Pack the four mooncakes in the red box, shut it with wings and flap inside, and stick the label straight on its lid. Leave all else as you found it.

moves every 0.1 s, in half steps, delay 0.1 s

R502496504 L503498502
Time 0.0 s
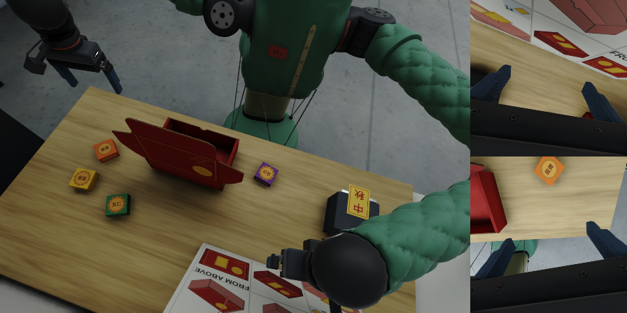C564 R414622357500600500401500514110e373577477 L540635250500600500401500514110e654596303

R503496502 B495500500
L502496501 B483500500
R502496507 B469500500
B457500501
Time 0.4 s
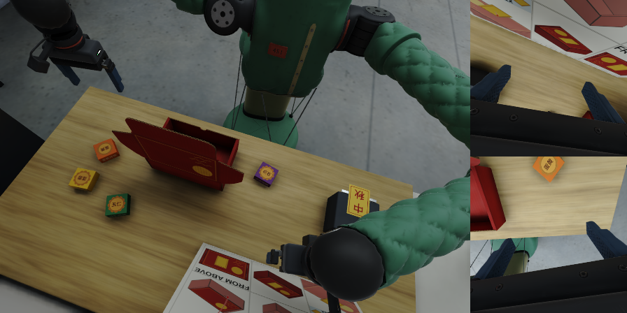C564 R415623361500600501401500514110e373577480 L540636255500600501401500514110e655596307

B448500501
B446500501
B450500500
B458500500
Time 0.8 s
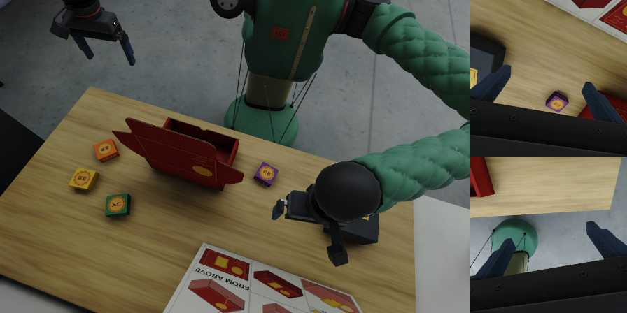C564 R418621385500600500401500514110e377577501 L545634278500600500401500514110e658596328

B472500500
B486500500
hold
hold
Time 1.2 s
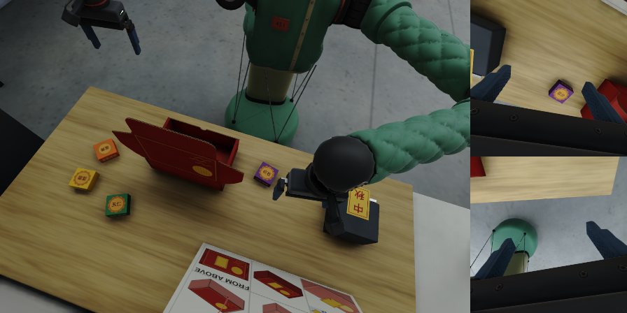C564 R419622394500600500401500514110e378577512 L546635287500600500401500514110e659596340

hold
hold
hold
hold
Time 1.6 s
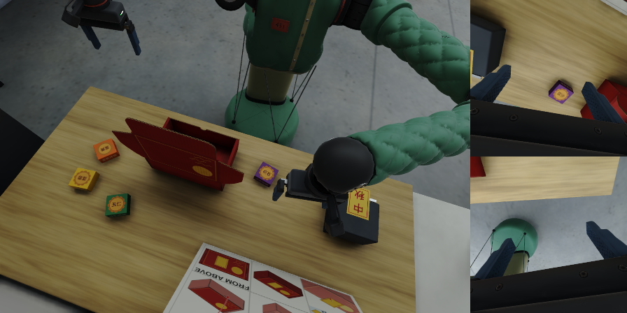C564 R419622394500600500401500514110e378578514 L546635288500600500401500514110e660596340

hold
R492514474496490499478 L497508523496508502478
R483528447491480498500 L492518547489516504500
R476540426487474497500 L487528563484520505500
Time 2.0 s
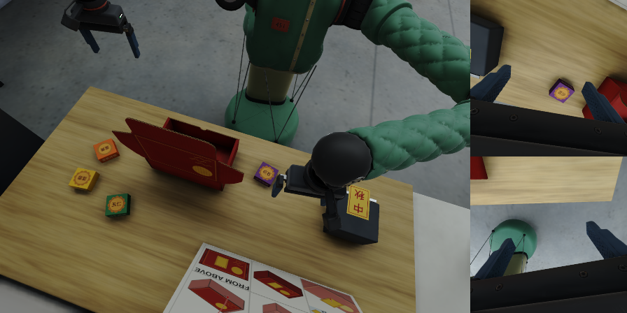C564 R418624390501600498400501509104e377579512 L545636291499600498402500518099e661596340

R473546416484470498500e487518442 L484532573482524507500
R473550411484468498500e505462448 L483534578482526507500
R474544412484470498500e513442447 L486532575484524508500e520518503
R476544413484470498500e513448440 L486532575484524508500e516518499
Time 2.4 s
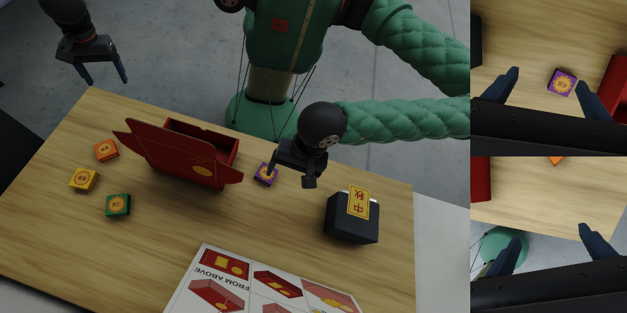C564 R412635371505599489401503486088e375581501 L541644306493599485407499536088e667600342

R471546412482468497500e511458433 L484532573482524507500e512520501
R471544412481468498500e504482430 L485526562485522506500e507518500
R471546412481468498500e497506425 L488522551489518504500
R478540423484474498500 L494512531495510504500
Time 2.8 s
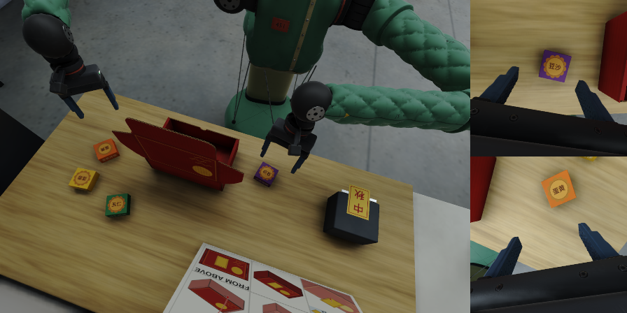C564 R404647349512597478408502460088e376574485 L537652322485595474415500552088e672603343

R482532438487478497500 L499502514
R491516463491486498500
L503496502
R503494500
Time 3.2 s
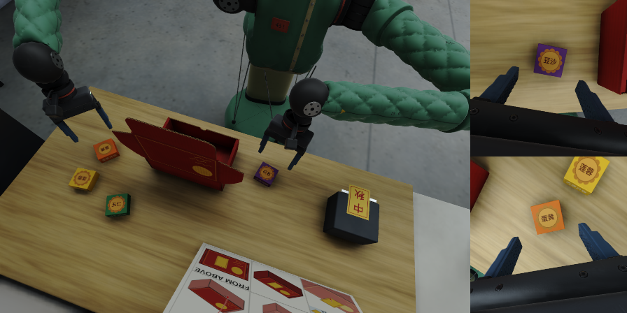C564 R401653340516595474413501450088e375577479 L537652323483595474416500554088e672604343

R503494502499500502500
hold
hold
R500496503
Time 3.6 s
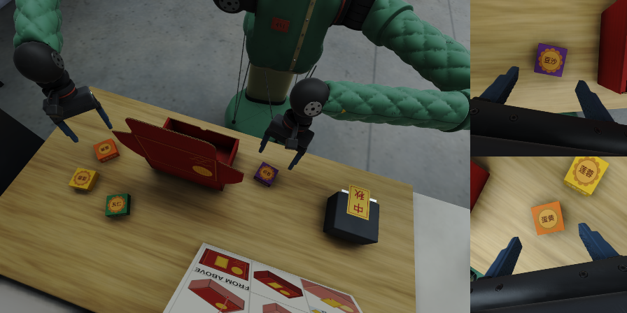C564 R402653340515595474413500450088e376577478 L537652323483595474415500553088e672604343

R502492504 L502496504
R504492505
L503496502
hold
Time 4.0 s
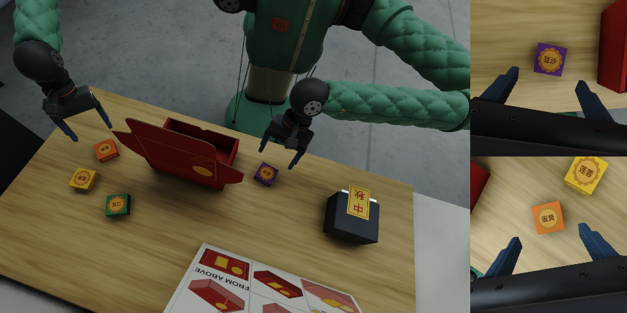C564 R402652340515595473413500450088e375577479 L537652323483595474415500553088e672604343

hold
R505516496 L496516495
R510536490 L491536488500498500500
R511550486 L489552484500496500500
R511552486 L491554483
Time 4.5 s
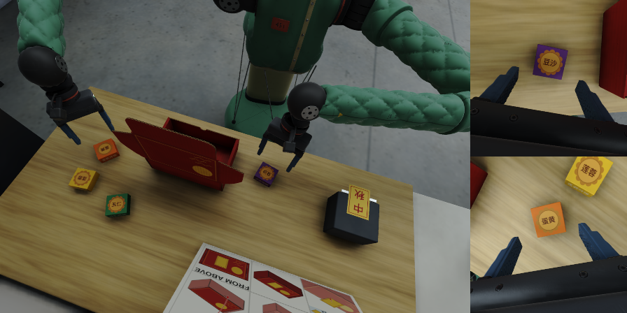C564 R403656339515595474413500450088e376577476 L536656322484595474415500553088e671606342

R509546489 L493546487500498500500e482524491
R509534492 L495534491
R508524496 L496526495
R508520496 L498524496
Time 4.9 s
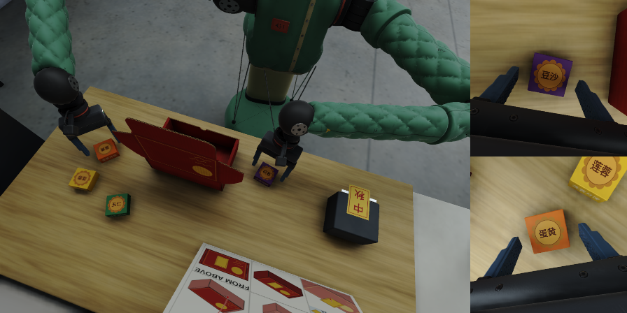C564 R404668336515595474413500450088e376577470 L534668318484595474414500551088e668612341

R504512498500498500500 L500512497
L501502498
hold
R502496504499500502465 L502496501499500502465
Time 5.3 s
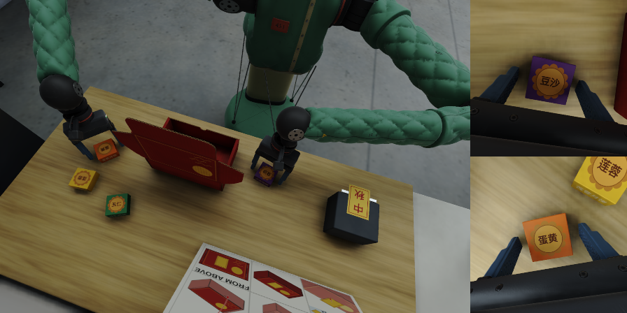C564 R405671335516595474414500449088e376578469 L533671318484595474414500551088e668613341

R503496502
hold
hold
hold
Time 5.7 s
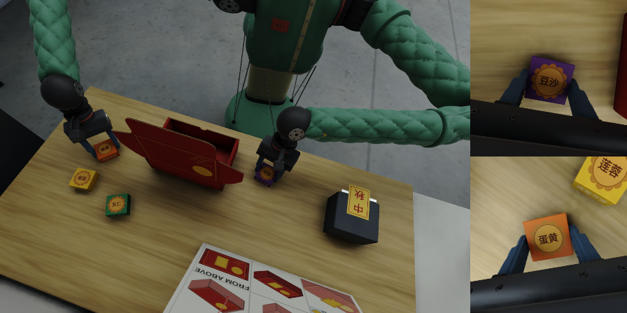C564 R405671335515595474414500449058e376577469 L533671317484595474414500551057e668613341

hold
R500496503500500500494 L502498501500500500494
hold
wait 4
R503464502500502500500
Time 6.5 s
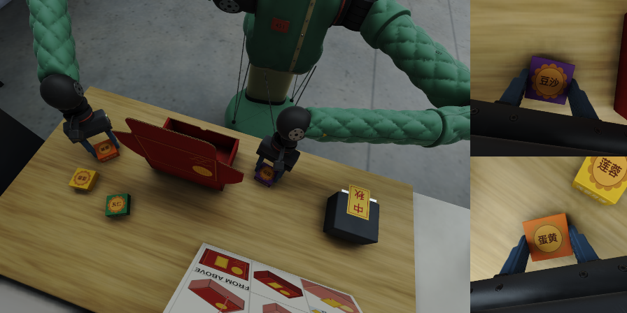C564 R405671335515595474414500449058e376578469 L533671317484595474414500551057e668613341

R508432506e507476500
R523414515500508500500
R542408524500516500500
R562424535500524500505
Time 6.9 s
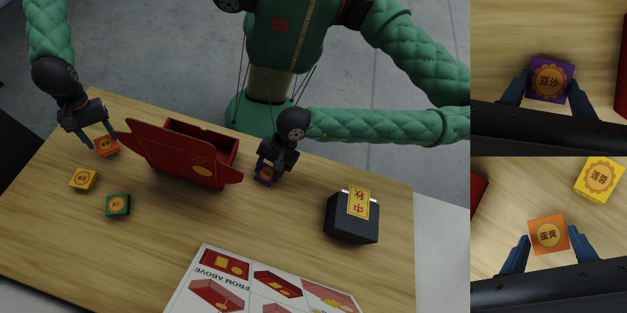C564 R408657337514595473411500454059e377573472 L533671317484595473414500551057e668613341

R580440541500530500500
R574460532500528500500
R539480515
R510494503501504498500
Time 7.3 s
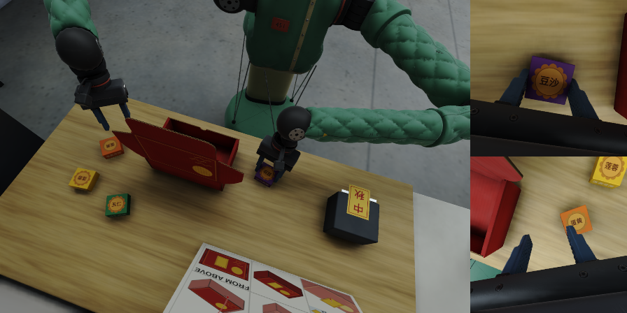C564 R423645343508595470404499472054e382562478 L534671317484595474414500551057e668613341

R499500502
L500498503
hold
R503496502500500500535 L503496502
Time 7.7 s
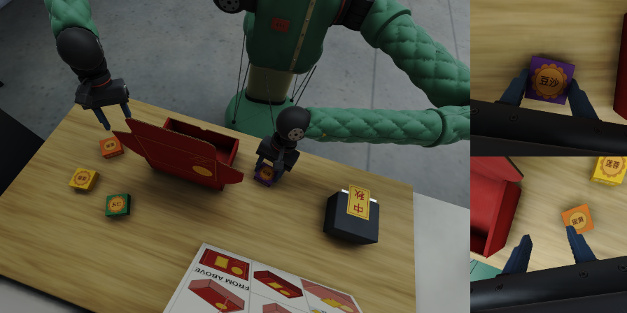C564 R423646343509595470404500473054e382562478 L533671318484595473414500551057e668613341

R490500503500498500500 L502480501
R470508502500492500500 L502454501
R450514502500488500500 L492430504500498500500
R438516502499484502500 L481412505500496500500e474458495
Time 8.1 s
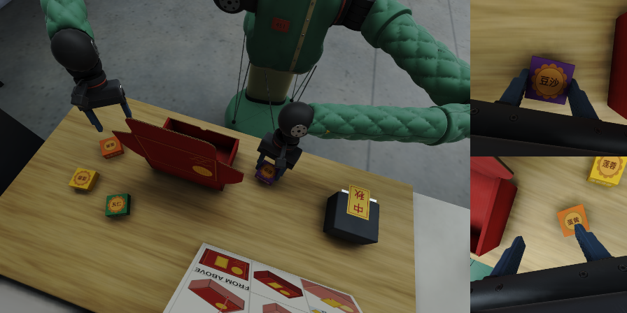C564 R418648343510595471405501469087e380565479 L533664318484595474414499551057e668611341

R443516502499486502500 L463414509500494500500e455454490
R455512503500488500500 L442426513500492500500e434460484
R472506501 L426442514500490500500e412468480
L417454517500488500500e403470481
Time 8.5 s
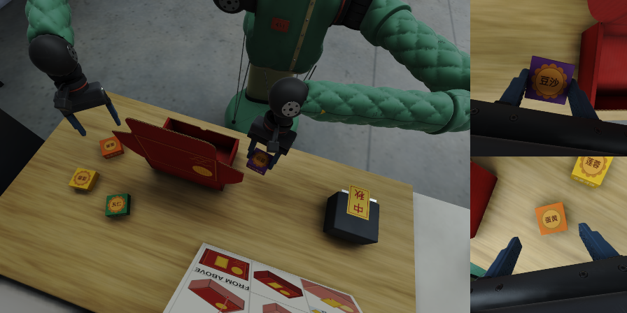C564 R406651343513595472409501459089e376576482 L520646320486595473411500546057e654599338

R500498503 L414468517497486500500
L411480520497486500500
L409496521499488502500
L411508517499488502500
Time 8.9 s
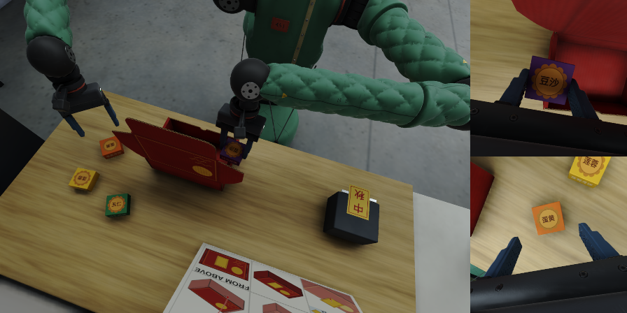C564 R406652343513595472409500460089e376576482 L500642324489595471407500536057e633595336

L423514514500490500500e408506495
L439516514500492500500e423504499
L465510509
L488502506
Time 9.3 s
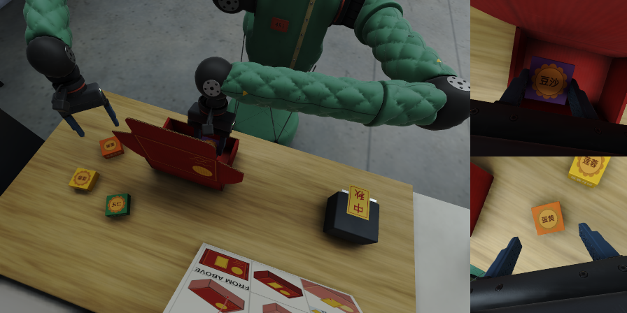C564 R406652343513595472409500460089e376575482 L486646326491595470405500531057e618595335

hold
hold
R502500501 L500500500
R502518497 L498522493
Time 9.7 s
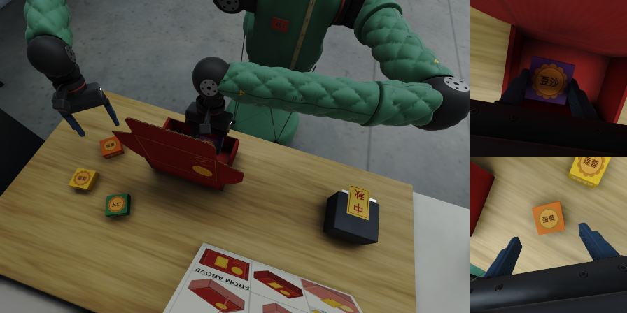C564 R406652343513595472409500460089e376575482 L486646326490595470405500531057e618595335

R506536492 L495548486
R510550487 L495566481
R511554486 L496570479
R510546487 L495560484e486542495
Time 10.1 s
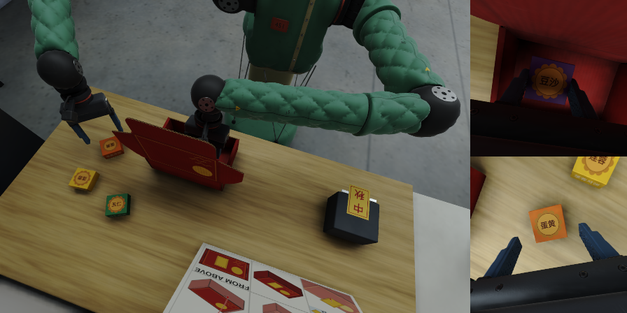C564 R407663340513595472408501460089e376576476 L485660322491595471405500531057e616604334

R507532490 L497544488e487526497
R506524495 L499532492
R505522496 L499526494
R504512498 L500514497
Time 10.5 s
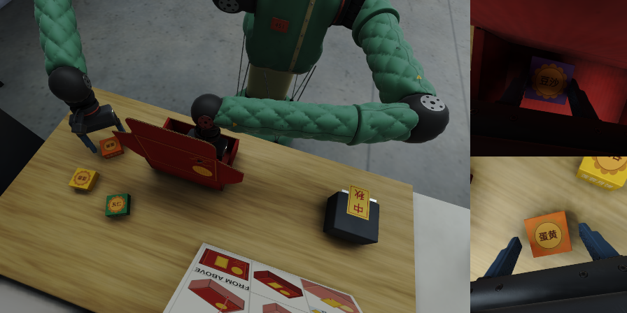C564 R408670338513595472409500460089e376576472 L484669320491595470405500531057e615608334

hold
hold
R500496503500500500465 L502498501500498500513
hold
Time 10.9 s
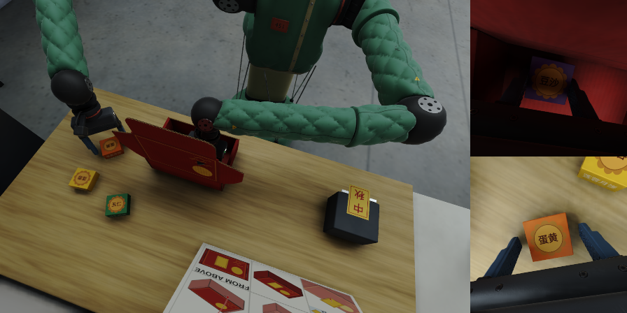C564 R408671338513595472409500460089e376576471 L484670319490595470405500531057e615608334

hold
R503496502
hold
hold
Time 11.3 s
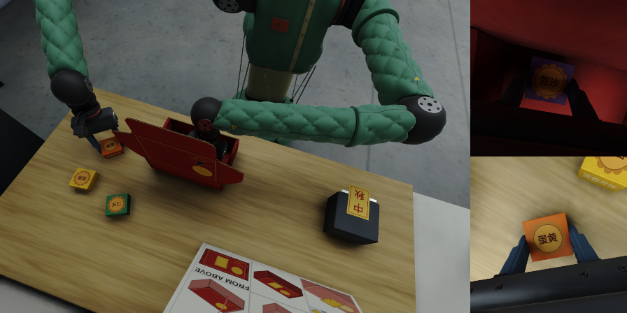C564 R408671338513595472409500460058e376576471 L483670319491595470405500530058e615608334

R502496501499500502494
L503496502
hold
R502496504500500500500
L502496501
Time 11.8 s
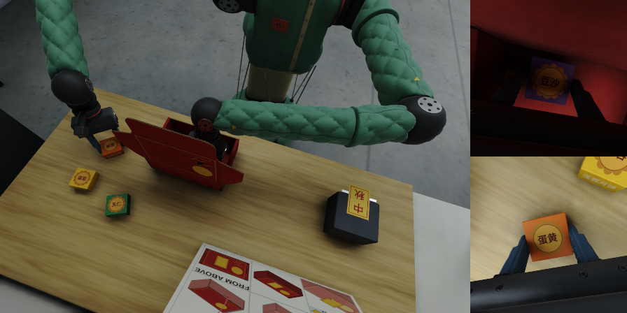C564 R408671338513595472409500460058e376576471 L484670319491595470405500530070e615608334

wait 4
L503496502
hold
hold
L502496501
hold
R502492501 L503492502
R503468502 L505468509
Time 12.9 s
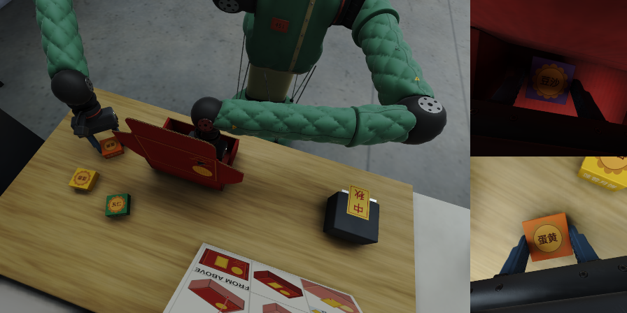C564 R408671338513595472409500460058e376576471 L484670319491595470405500530070e615608334

R508438506500502500500 L507438518
R520416513500506500500e511468506 L509412527e499460504
R536410522500512500500 L515400529499502502520e505452506
R557422531500520500500 L537406518495504504500e531460506
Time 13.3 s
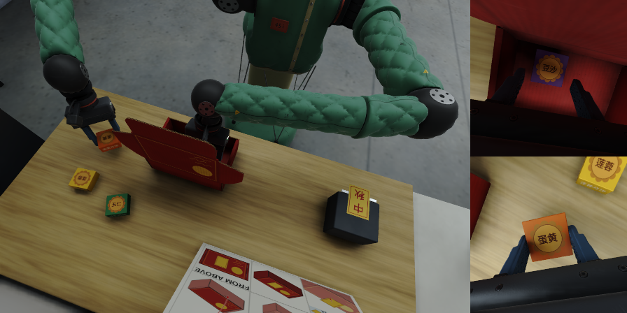C564 R412655340511595471407500464058e378570476 L486653324490595470405500531070e618599335

R573440536500524500500 L561424506492508504500e559474505
R585452530502528501500 L583446491488510506500e589488505
R590460521502532501500 L593468481485514509500e607498509
R594470509500532500500 L598476472481516511500
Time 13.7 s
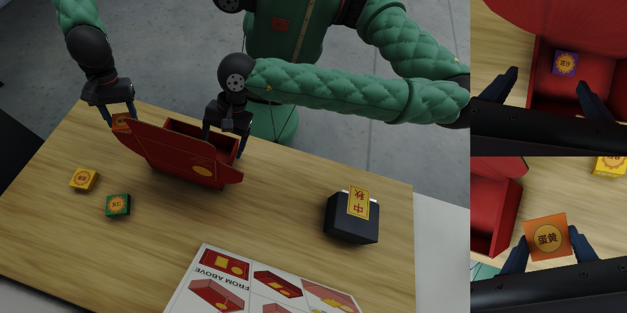C564 R430645346504595469401499485058e386555477 L502641322482591463408498538090e638594336

R595480497500534500500 L594476466481516511500
R596492483501534498500 L590476455479518511500
R596500470500532497500e564442400 L582474442477520513500e609524526
R589508463498530499500e535488396 L564472426477520513500e592526525
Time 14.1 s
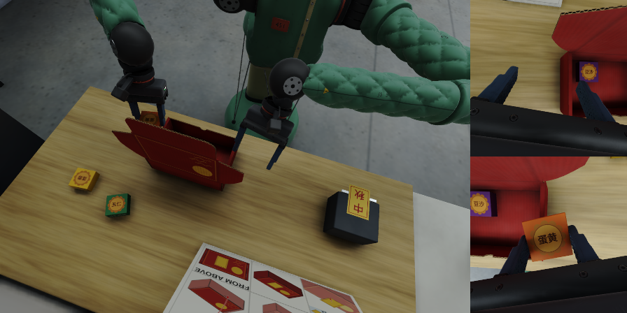C564 R448643344497595470400500508058e397540467 L520636314470583453413497550090e659596340

R580514458500530500500e513524391 L546472414475520513500e571532522
R563514460498524499500e509532403 L522476406475520513500e546536513
R547512468498516499500e511526423 L504478402477518513500e522536504
R525502484498508499500e508516453 L494480420483514509500e501528496
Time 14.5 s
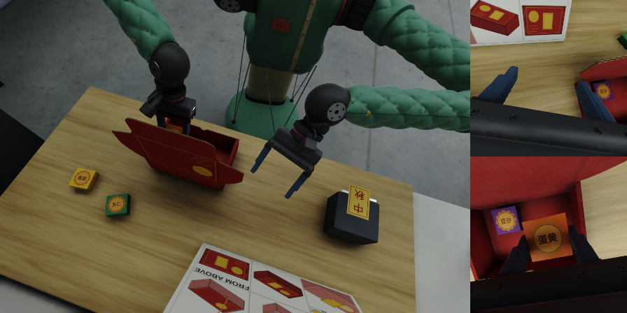C564 R464646334491595471404499528058e402540447 L527631294455571446422498563090e675602345

Re504510475 L489484439487510507500e490524493
L492488468492506507500
R502496504
hold
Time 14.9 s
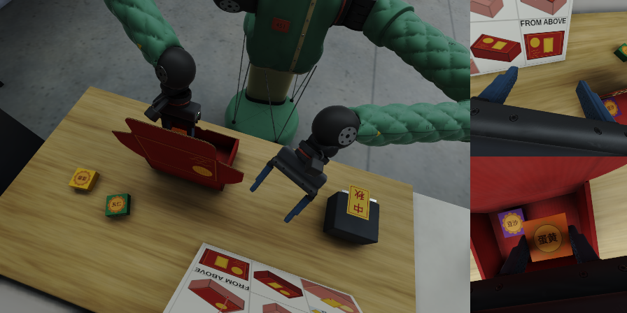C564 R466646333491595470405500530058e403542443 L525629283448564444427500568090e676605345

L502498501
hold
hold
R502496501
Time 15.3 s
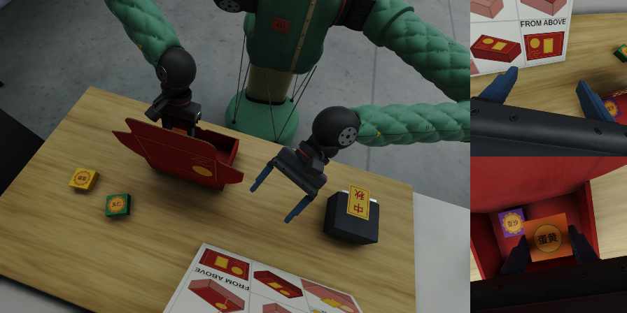C564 R466647333491595471405500530058e403542443 L525629283448564444426500568090e676606344

R500496500 L500498503
hold
hold
hold
R501522496
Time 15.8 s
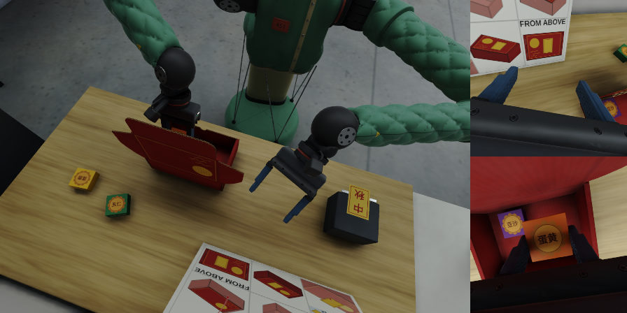C564 R466647333491595471405500530058e403542443 L525629283448564444426500568090e676606344

R497550488e491540453
R495566481e480562444
R493570480e488556443
R495558484
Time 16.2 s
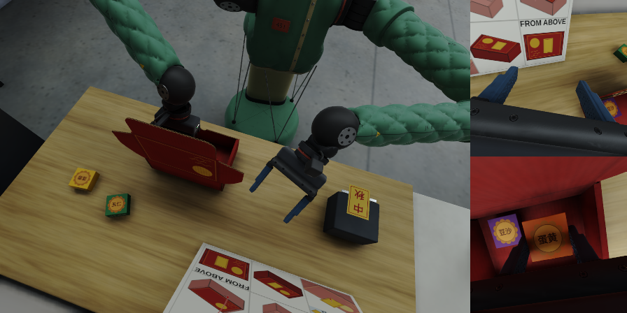C564 R465658329491595471405500530058e400548436 L525629282448564444426500568090e676606344

R499542489
R500530493
R500526493500500500513
R501514496
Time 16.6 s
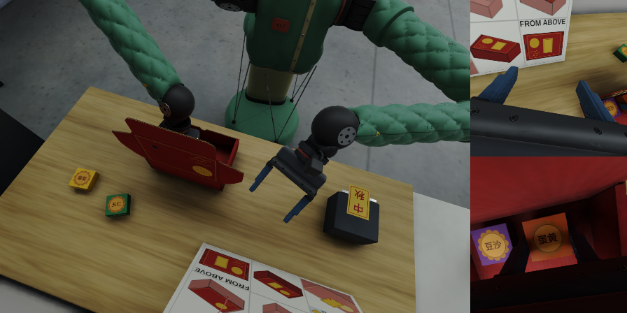C564 R464668326491595471405500530058e400553430 L525629283448564444426500568090e676605344

hold
hold
R502492504
R504468511
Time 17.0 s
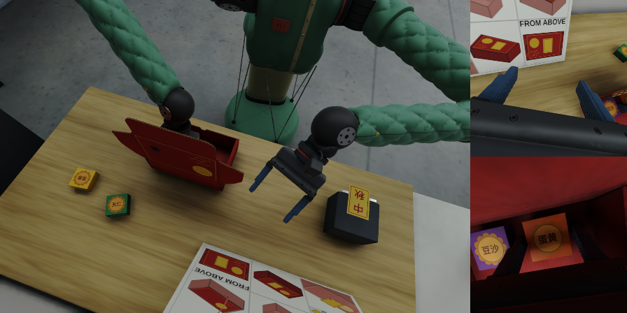C564 R464670326491595471405500530071e400554429 L525629283448564444426500568090e676606344

R507438518 L502496501
R507414523
R506404528499498502518
R486414527500488500500e475502552
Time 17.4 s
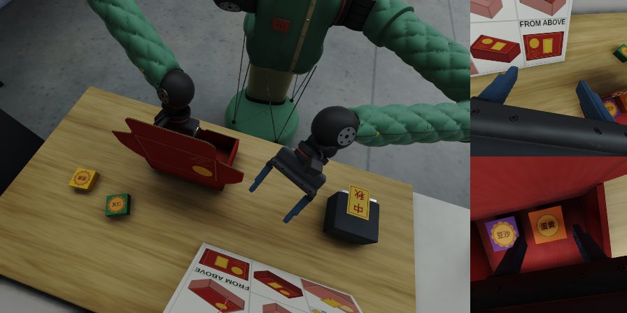C564 R465656330491595470405500530071e400550435 L525629283448564444427499568090e676605344

R463436525500476500500
R447468517500468500500
R441490511502464501500
R441500508502464501500
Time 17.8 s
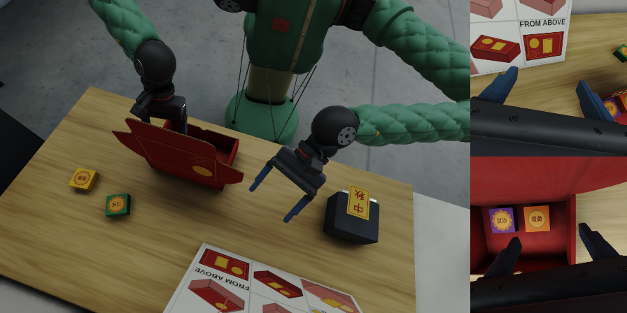C564 R454645334498595469400500507089e389557453 L525629283448564444426500568090e675606344

R442502506500464500500
R448502503500464500500
R450500499500464500500
R452500496499464502500
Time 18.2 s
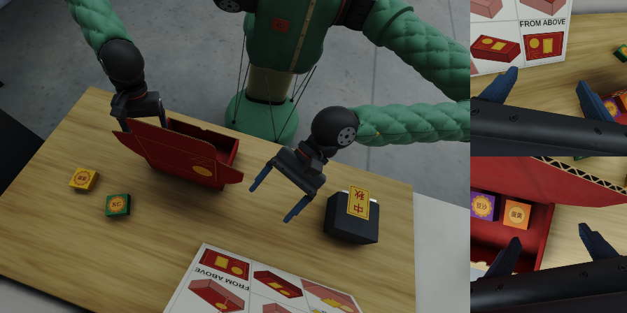C564 R443646335506595470402501482089e382566460 L525629283448564444426500568090e676606344

R455502493499464502500
R457502490500464500500
R461502488500464500500
R464500485499464502500
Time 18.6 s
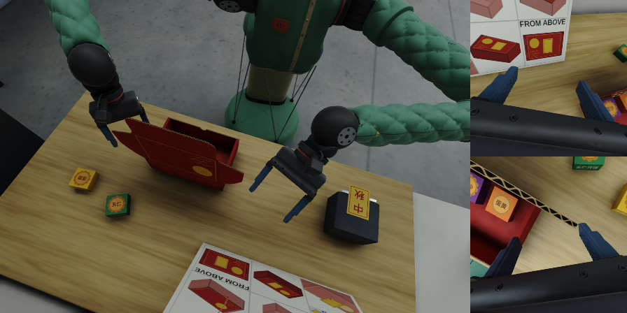C564 R433647333514595472410501456089e378575464 L525629283448564444426500568090e676606344

R466502482499464502500
R471502478500464500500
R474502475502464501500
R476500472500464500500
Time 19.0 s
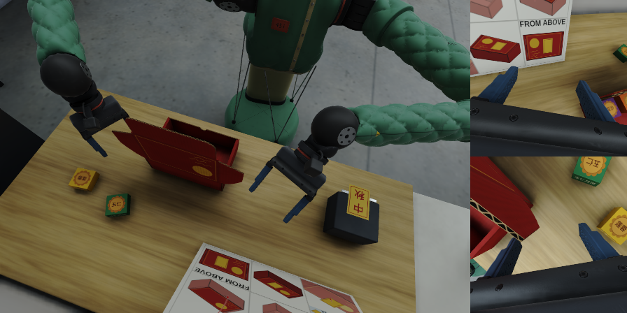C564 R424648327522595478429500430089e377579460 L525629283448564444426500568090e676606344

R480500467499464502500
R481500465499464502500
R484500462500464500500
R487502457500464500500
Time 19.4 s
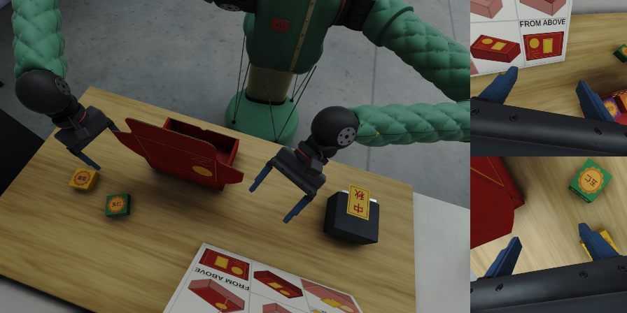C564 R420649319527595485451501413089e379579451 L525629283448564444426500568090e676606344

R491502455499464502500
R495502454499464502500
R496500449500464500500
R499500446500464500500
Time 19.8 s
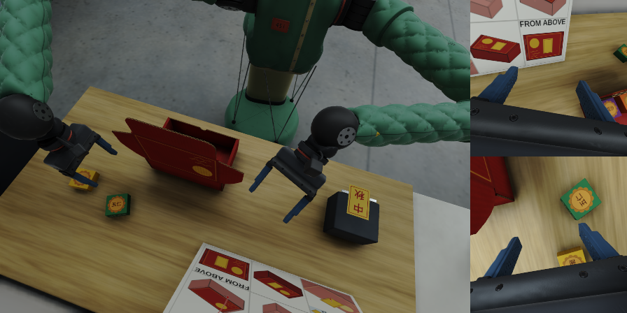C564 R418650308530595494477501403089e384578437 L525629283448564444426500568090e676606344

R502500441499464502500
R503502440499464502500
R505502441500464500500
R504500452498472499500
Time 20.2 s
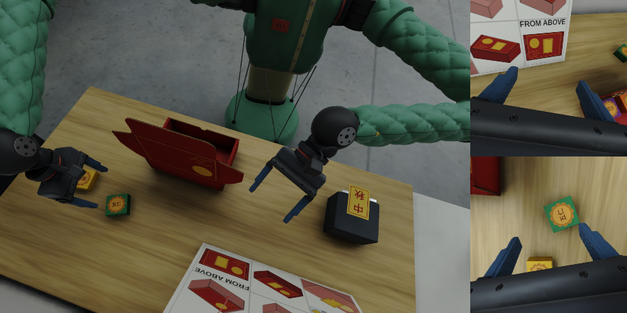C564 R418651296531595501502501400089e390579424 L525629283448564444426500568090e676606344

R503498467497480500500
R502496484499488502500
hold
R502496501
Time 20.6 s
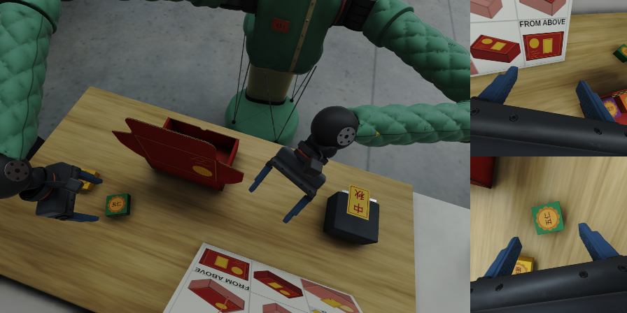C564 R418652290531595505516500401089e396580414 L525629283448564444427500568090e676605344

hold
hold
hold
R508516503
R516538505
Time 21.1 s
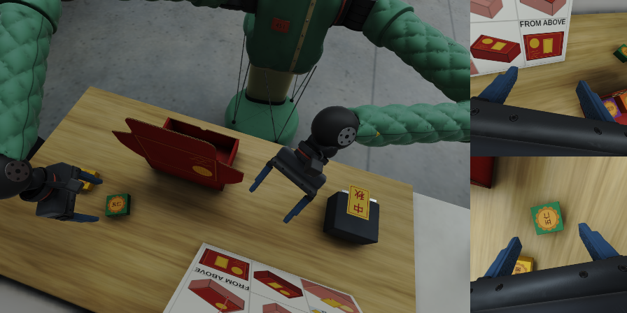C564 R418652289530595505515500401089e396581413 L525629283448564444426499568090e676605344

R521552506
R519552505e515512474
R516544505e518504473
R515532504
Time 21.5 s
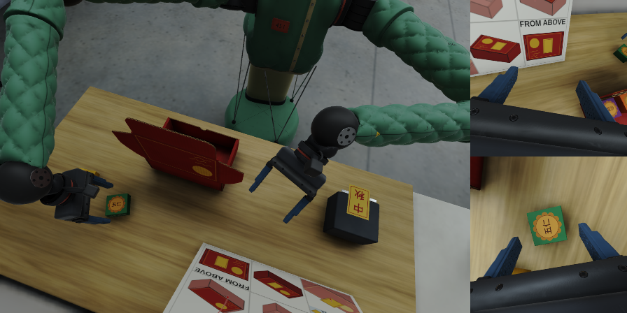C564 R421664290530595505515500401089e396582412 L525629282448564444426500568090e676605344

R512528504
R509522505
R506512502
hold
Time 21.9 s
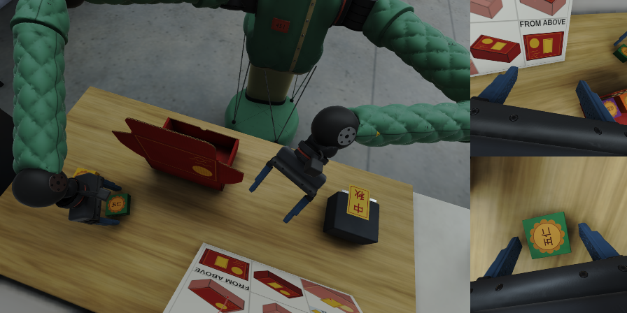C564 R423670290530595505515500401089e396583411 L525629283448564444426500568090e676605344

R503496502
R502494504500500500465
hold
hold
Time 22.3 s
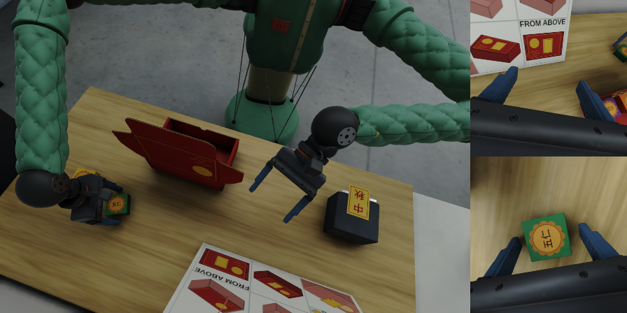C564 R424671291531595505515500401087e396584411 L525629283448564444426499568090e676605344

hold
hold
hold
R503496502500500500494
hold
R502496501
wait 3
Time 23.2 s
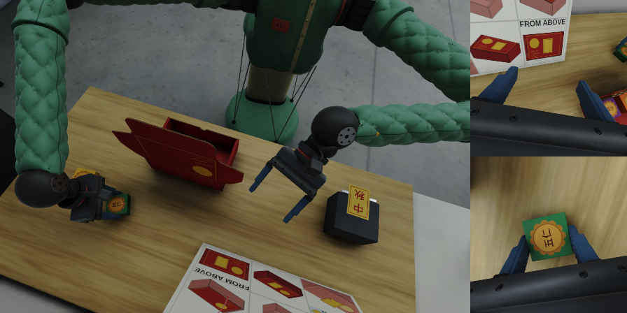C564 R424671291531595505515500401058e396584411 L525629283448564444426500568090e676605344

hold
R503496502
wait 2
R502466504
R498434509499504502500
R483418525499514502500
R469420544500522500500
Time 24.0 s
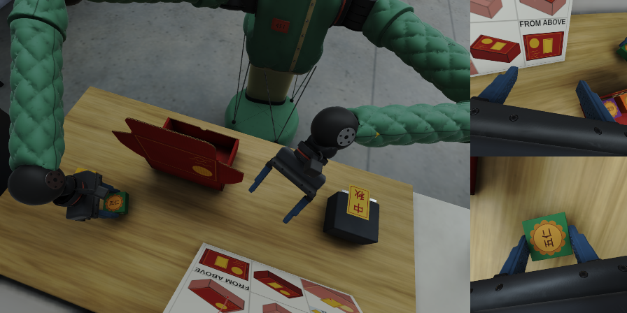C564 R423662292530595504513500401058e395579416 L525629282448564444427499568090e676605344

R456442557501530498500
R454468563501534498500
R457478566500536500500
R467478566500538500500
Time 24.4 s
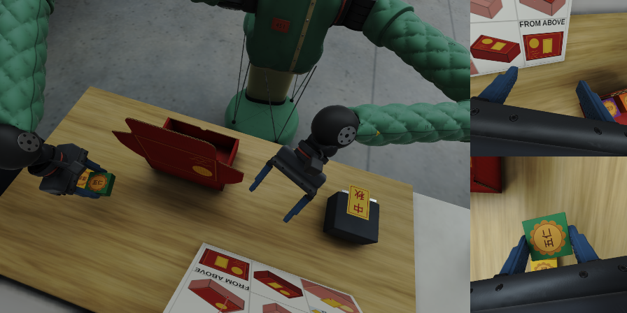C564 R415652302531595498493500400058e388577429 L525629283448564444427500568090e676605344

R478478564502536501500
R483480568502536501500
R493480565500536500500
R500482566500536500500
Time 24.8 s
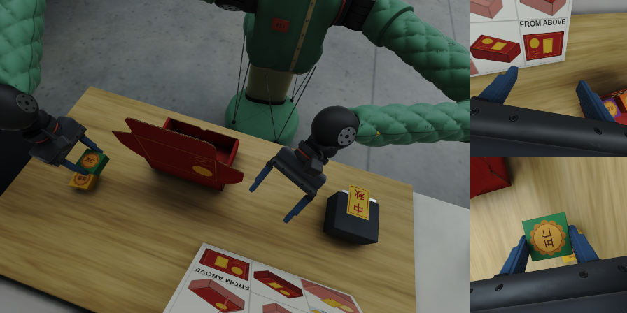C564 R409648319528595488461500408058e379578453 L525629283448564444427499568090e676606344

R510482566500536500500
R519482567501536498500
R529482568501536498500
R538484565502536501500
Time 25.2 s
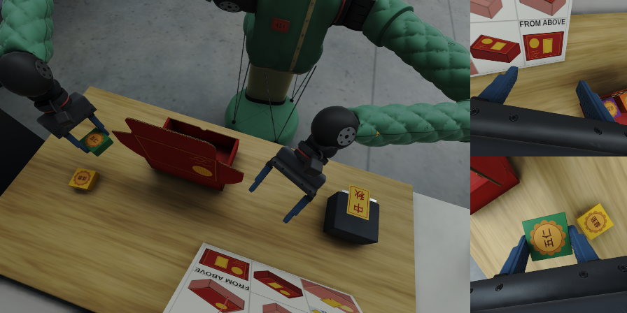C564 R410646331525595481440500420058e375581467 L525629283448564444427499568090e676606344

R547484561502536501500
R553486559501536498500
R557488554501536498500
R560490543500536500500
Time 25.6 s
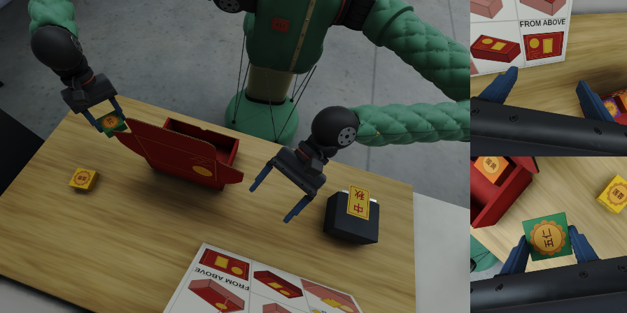C564 R420643344518595475420500440058e373586479 L525629283448564444427499568090e676606344

R563492533500536500500
R565496524500536500500
R566498516500538500500
R566498506501536498500
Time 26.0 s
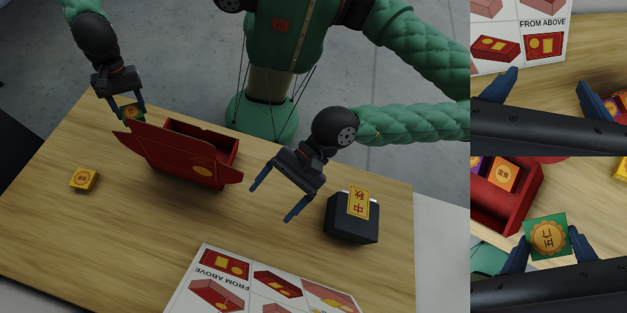C564 R434642351511595471406499465058e373583482 L525629283448564444426499568090e676606344

R567500498501536498500
R569502492500536500500
R571504486500536500500
R571504479498538499500
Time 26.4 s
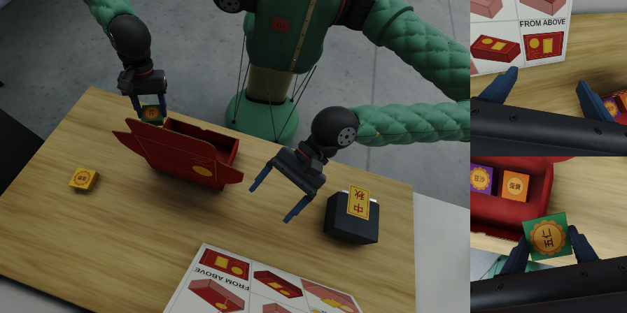C564 R448643351502595470400500492058e380566473 L525629283448564444426499568090e676606344

R569506475498536499500e559428409
R566506473500532500500e562438406
R556506473500528500500
R545504477498524499500
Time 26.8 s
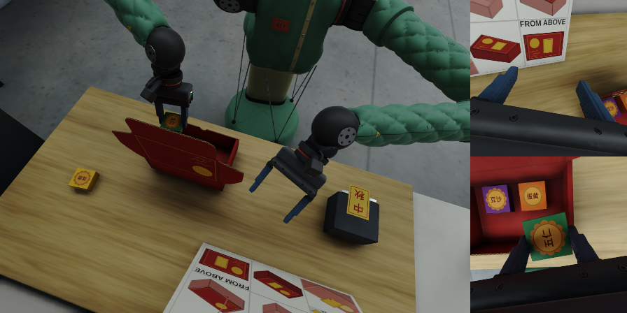C564 R464646344493595470402499522058e396546451 L525629283448564444426499568090e675606344

R526500489498512499500
hold
R500496503
hold
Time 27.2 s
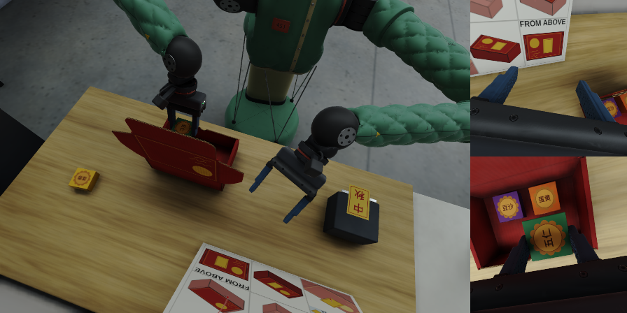C564 R469646342491595471405500530058e399543448 L525629283448564444427499568090e675606344

R504500501
R504522501
R502548501
R500566503
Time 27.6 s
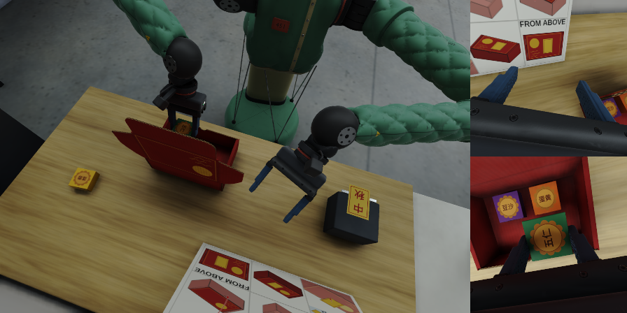C564 R469649341491595471405500530058e400543446 L525629283448564444426499568090e676606344

R500568503
R500556503
R500542503
R503534502
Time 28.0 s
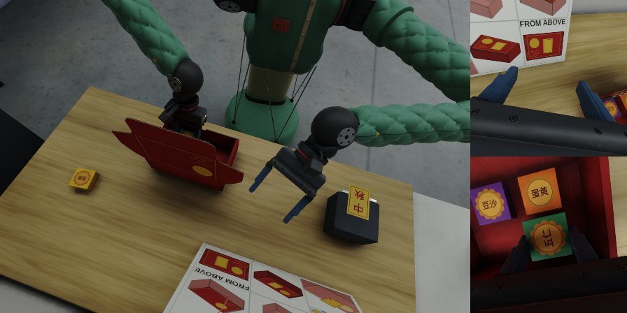C564 R468664342491595471405500530058e400548438 L525629283448564444426500568090e676606344

R503528502500502500513
R502514501
R502502501
hold
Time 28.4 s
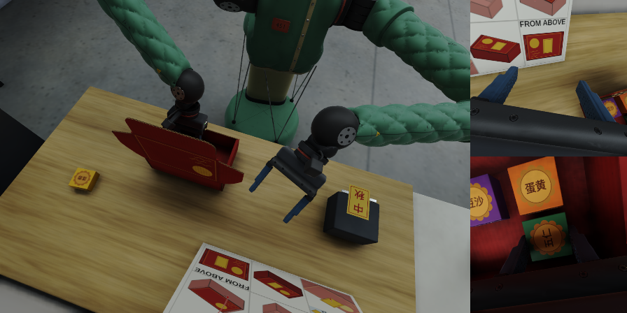C564 R469670342491595471405500531058e400549435 L525629283448564444426499568090e676606344

hold
hold
R502492501
R502466501
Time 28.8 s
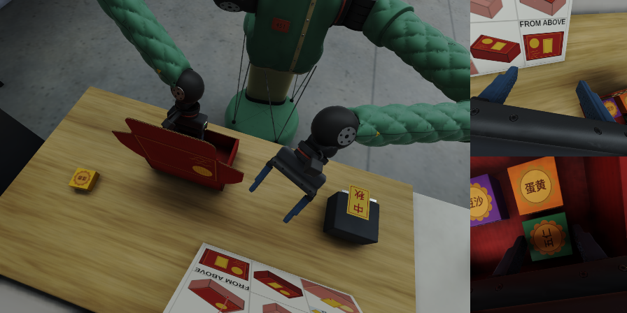C564 R469670342491595471405500531071e400549435 L525629283448564444426500568090e676606344

R502434501
R500408503
R495400506500498500518e492486540
R467416513e474506553
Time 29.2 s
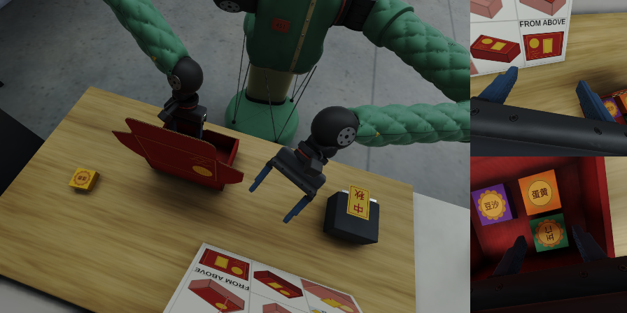C564 R468658342491595471405500531071e400545442 L525629283448564444427499568090e676606344

R436444521500498500500e460526565
R411474525500498500500e448548568
R399496523499496502500e446562564
R395506515500496503500e450566555
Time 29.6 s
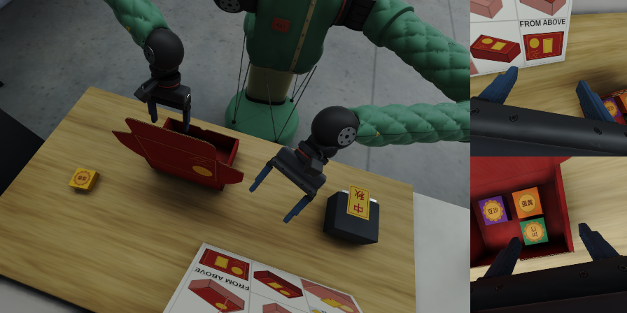C564 R453645346492595470404501528089e388554464 L525629283448564444427500568090e675606344

R397508506502496501500e459562544
R398508492502496501500e467556530
R397506479500496503500e476546515
R402508463499496502500e486530495
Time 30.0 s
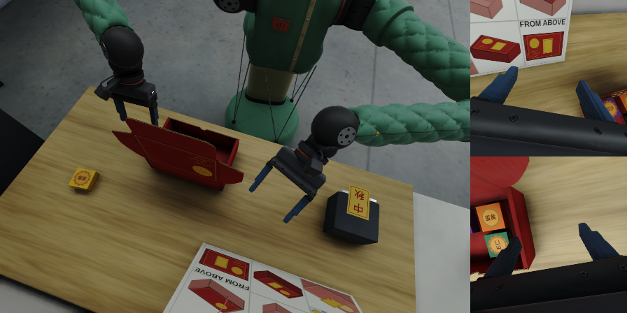C564 R430647346493595470403501525089e379568474 L525629283448564444426500568090e676606344

R407508451499496502500e497514475
R415508440500496503500e506498456
R424504429499496502500e512492439
R433504420e517490425
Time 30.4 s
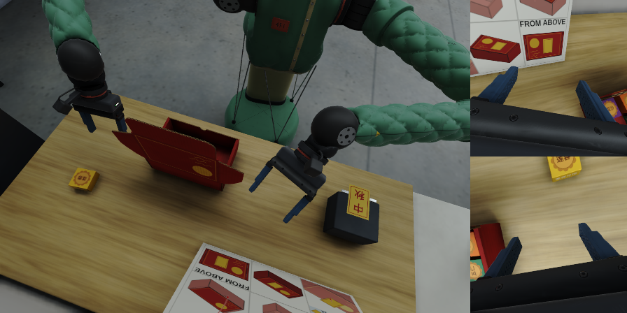C564 R410650334494595470402500521089e379570468 L525629283448564444426500568090e676606344

R443504421499498502500
R454502432499496502500
R467498444
R485498471
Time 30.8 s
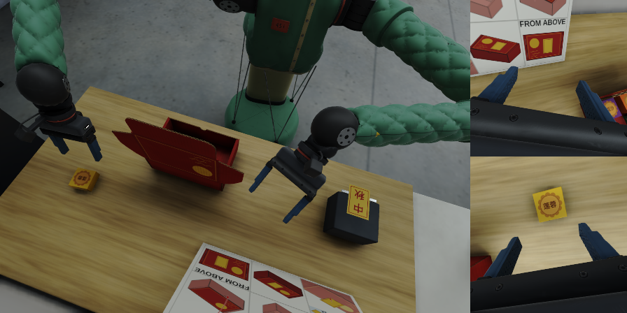C564 R397652318494595470402500519089e382568456 L525629282448564444427499568090e676606344

R498496493
hold
hold
R502518494
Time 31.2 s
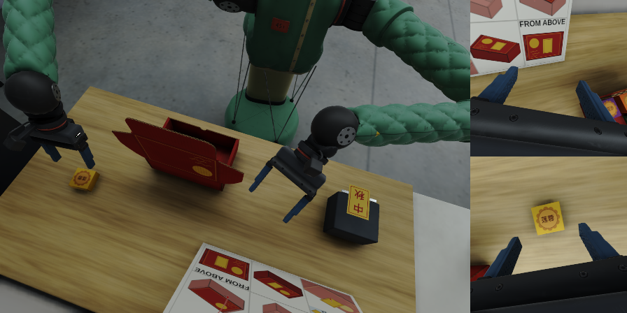C564 R396652316494595470402500519089e382568455 L525629283448564444426500568090e676606344

R501540488
R499550484
R499552484
R500546487
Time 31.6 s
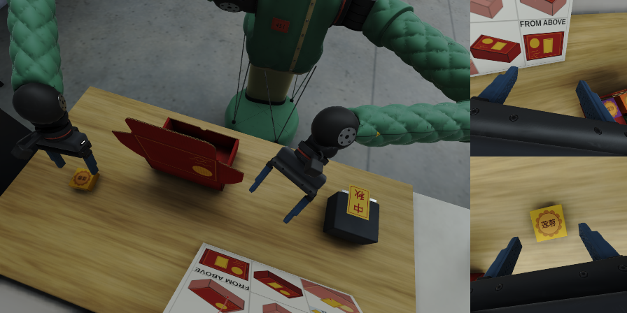C564 R395661312494595470402500519089e383570449 L525629282448564444426499568090e676606344

R499534492
R500526493
R500520493
R501512496
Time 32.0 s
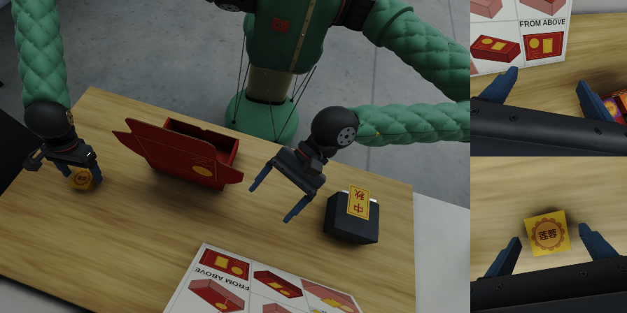C564 R395669310494595470402500519089e384572445 L525629283448564444426500568090e676606344

R502502501
hold
R502494504500500500465
hold
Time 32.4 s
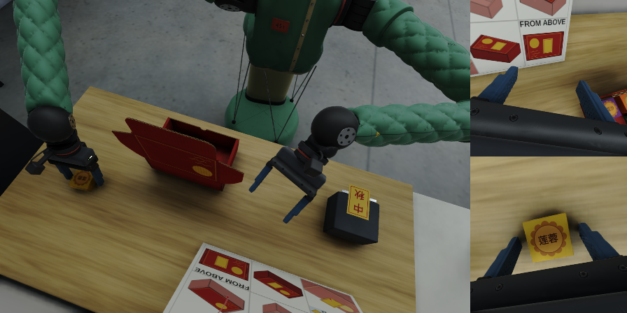C564 R395671310494595470402500519089e384572445 L525629283448564444426499568090e676606344

hold
R502496501
hold
hold
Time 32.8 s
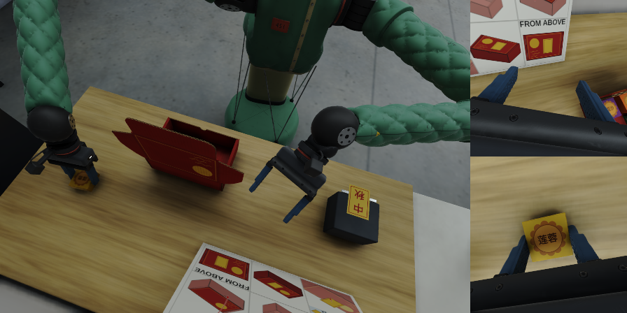C564 R395671309494595470402500519058e384572445 L525629283448564444426500568090e676606344

hold
R502496501500500500494
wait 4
R504464505
R504432511
R510412530
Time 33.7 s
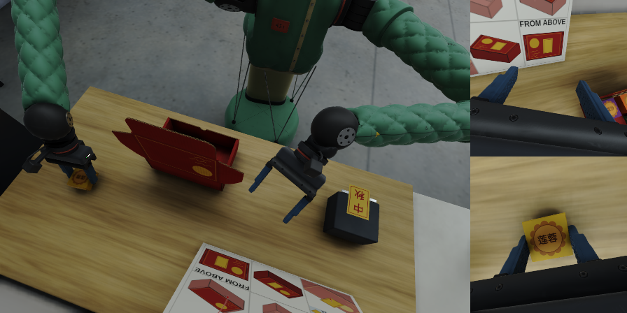C564 R395664310494595470402500519058e383571448 L525629282448564444427499568090e676606344

R517408551
R522420570500502500500
R527436586502504501500
R536446591502504501500
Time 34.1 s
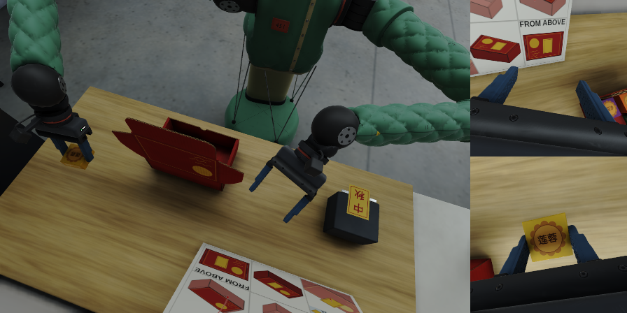C564 R399648324494595469402500520058e380569464 L525629283448564444427499568090e676606344

R547450589
R561456582501504498500
R575462573
R587472557503504500500
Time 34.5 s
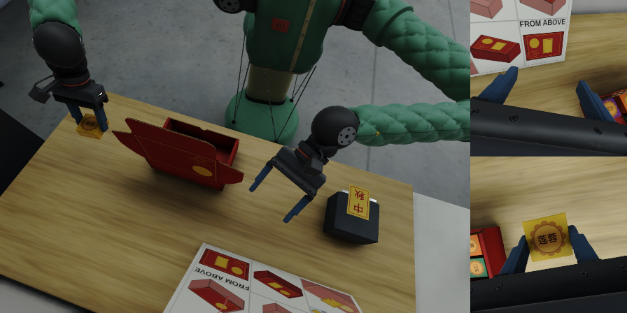C564 R412638342493595469403500522058e378571479 L525629283448564444426500568090e676606344

R597482542503504500500
R607490524500504500500
R610500511500504500500e531444446
R608508497
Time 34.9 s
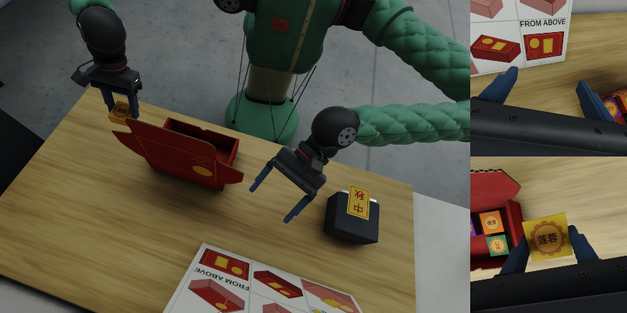C564 R431636347491595470403499525058e381564477 L525629283448564444426499568090e676606344

R610514488501502498500
R610516481
R608516477498502499500
R605516478498502499500
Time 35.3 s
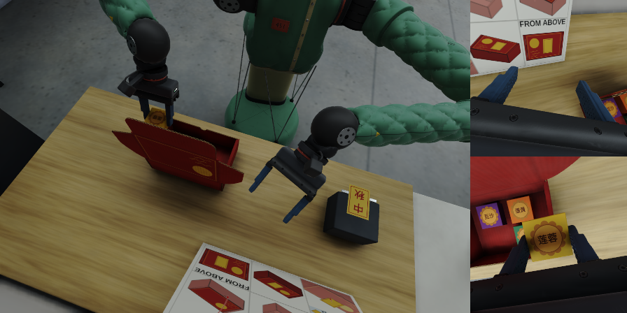C564 R457640343491595470404499528058e394546458 L525629282448564444426499568090e676606344

R607518479500502500500
R607518479500502500500e554484393
R604518479500502497500e523528394
R585516482500502497500e505552405
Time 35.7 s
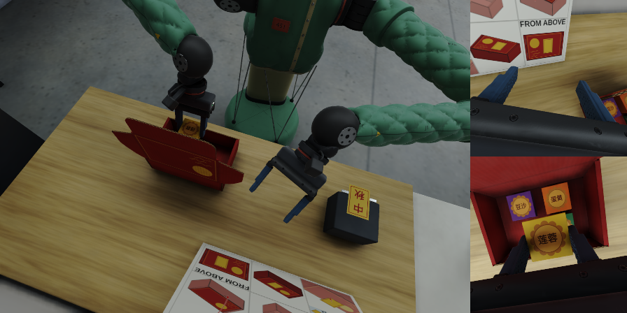C564 R478644338490595471404499529058e404540443 L525629283448564444426499568090e675606344

R563510488e501552423
R538504494e501538450
hold
hold
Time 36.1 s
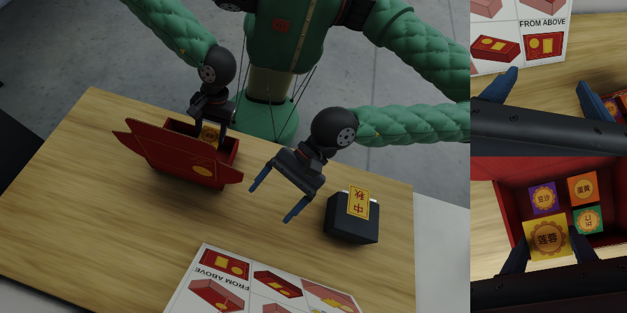C564 R489646335491595471405500530058e404549429 L525629283448564444427500568090e675606344

hold
hold
hold
R503500500
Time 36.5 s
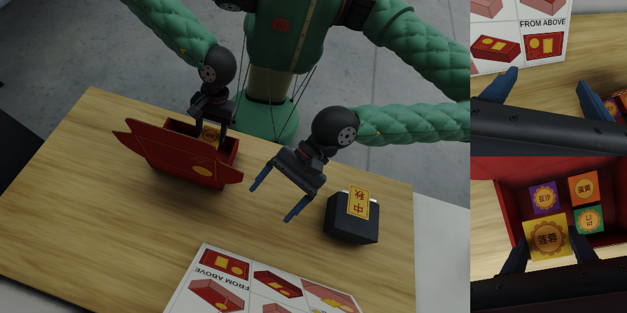C564 R489646335491595471405500530058e404549429 L525629283448564444426499568090e676606344

hold
hold
hold
R500522503
R500550503
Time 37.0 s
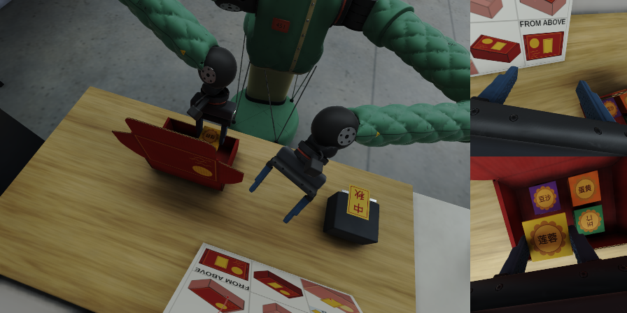C564 R489647335491595471405500530058e404549429 L525629283448564444426499568090e675606344

R500566503
R503566502e506530456
R503556502e503530460
R502544501e506524466
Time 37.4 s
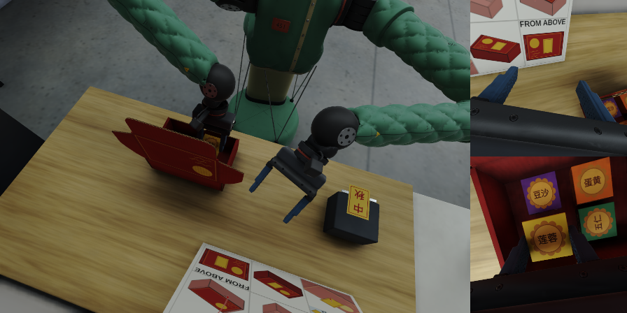C564 R489660335491595471405500530058e405553423 L525629282448564444426499568090e675605344

R500534503e506520472
R500526503500502500513e505518476
R502514501
hold
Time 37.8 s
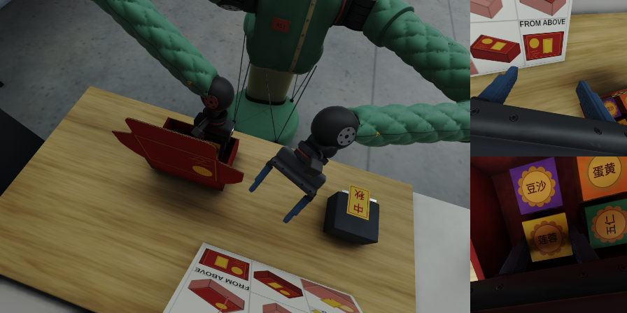C564 R488669335491595471405500530058e405556419 L525629283448564444427500568090e675605344

hold
R503492502
R503464502
R502432501
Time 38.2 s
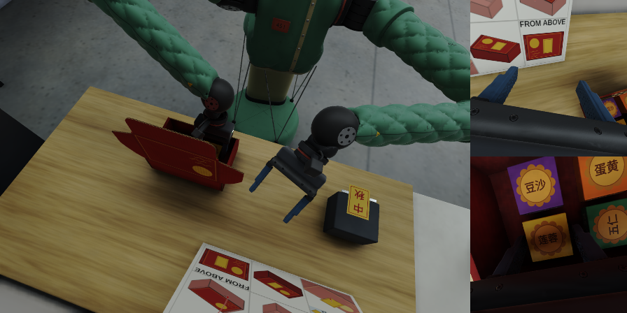C564 R489669335491595471405500531071e405555420 L525629283448564444426499568090e675606344

R502406501
R500394500e496476532
R493388492e494482531
R485390486503500500500e498482526
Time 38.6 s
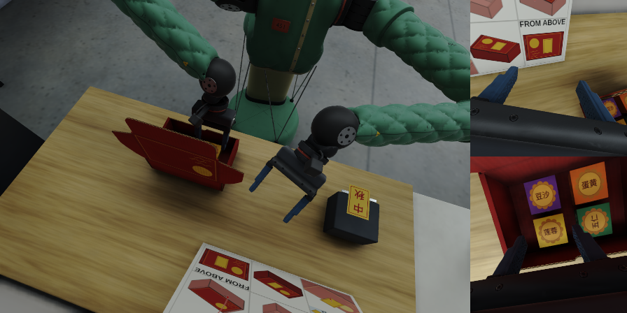C564 R488651335491595471405500530071e404550427 L525629283448564444427499568090e676605344

R479396479507500498500e499486517
R474398472507500498500e503490510
R470400470508500499500e508490503
R473398469508500499500e511486499
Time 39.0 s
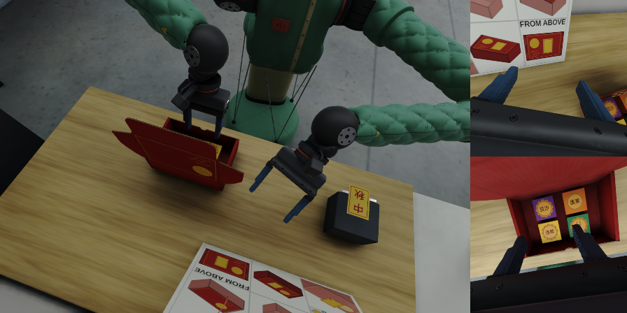C564 R483628330492596474405500530071e403546434 L525629283448564444426500568090e676605344

R473398469507500498500e513486493
R472398468507500498500e517486488
R468408463506500499500e521490479
R469422456506500499500e524492468
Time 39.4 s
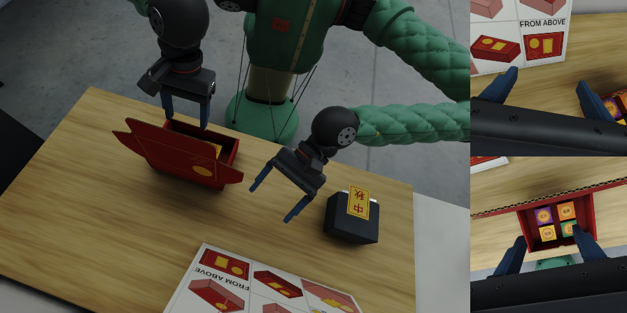C564 R476604322494598481405500530071e406542436 L525629283448564444426500568090e676606344

R477462455e523498460
R485500461502500501500e517508458
R491518475
R497518490
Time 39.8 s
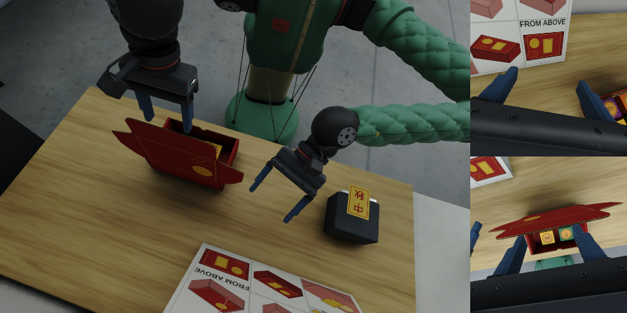C564 R471598314495599484405500530071e408542432 L525629283448564444426499568090e675606344

R502508501
hold
R503502502
hold
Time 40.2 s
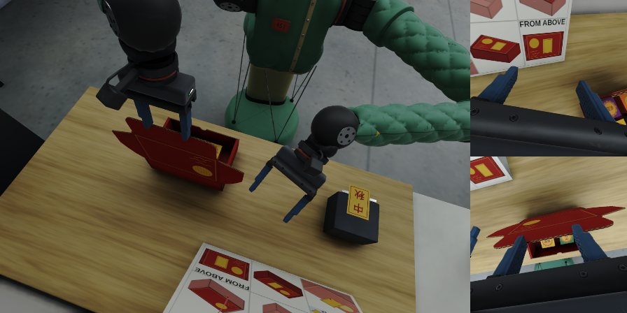C564 R470600312495598483405500530071e408542431 L525629283448564444427500568090e676605344

hold
R504502508
R508504516
R511506526
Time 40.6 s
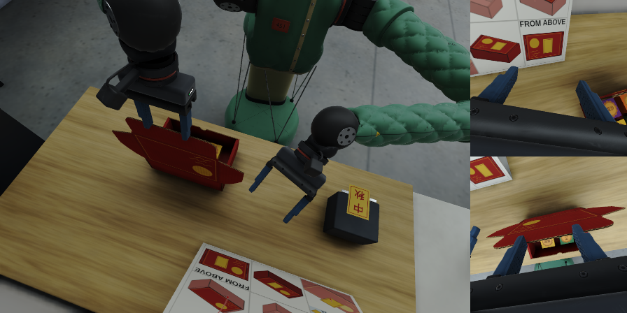C564 R470600313495598483405500530071e408542431 L525629283448564444426499568090e675606344

R513508533
R515512539
R516516545497500500500
R516520545496500502500
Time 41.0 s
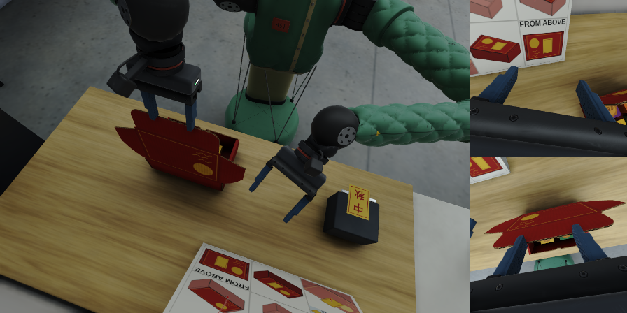C564 R472601319495598483405500530071e406542435 L525629283448564444427500568090e675606344

R514522541496500502500
R513524533494500501500
R511526526493500502500e488514503
R509528522493500502500
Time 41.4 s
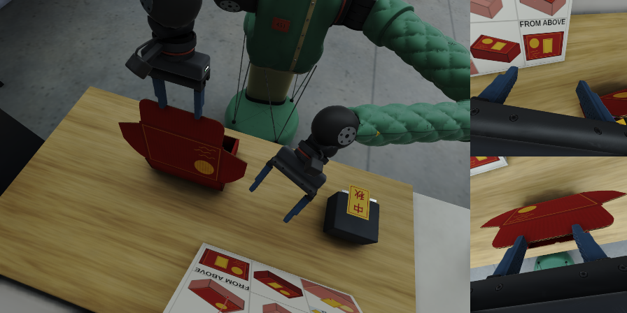C564 R475603328493597478405500531071e403542442 L525629283448564444426500568090e675606344

R508532519493498502500
R508536516490498503500
R506534515490500503500
R504530511492500504500
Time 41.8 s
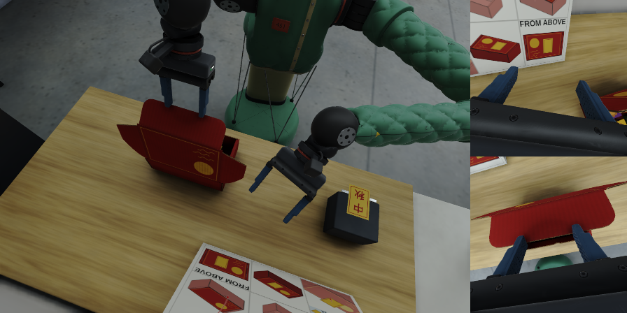C564 R476608331491596473405500530071e401544444 L525629282448564444426499568090e675606344

R504530505492500504500
R502534501
R501538498
R499538494
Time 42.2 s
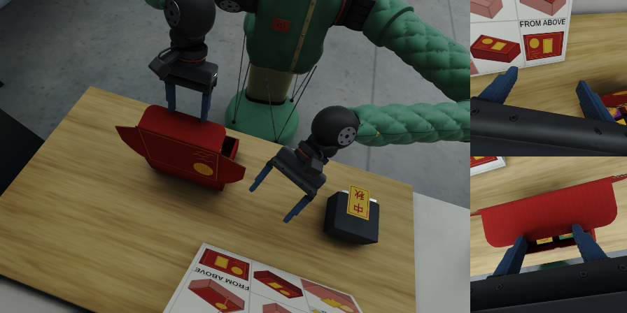C564 R477615332489594468405500531070e400545444 L525629283448564444426500568090e675606344

R499534492e498518470
R499528492e496518472
R499522494e503510477
R501514498
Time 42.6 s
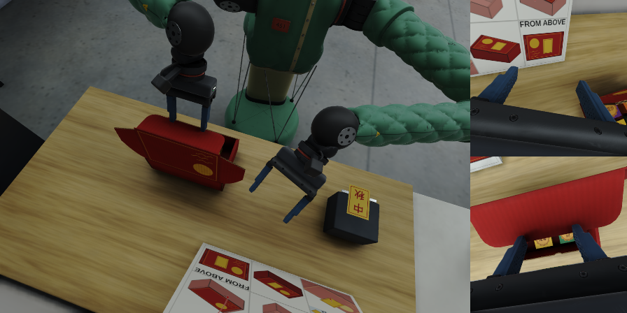C564 R476623330490594468405500530071e399548441 L525629283448564444426500568090e675606344

R502504504
R507490520
R507476540497498500520
R489470550494496501500
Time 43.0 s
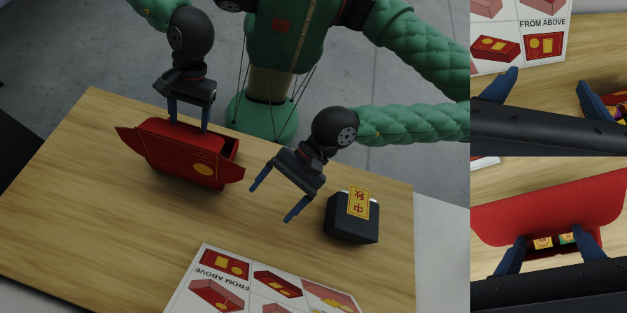C564 R476623331489594468405500531071e399547442 L525629283448564444427499568090e675606344

R463472548492492501500
R434478537487488500500
R413486524482486501500e431584573
R402490513479484501500e430602575
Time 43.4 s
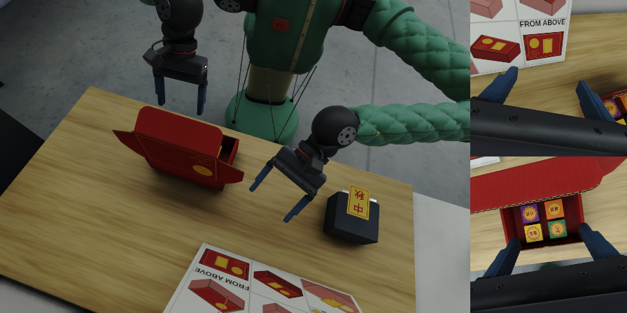C564 R469618341491591460403501525091e389554457 L525629283448564444427499568090e675606344

R398494505478482503500e438608574
R398498495478482503500e449608567
R400500486478482503500e459606557
R405504475478484503500e470594542
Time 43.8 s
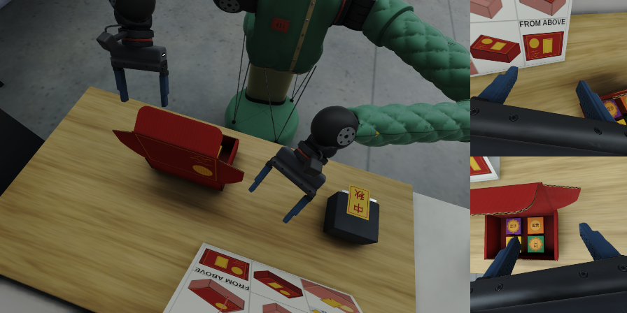C564 R443617342498582443400504509091e373584478 L525629283448564444426500568090e676606344

R407506464478484503500e476584535
R413510456478484503500e487566517
R418514449479484501500
R427518444480486503500
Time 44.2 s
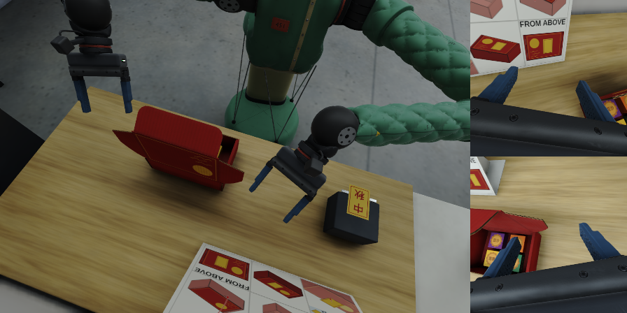C564 R423620333505572431400502496091e369601485 L525629283448564444426500568090e676606344

R443518443483488502500 L500496503
R471520450489492501500 L490498500
R493522457494496501500 L478498499
R508524463 L473498499
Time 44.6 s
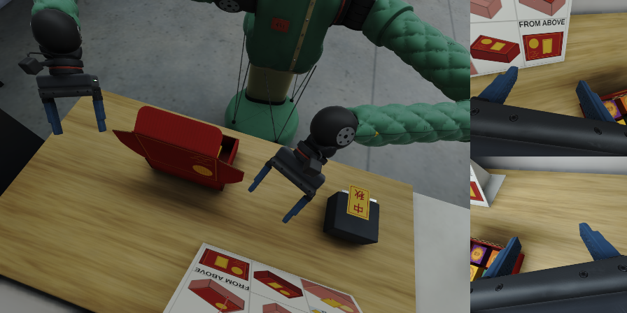C564 R412625321510565425401500487091e369600482 L523629282448564444426500568090e673606343

R513522470 L476496499
R511512483 L487496500
R506500495 L496496502
hold
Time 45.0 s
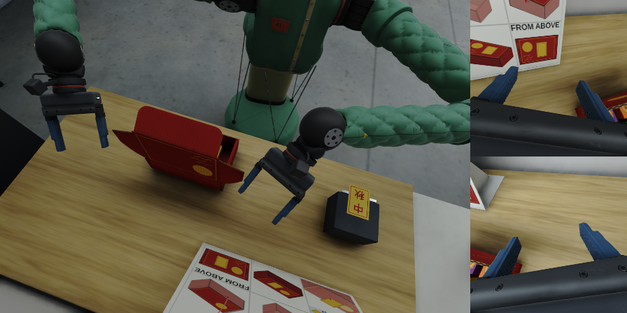C564 R413630315510565424401500487091e370596478 L518629282448564444426500568090e670606342

hold
hold
hold
L504498501
hold
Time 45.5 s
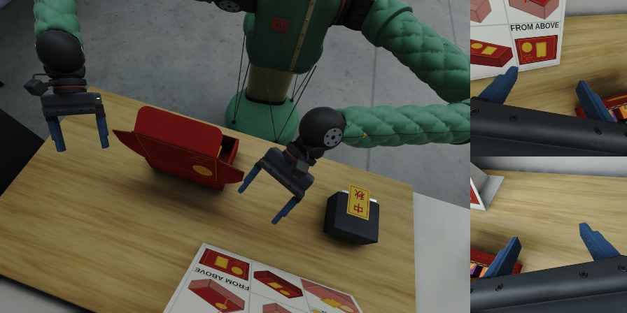C564 R413630315510565424401500487091e370595478 L518629282448564444426500568090e670606342

R502494504
hold
R503496502
hold
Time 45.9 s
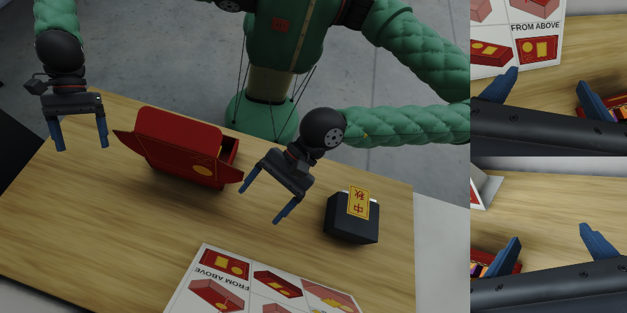C564 R413629315510565424401500487091e370596478 L519629282448564444426500568090e670606342

R507496500 L499496504
R514496501 L493496510
R519496505 L489496514
R520496507 L492498517e484494495
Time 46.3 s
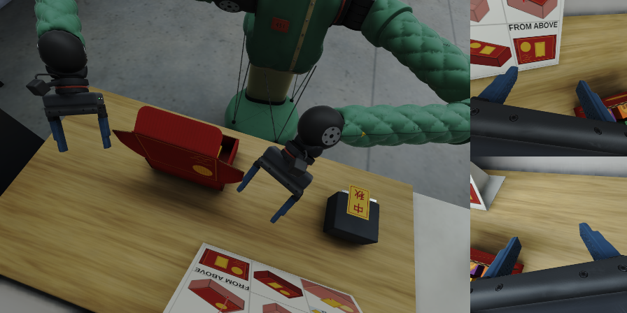C564 R416629315510565424401500487091e371595478 L517629283448564444427499568090e669606342

R517496511 L497498518e488498496
R515496514 L501496518
R515496517 L503496520
R515496519e497512500 L500496523
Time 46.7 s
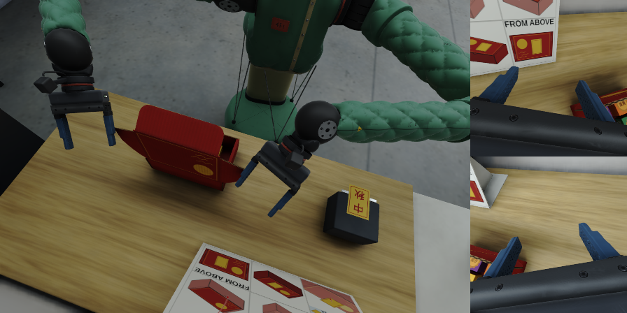C564 R418629317510565424401500487089e370595478 L517630286448564444427500568089e669605342

R517496521e497512500 L499496527500498500500
R520498523e499504502 L497496530
R525496524 L493496532
R530496523 L489496534
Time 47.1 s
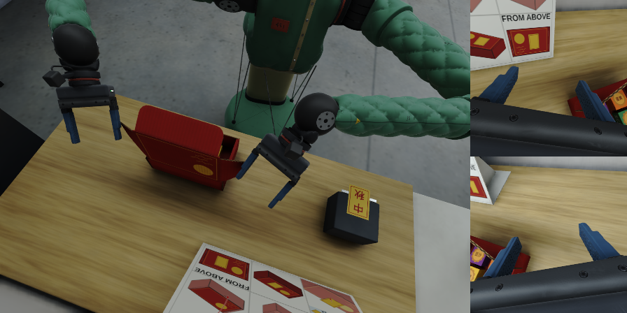C564 R421629323510565424401500486090e369600482 L517630292448564444427500568089e670605342

R533496520 L486496535
R534498518 L484498533
R535498514 L482498529e476496492
R535498510 L479498527
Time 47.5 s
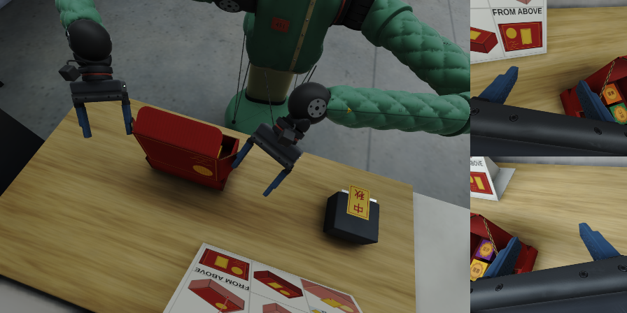C564 R428630326510565424401500487090e369600482 L513630299448564443426500568090e667604341

R531496506 L480496523
R522498504 L485496516
R516496502 L491496508
R514496501 L494496505
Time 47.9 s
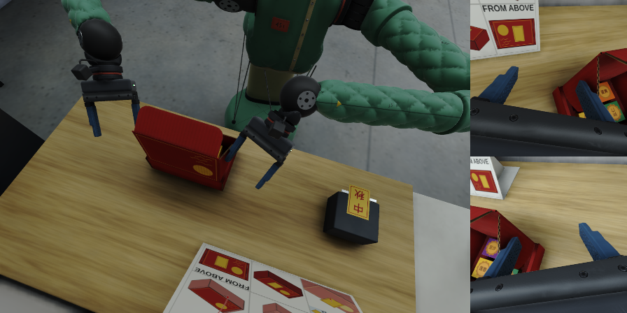C564 R432630326510565424401500487090e370597481 L510630302448564443426500567089e664603340

R512498504 L495498509
R512500514 L502500517
R512506527 L506504528
R515512537 L509510537
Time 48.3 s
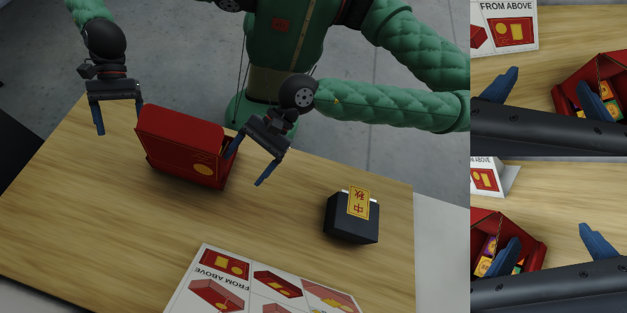C564 R434630329510564424401500487090e369599482 L510630305448564443426500567089e664604340

R517520543 L511520544e507512500
R516528548 L516528548
R516536545 L515536547
R516542542 L513542543
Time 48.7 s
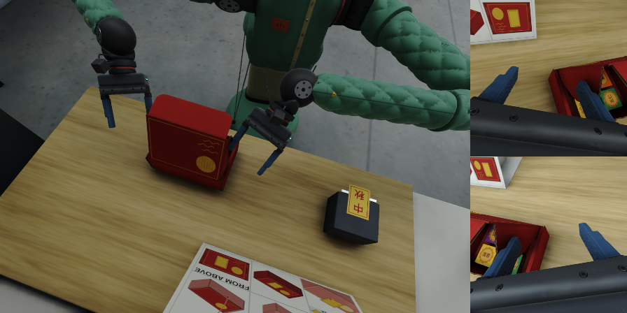C564 R437637339510564424401500487090e368610489 L513636315448564443426500567089e667606341

R513546535 L510546536
R512548530 L510548530e500528497
R509544522 L506544522e495524496
R506538515 L505538516
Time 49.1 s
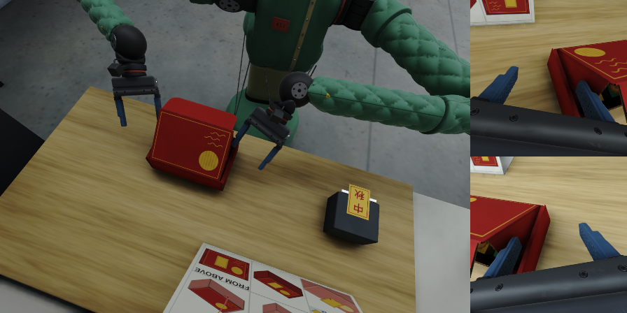C564 R439646344510564424401500487090e368617493 L515645321448564443426500567089e669611341

R505524509 L504526508
R504510505 L502512504
R493498510500500500480 L514500495
R474490518 L534490486501500498500
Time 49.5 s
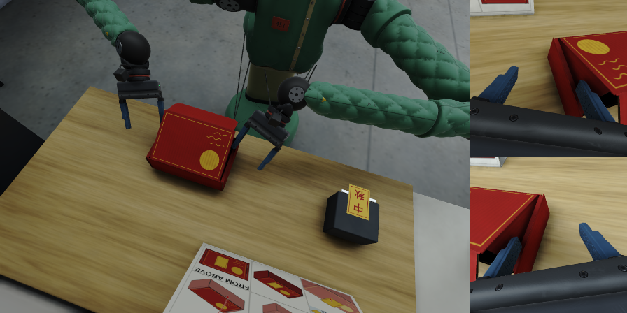C564 R439650346510565424401500487090e368622496 L516650321448564443426500568090e670614341

R476476537506504499500 L541480466508500493500
R501460561513510500500 L531470440517500485500e505454506
R528448572518514499500 L515464421523500480500
R544440571521516499500 L496458416527500475500
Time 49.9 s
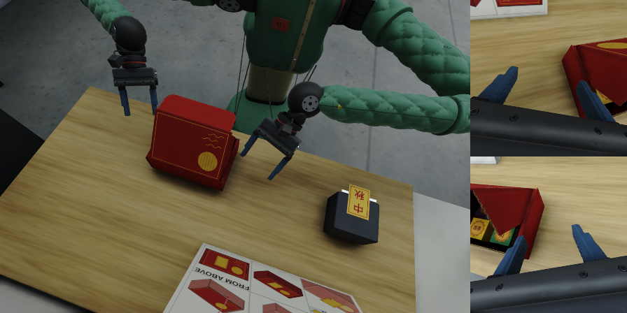C564 R437645356507569428400502492070e369631501 L522646311453572449426500567090e674609343

R555436557523516500500 L474462425527500475500
R566432546523516500500 L450462434527500475500
R572432530524516498500e506350434 L434468452527500475500
R575434514521516499500 L424472472525500477500
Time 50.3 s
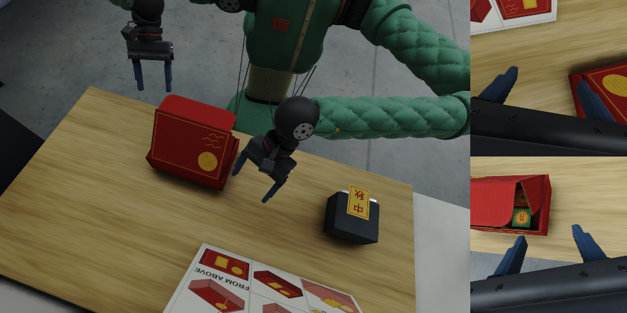C564 R449631367499580440400503505070e368615494 L513638295469589467426500568090e658599339

R577438501521514499500e531342418 L420482492524500478500e361478481
R577444486521514499500e542350409 L423494514523500477500e366484490
R572456469522516497500 L429502534521498479500e371494494
R562470449522518497500 L437514550520498480500e386504498
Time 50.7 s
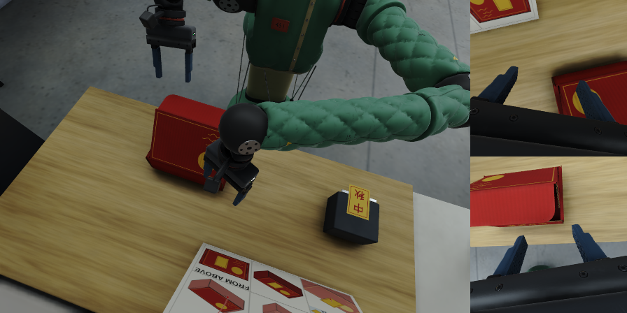C564 R466618364494590456402502519070e377574472 L494636296487598486426500568090e624592336

R554480433522518497500 L438522558519500482500e396512501
R537496435518514499500 L447528545511500489500e420518502
R522502449513508500500 L459526527505500496500e442522501
R511500476506504499500 L480512513e467514500
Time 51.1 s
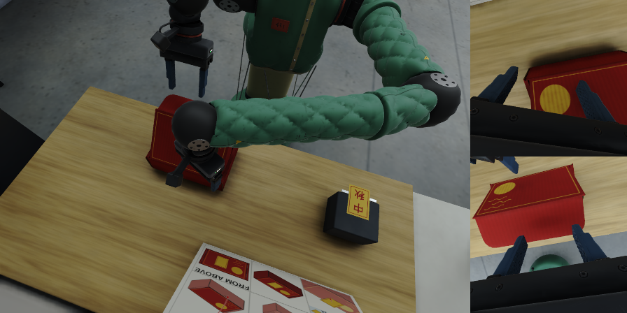C564 R474617350490595470404500530070e389556454 L483643305496600496426500567090e608594336

Le483510499
hold
hold
R506522515 L509510515
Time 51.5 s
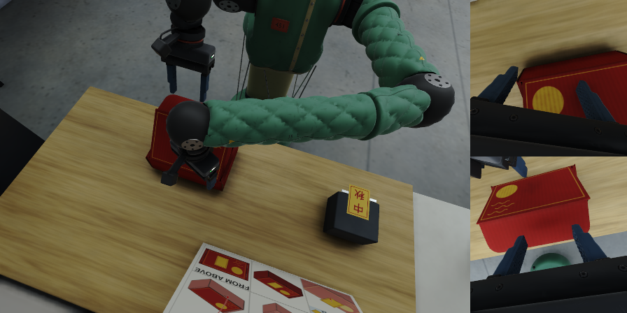C564 R475617350490595471405500530070e390555453 L482643306496600496426500568090e607594336

R511546531 L512520527
R515564539 L511518526
R514572538e486532489 L505510516
R509572525e487534480 L505508509
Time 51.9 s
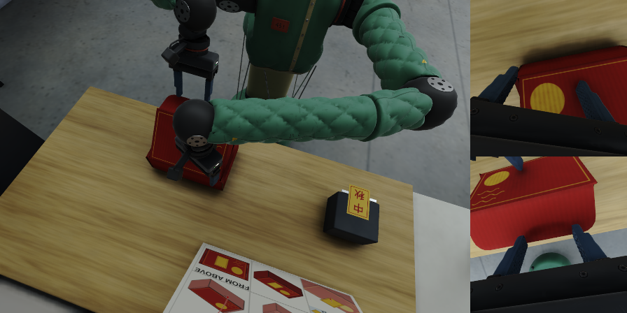C564 R477630357490595470405500530070e387559453 L483646310496600496426499567090e610596336

R503566510 L504508505
R499550494
R497536485 L503502502
R496526479 L503502502
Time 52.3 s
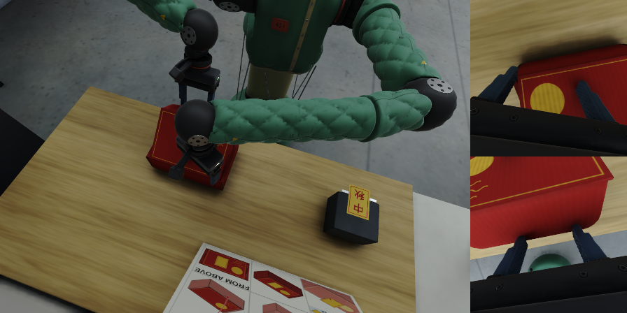C564 R477642357490595471405500530070e387562450 L483648311496600497426499568090e610596336

R495520476 L503502502
R494514478 L502502504
R495512481 L502502504
R498512486 L504504505
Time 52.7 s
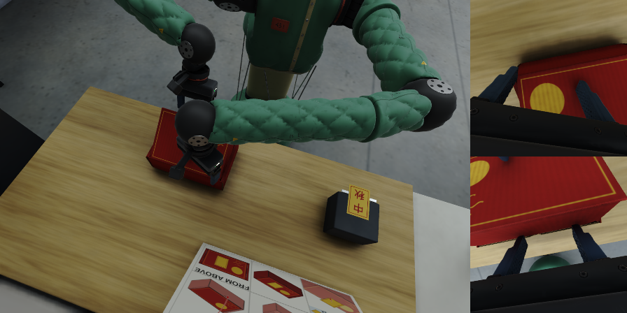C564 R475647351490595471405500531070e388563446 L483648311495600497426499567090e611597336

R501510496
R502506501e496516489 L504504505
R502504504 L502506504
R504508505 L504506505
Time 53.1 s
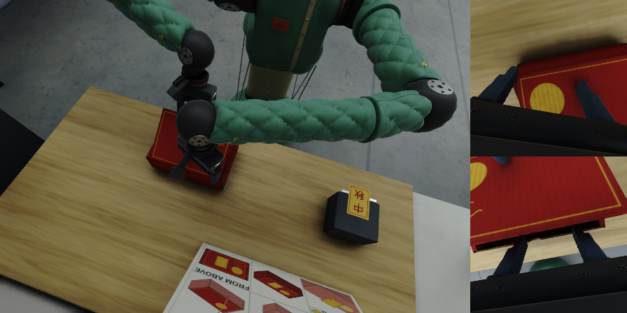C564 R475649351490595471405500531070e387564445 L484649312495600497426499567090e611597335

R504512505 L504508505
R505510506 L504510505
R504504508 L502510504
R506500512 L503512502
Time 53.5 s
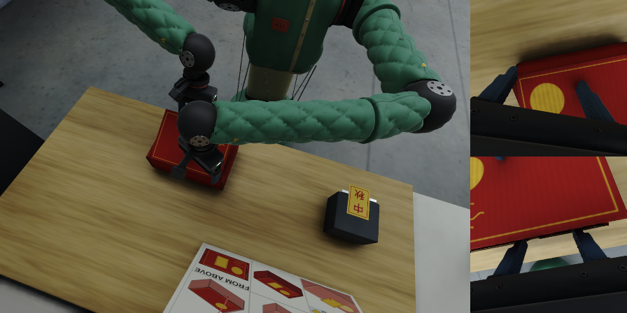C564 R476652352490595471405500531070e387565445 L484650312495600497426498567090e611598335

R506494515 L503512502
R508482519 L503512502
R510474523 L502510501
R507480518 L502508501
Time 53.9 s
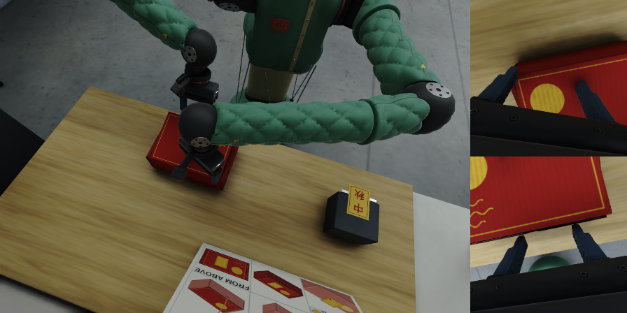C564 R477649356490595471405500530070e387564447 L484652313495600497426498568090e612599335

L503506500497500498500
hold
hold
hold
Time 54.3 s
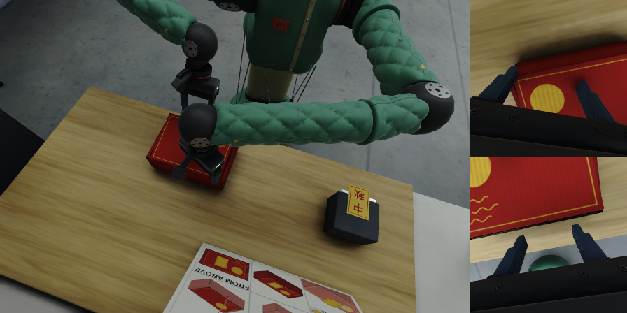C564 R477649357491595471405500530070e386564448 L484652313495600497427498568090e612599335

R500470490 L510476500494502498460e495484504
R494450475 L524450498492504497460e508468506
R487462455500502500500 L557448501484512495460e539464505
R483488439 L587466501478520493460e568470504
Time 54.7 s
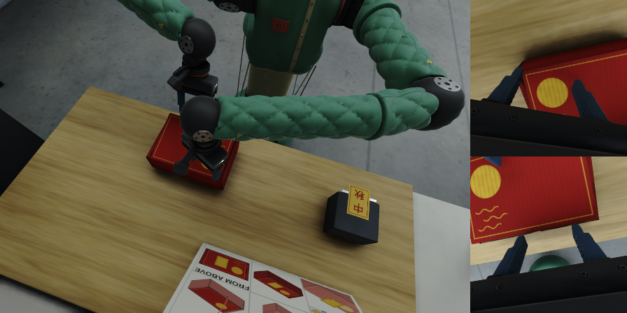C564 R475642350491595471405500531070e388562447 L490645312497600491430505571054e617593336

R490522454 L602480498476522492500e584476506
R496546482 L602490498475524491500e587482509
R498544499 L600492498475524491500e587484511
R499534504 L601492500475524491500e592486515
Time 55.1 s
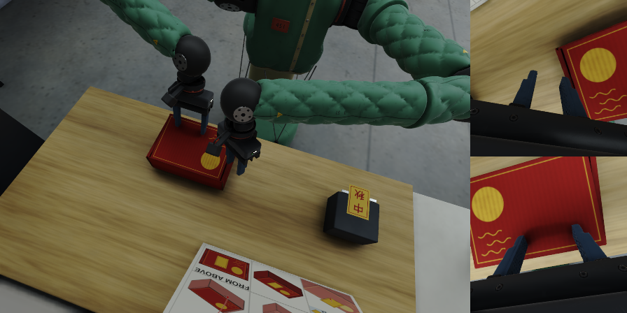C564 R473650344490595471405500531070e388564442 L512643311500596472445523580036e638586338

R502528504 L601492500476524492500e592494518
R503524502 L601496500476524492500e594496522
R503514502 L601498500475524491500e593498526
R502498501 L601498500475524491500e595502530
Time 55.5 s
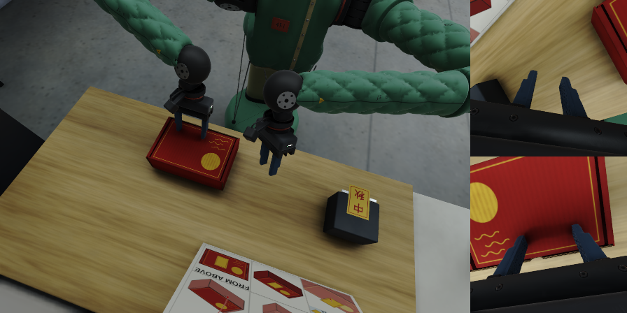C564 R473654344490595470405500531070e388565441 L534642311498589454462542582036e661583344

R500476500501498498500 L598502500476524492500e597508534
R495450494502494497460 L601502500475524493500e602512541
R486450489507486490460 L600502501476522492500
R477466485511478483460 L597504502475522491500
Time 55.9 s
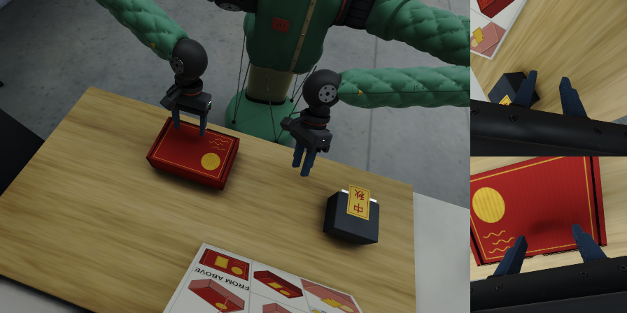C564 R472647343495596473403503526060e386566445 L556643310493578438480559578036e685585353

R469480478513474480460 L597508502475524491500
R470486477512474481462 L596508500476524492500e607534564
R473488479512474481500 L598512500475524493500e607536574
R473488482512474481500 L597512502475524493500e605544580
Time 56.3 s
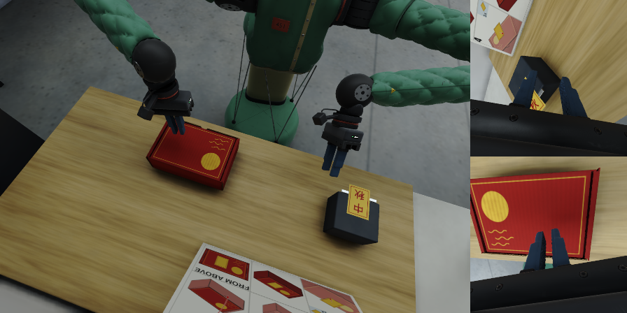C564 R465644339512597481401514509000e383572448 L575645310486567427496573568036e703590364

R472488481513474480500 L599512503473524492500e603550589
R469488481513474480500 L595512505476524492500
R469490481510474480500 L579510503480520493500
R472488484510476480500 L559506502484514495500
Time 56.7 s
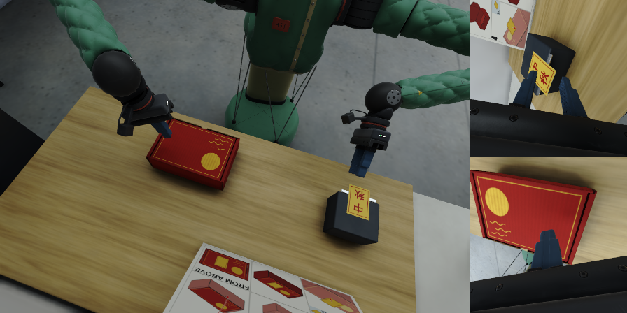C564 R459642334530595495405530491000e380579448 L595648310476554419512584553036e727600384

R475490486509480485500 L532504502
R481492488509484489500 L510500500497502500500
R489496494505490494500
hold
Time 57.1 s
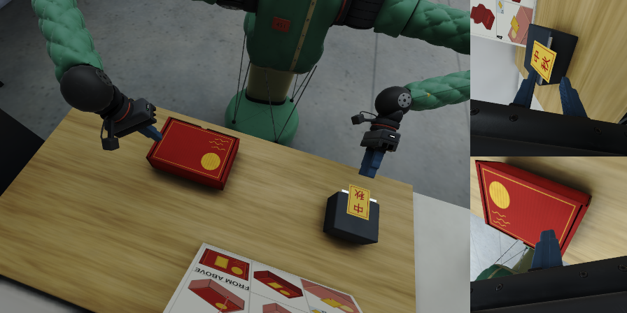C564 R454641331541591506411541481000e380582444 L601649310473550418515587547036e735605394

hold
hold
hold
hold
hold
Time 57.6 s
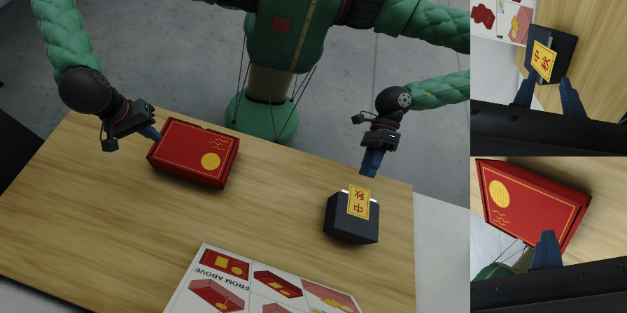C564 R454641331541591507411541480000e380582444 L601649310473550418515587548036e735605394

R499498502 L499498502
hold
hold
hold
L494508485
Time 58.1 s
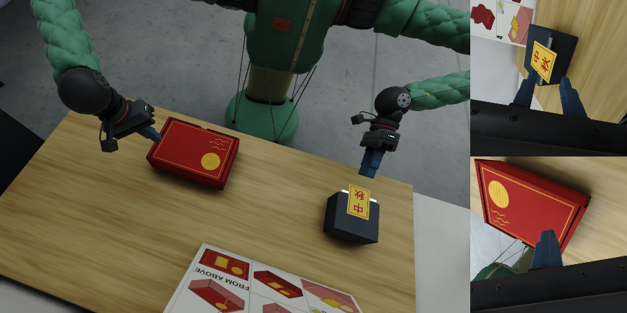C564 R453641331541591507411541480000e380582444 L601649310473550418515587548036e735605393

L487516467
L484518465500498500500
L489516471
L493512477e479496474
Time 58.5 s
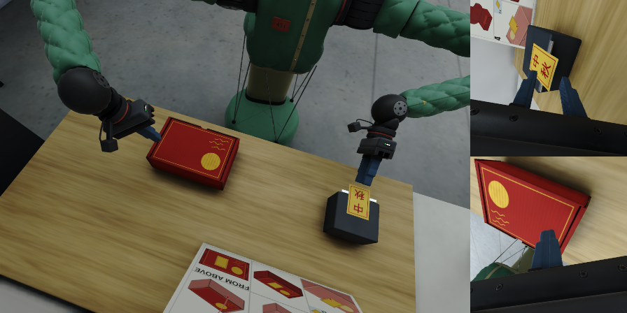C564 R453641331541591507411541480000e380582444 L598653303473550418515587548036e731606387

Re506494489 L496508482500500500484
L499502489
L499496494
hold
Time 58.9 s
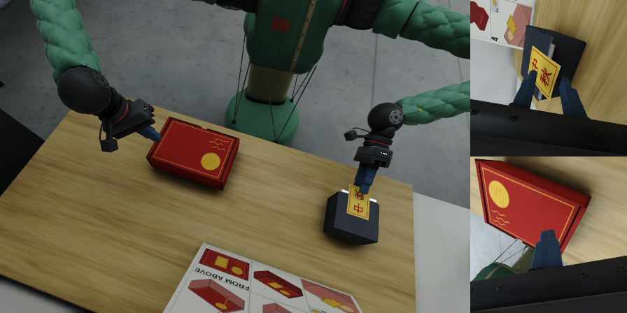C564 R453641331541591506411541480000e381581444 L597654300474550418515587548022e729605385

hold
L500496503500500500480
hold
hold
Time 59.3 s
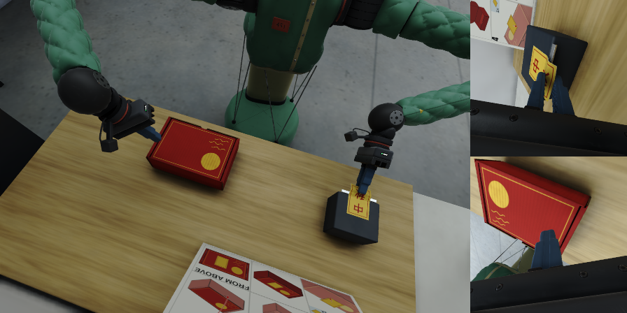C564 R453641331541591507411541480000e381581444 L597654299474550418515587548000e729605385

hold
L500494503
L500474500
L500452497
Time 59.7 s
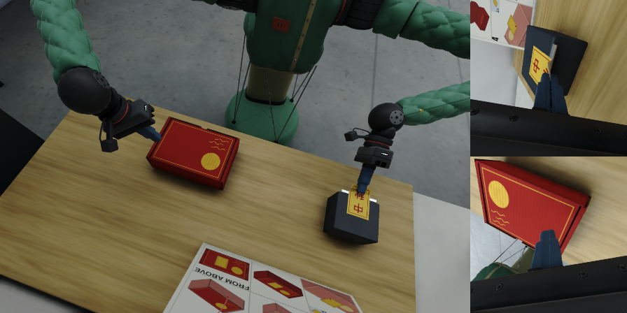C564 R453641331541591507411541480000e381581444 L597654299474550418515587548000e729605385

L500438500
L496430505
L480422510e484464488
L456424514e463450469
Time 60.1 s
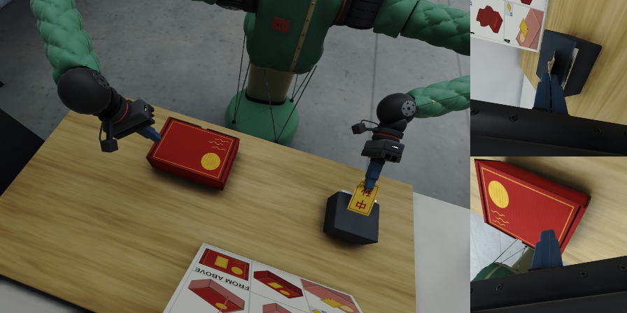C564 R453641331541591506411541480000e381581444 L596640299474550418515587548000e728598386

L427440520
L406460521
L396472521e414462421
L397474522e408458427
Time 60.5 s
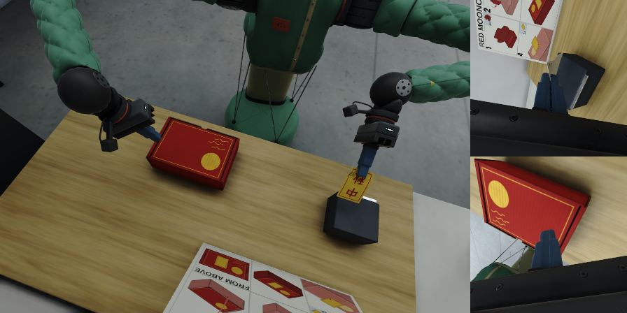C564 R453641331541591507411541480000e381581444 L579628303474550418515586548000e713588373

L399476523e402462430
L398476525e400466433
L398482525e396470438
L399486523e395476442
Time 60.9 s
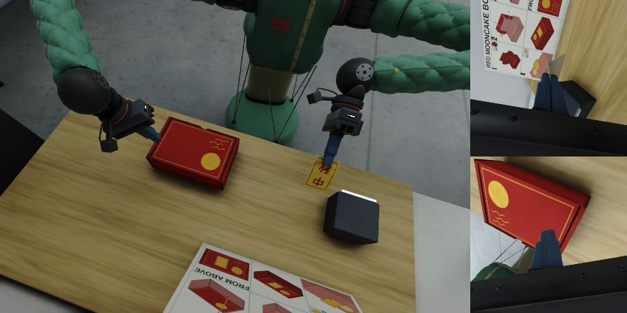C564 R453641331541591507411541480000e381581444 L556624308474550418515587548000e692579360

L397488522e390478446
L399492523e389482450
L398496525e387490453
L396500524499502502500e385494459
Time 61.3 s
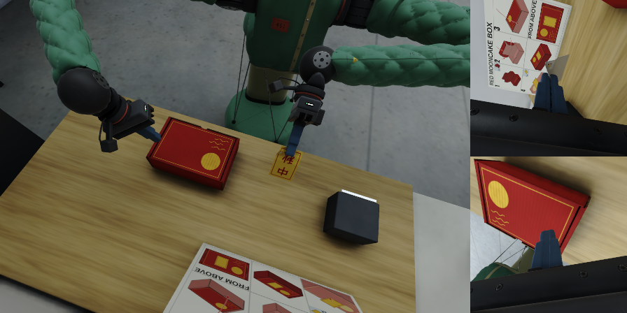C564 R453641331541591507411541480000e381581444 L535623312474550418515586548000e674574352

L399504523e386498465
L402508523e385502469
L399512523e380506473
L396516524e377512476
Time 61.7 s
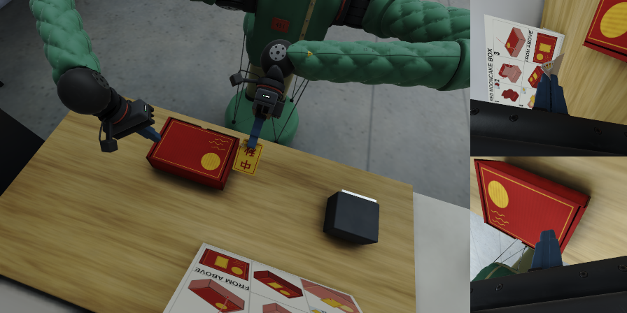C564 R453641331541591507411541480000e381581444 L509625318473550418515587548000e643572344

L400518522e383516481
L399520523e383520485
L401520524e386520491
L403518524
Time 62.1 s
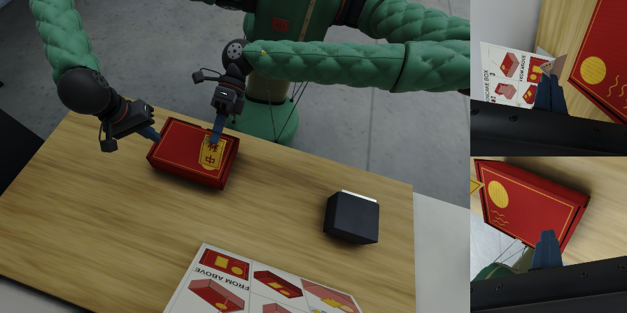C564 R453641331541591507411541480000e381581444 L489629322473550418515587548000e624573342

L423514519
L441512515
L470504510
hold
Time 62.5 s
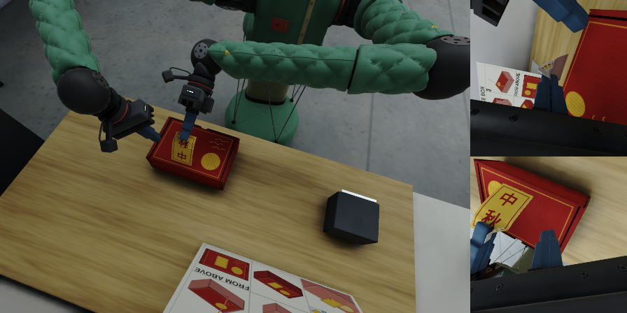C564 R453641331541591507411541480000e381581444 L471633326473550418515587548000e605576342

L503496502
hold
hold
hold
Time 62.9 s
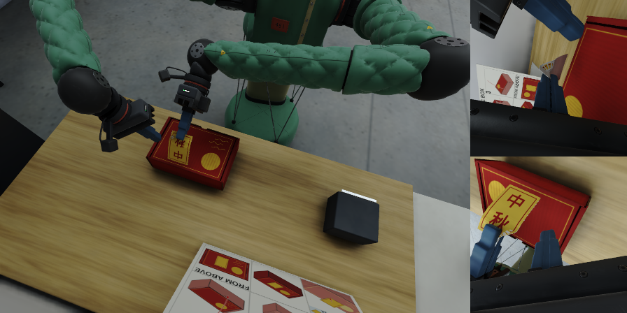C564 R453641331541591506411541480000e381581444 L470633326473550418515587548000e604577342

hold
L503496502
hold
L503496502
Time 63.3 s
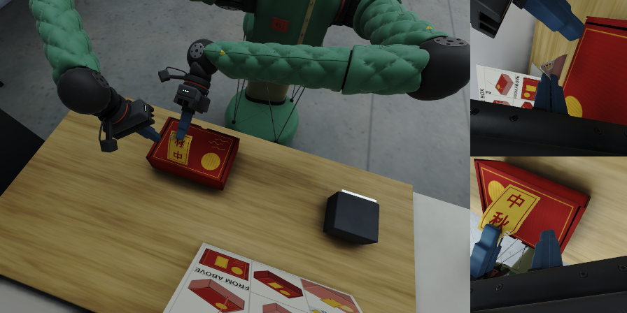C564 R453641331541591507411541480000e381581444 L470633326473550418515587548000e604577342

hold
hold
L504508508
L506518515
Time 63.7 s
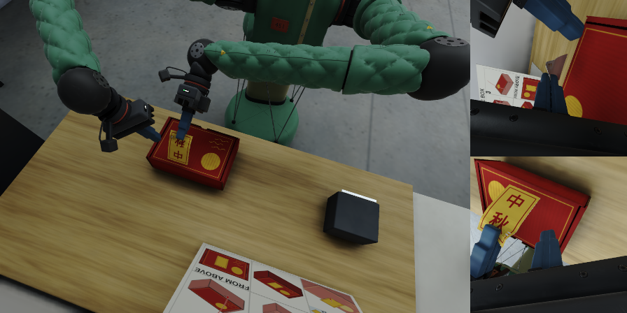C564 R453641331541591507411541480000e381581444 L470633327473550418515587547000e604577342

L510520520
L510514523e488510499
L511512526e487506500
L509514527
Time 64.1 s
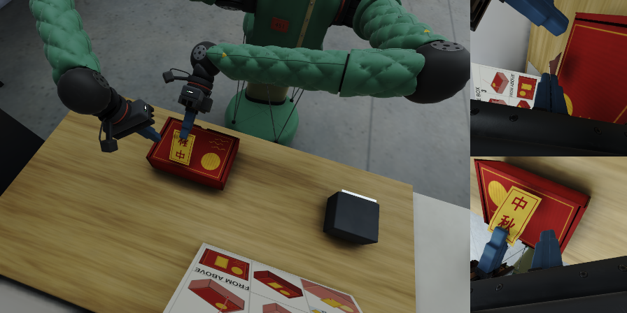C564 R453641331541591507411541480000e381581444 L471638331473550418515587547000e603578341

L509516525
R507498500 L509518522
R525504497 L508518519
R547510491 L508520519
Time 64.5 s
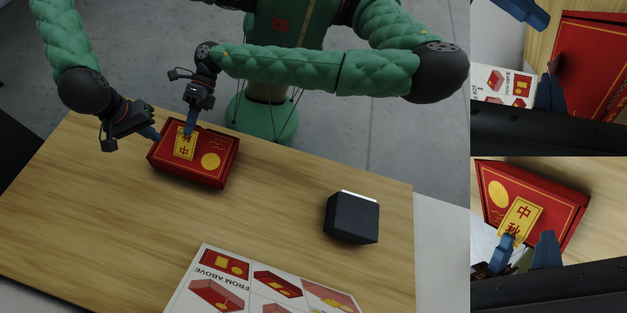C564 R453641331541591506411541480000e381581443 L473642335473550418515587547000e602579341

R559512489 L508522519
R563514488 L507524518
R557518488e530474455 L505524514
R549524489e530472458 L504524511
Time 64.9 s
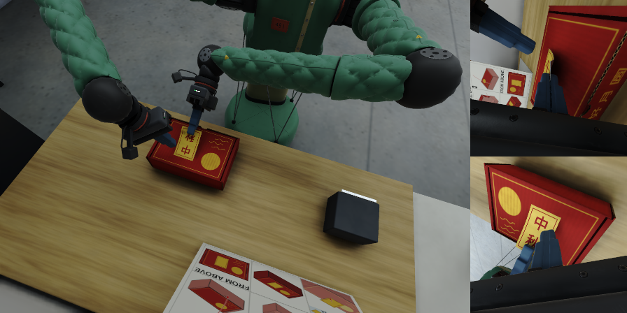C564 R465644328541591507411541480000e385578436 L474647339473550418515587548000e601582340

R532526494 L504514508
R513530500
R503528502
R500520503
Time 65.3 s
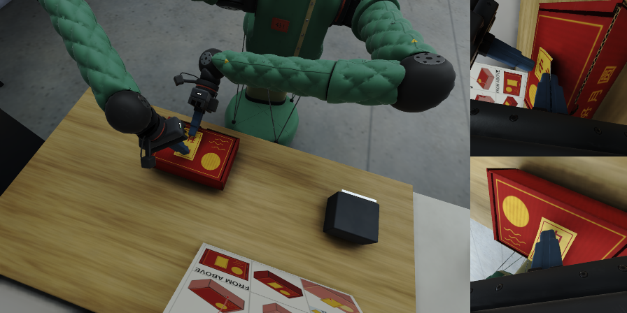C564 R472651326541591507411541480000e388574431 L474651340473550418515587547000e600584340

R503508502
hold
hold
L503496502500500500514
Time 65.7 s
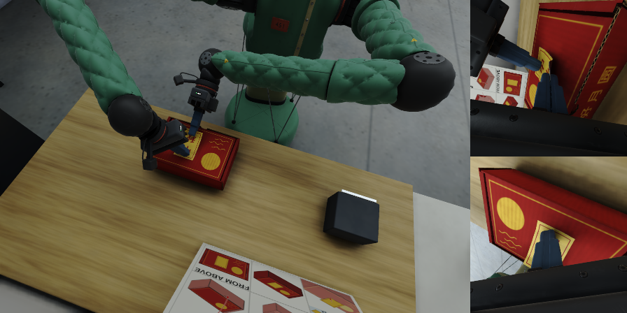C564 R472653326541591506411541480000e388575430 L474651340473550418515587547000e600584340

hold
hold
L502496504
L502496504
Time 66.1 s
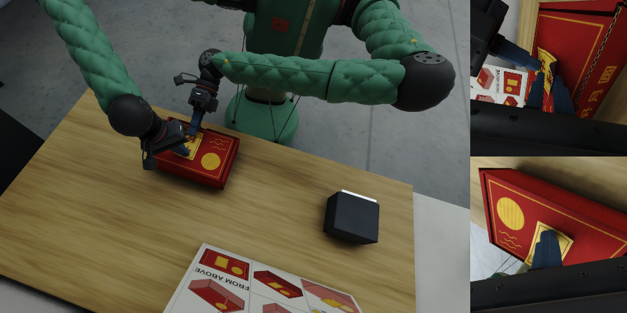C564 R472653326541591506411541480000e388575430 L474651340473550418515587547014e600584340

R503502502 L505494516
L511492531e493498502
L514492538e493496502
L512492537500502500500e497500500
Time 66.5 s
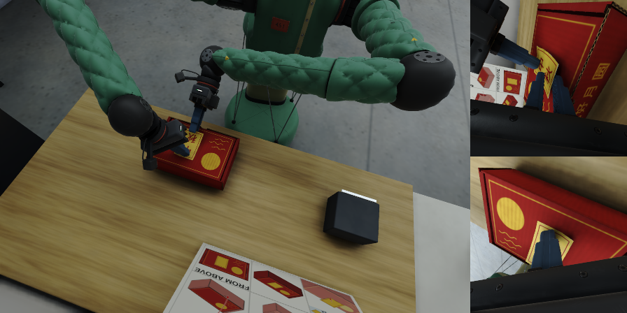C564 R472653326541591506411541480000e388575430 L476650345473550418515587547014e599583341

L513494545502508504500e507504498
L514500554503514510500
L512520547503518510500
R503500502 L504540534504522511500
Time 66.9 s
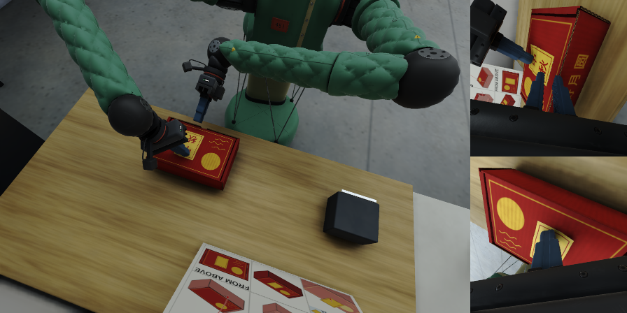C564 R472653326541591506411541480000e388575430 L478651355464550421515587547014e602585340

R502494504 L499548517503520512500
R504486505 L496546505503516510500e521544486
R508480519 L494532495501510506500e513534490
R512478537 L494512485500506503500e512520494
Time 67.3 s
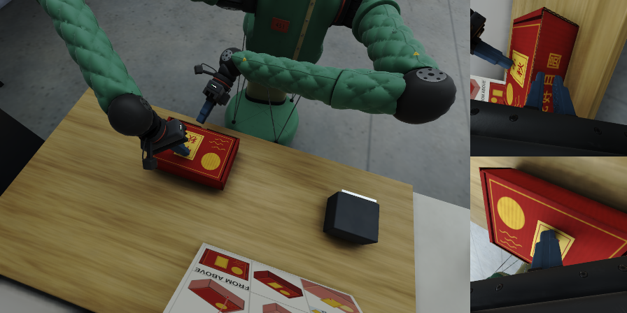C564 R472653327541591507411541480000e388575431 L478660358451549427515587548014e606592337

R517486556 L499500489
R522496563 L502496497500500500500
R518506549
R509514525
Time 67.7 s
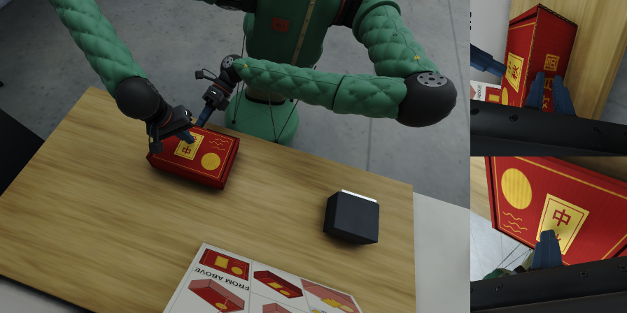C564 R475650337541591506411541480000e385574438 L477662355449548428515587547014e608593337

R503516510
R502514504 L502498501
hold
hold
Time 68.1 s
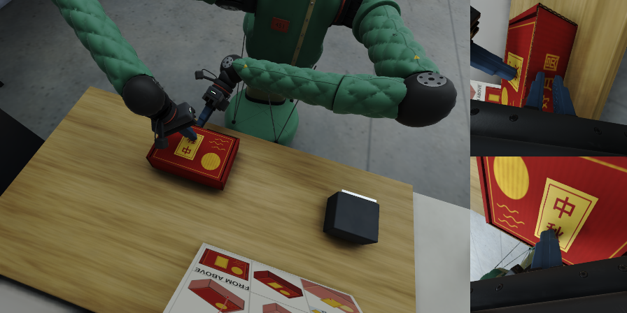C564 R476654340541591506411541480000e384575439 L477662355449548428515587548014e608593337

R503494502
R503486500
R496480482
R490480464
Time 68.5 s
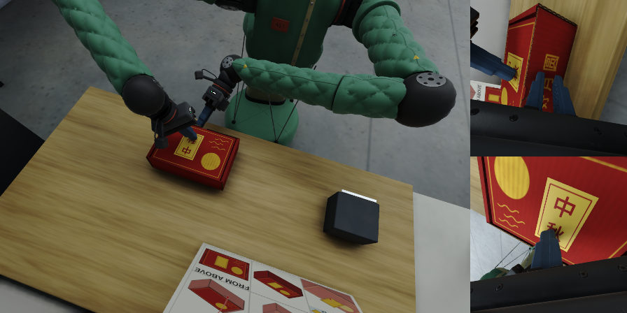C564 R476652340541591506411541480000e385574438 L477662355449548428515587548014e608593337

R489494456
R489506459
R494512475
R498512493
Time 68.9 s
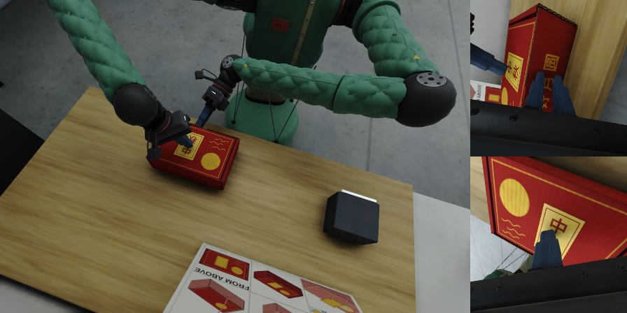C564 R473652331541591507411541480000e388574433 L477662355449548428515587548014e608593337

R502506501
R502502504e500512490
R506502515e495514496
R511502529
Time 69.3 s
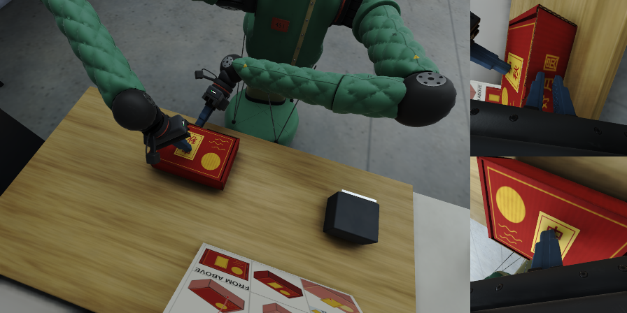C564 R473653331541591506411541480000e387575434 L477662355449548428515587548014e608593337

R514504538
R515504539
R515504539
R514504538
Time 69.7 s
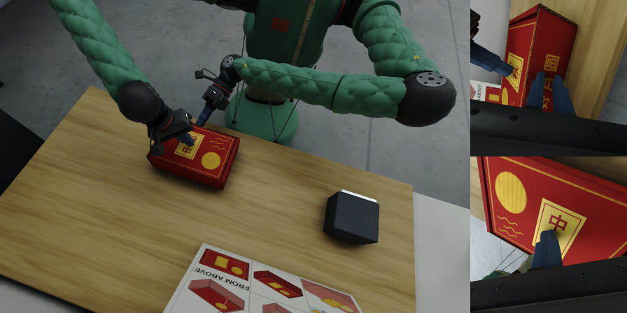C564 R475654337541591506411541480000e385575438 L477662356449548428515587547014e608593337

R514504538
R513504535
R512504524
hold
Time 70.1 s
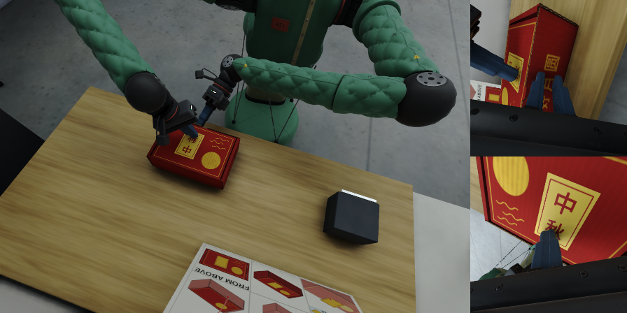C564 R477654344541591506411541480000e383576441 L477662356449548428515587547014e608593337

R505502506
hold
R505498506 L501496498
R504478505 L509486505509504502500
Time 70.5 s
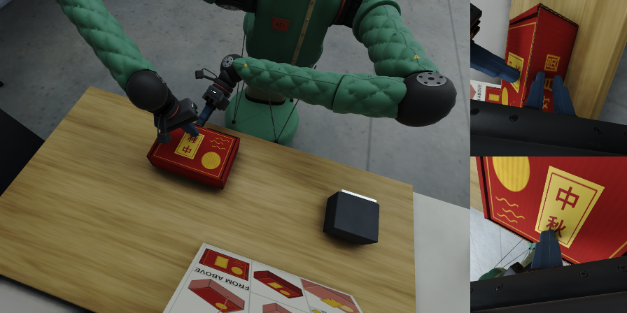C564 R477654344541591506411541480000e383576441 L477662356449548428515587547013e608593337

R499454504 L521472509519510502500
R484432508 L536452505527512501500
R466426514500500500540e488504531 L544438499533514500540
R450430519500500500540e482514539 L549428495532514502540
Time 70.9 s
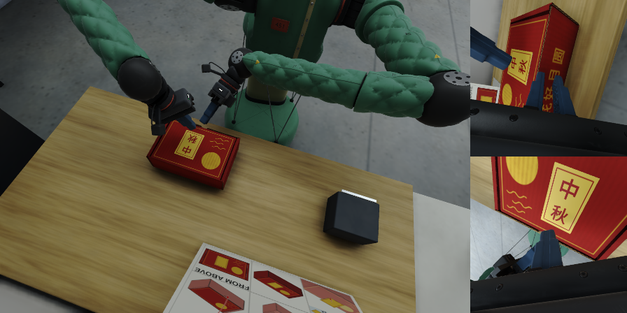C564 R474644345541591506411541480000e383574445 L482655356445558441519578559014e619591336

R439438521502500501540e481516541 L554424489530512503540
R433442522502500501540 L561422483530510503540
R439450521500500500540 L563426483526510502540
R448458518500500500540 L558436487522508504540e592484525
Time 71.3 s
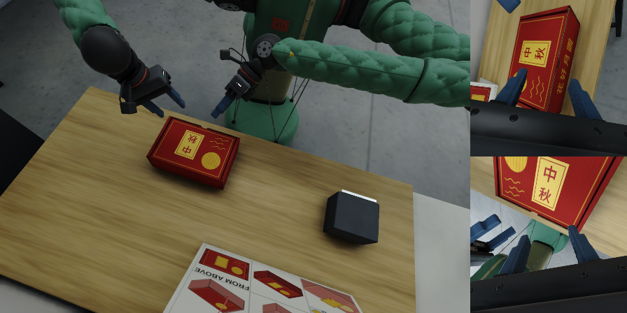C564 R459629350541591506411541480079e377578459 L496637353439570462524562575085e651584341

R463470515502498501531 L543452490516506502525e561492519
R480484507 L523474493e530502508
R493494502 L510490497e508508499
L500498503502500501500e495506496
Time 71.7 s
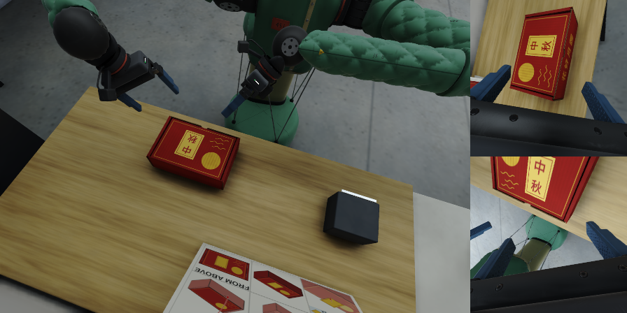C564 R454626352541591507411541480110e376580462 L502631351437571469526556579110e659582344

Le495506496
hold
L503496502
hold
hold
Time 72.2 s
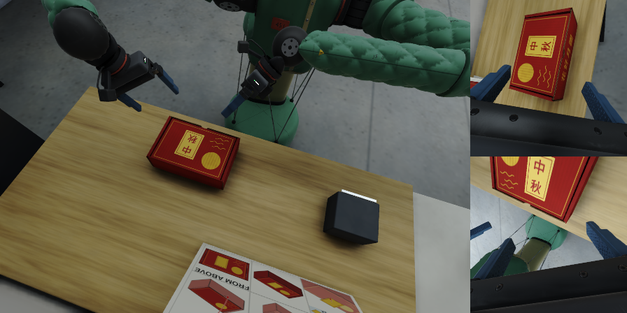C564 R454626352541591507411541480110e376579462 L502631351437571469525556579110e660582344

R504496501
hold
R503496502
hold
hold
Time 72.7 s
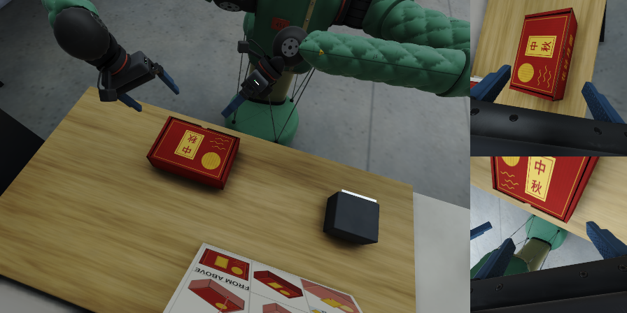C564 R454626352541591507411541480110e377579462 L502631351437571469525556579110e660582344

hold
hold
hold
hold
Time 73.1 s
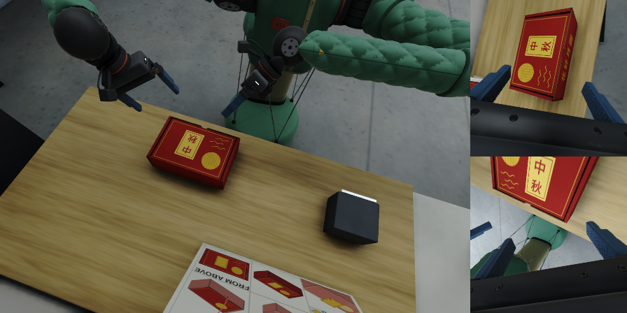C564 R454626352541591507411541480110e377579462 L502631351437571469525556579110e660582344

hold
hold
hold
hold
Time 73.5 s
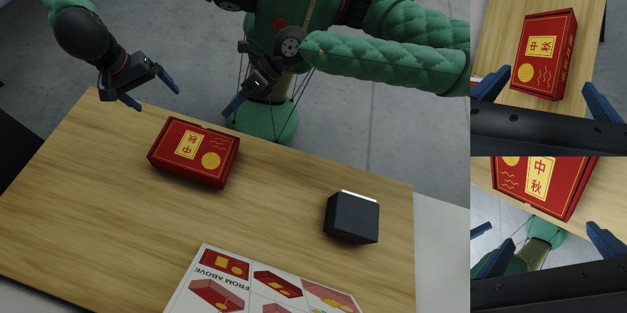C564 R454626352541591507411541480110e377579462 L502631351437571469525556579110e660582344

done
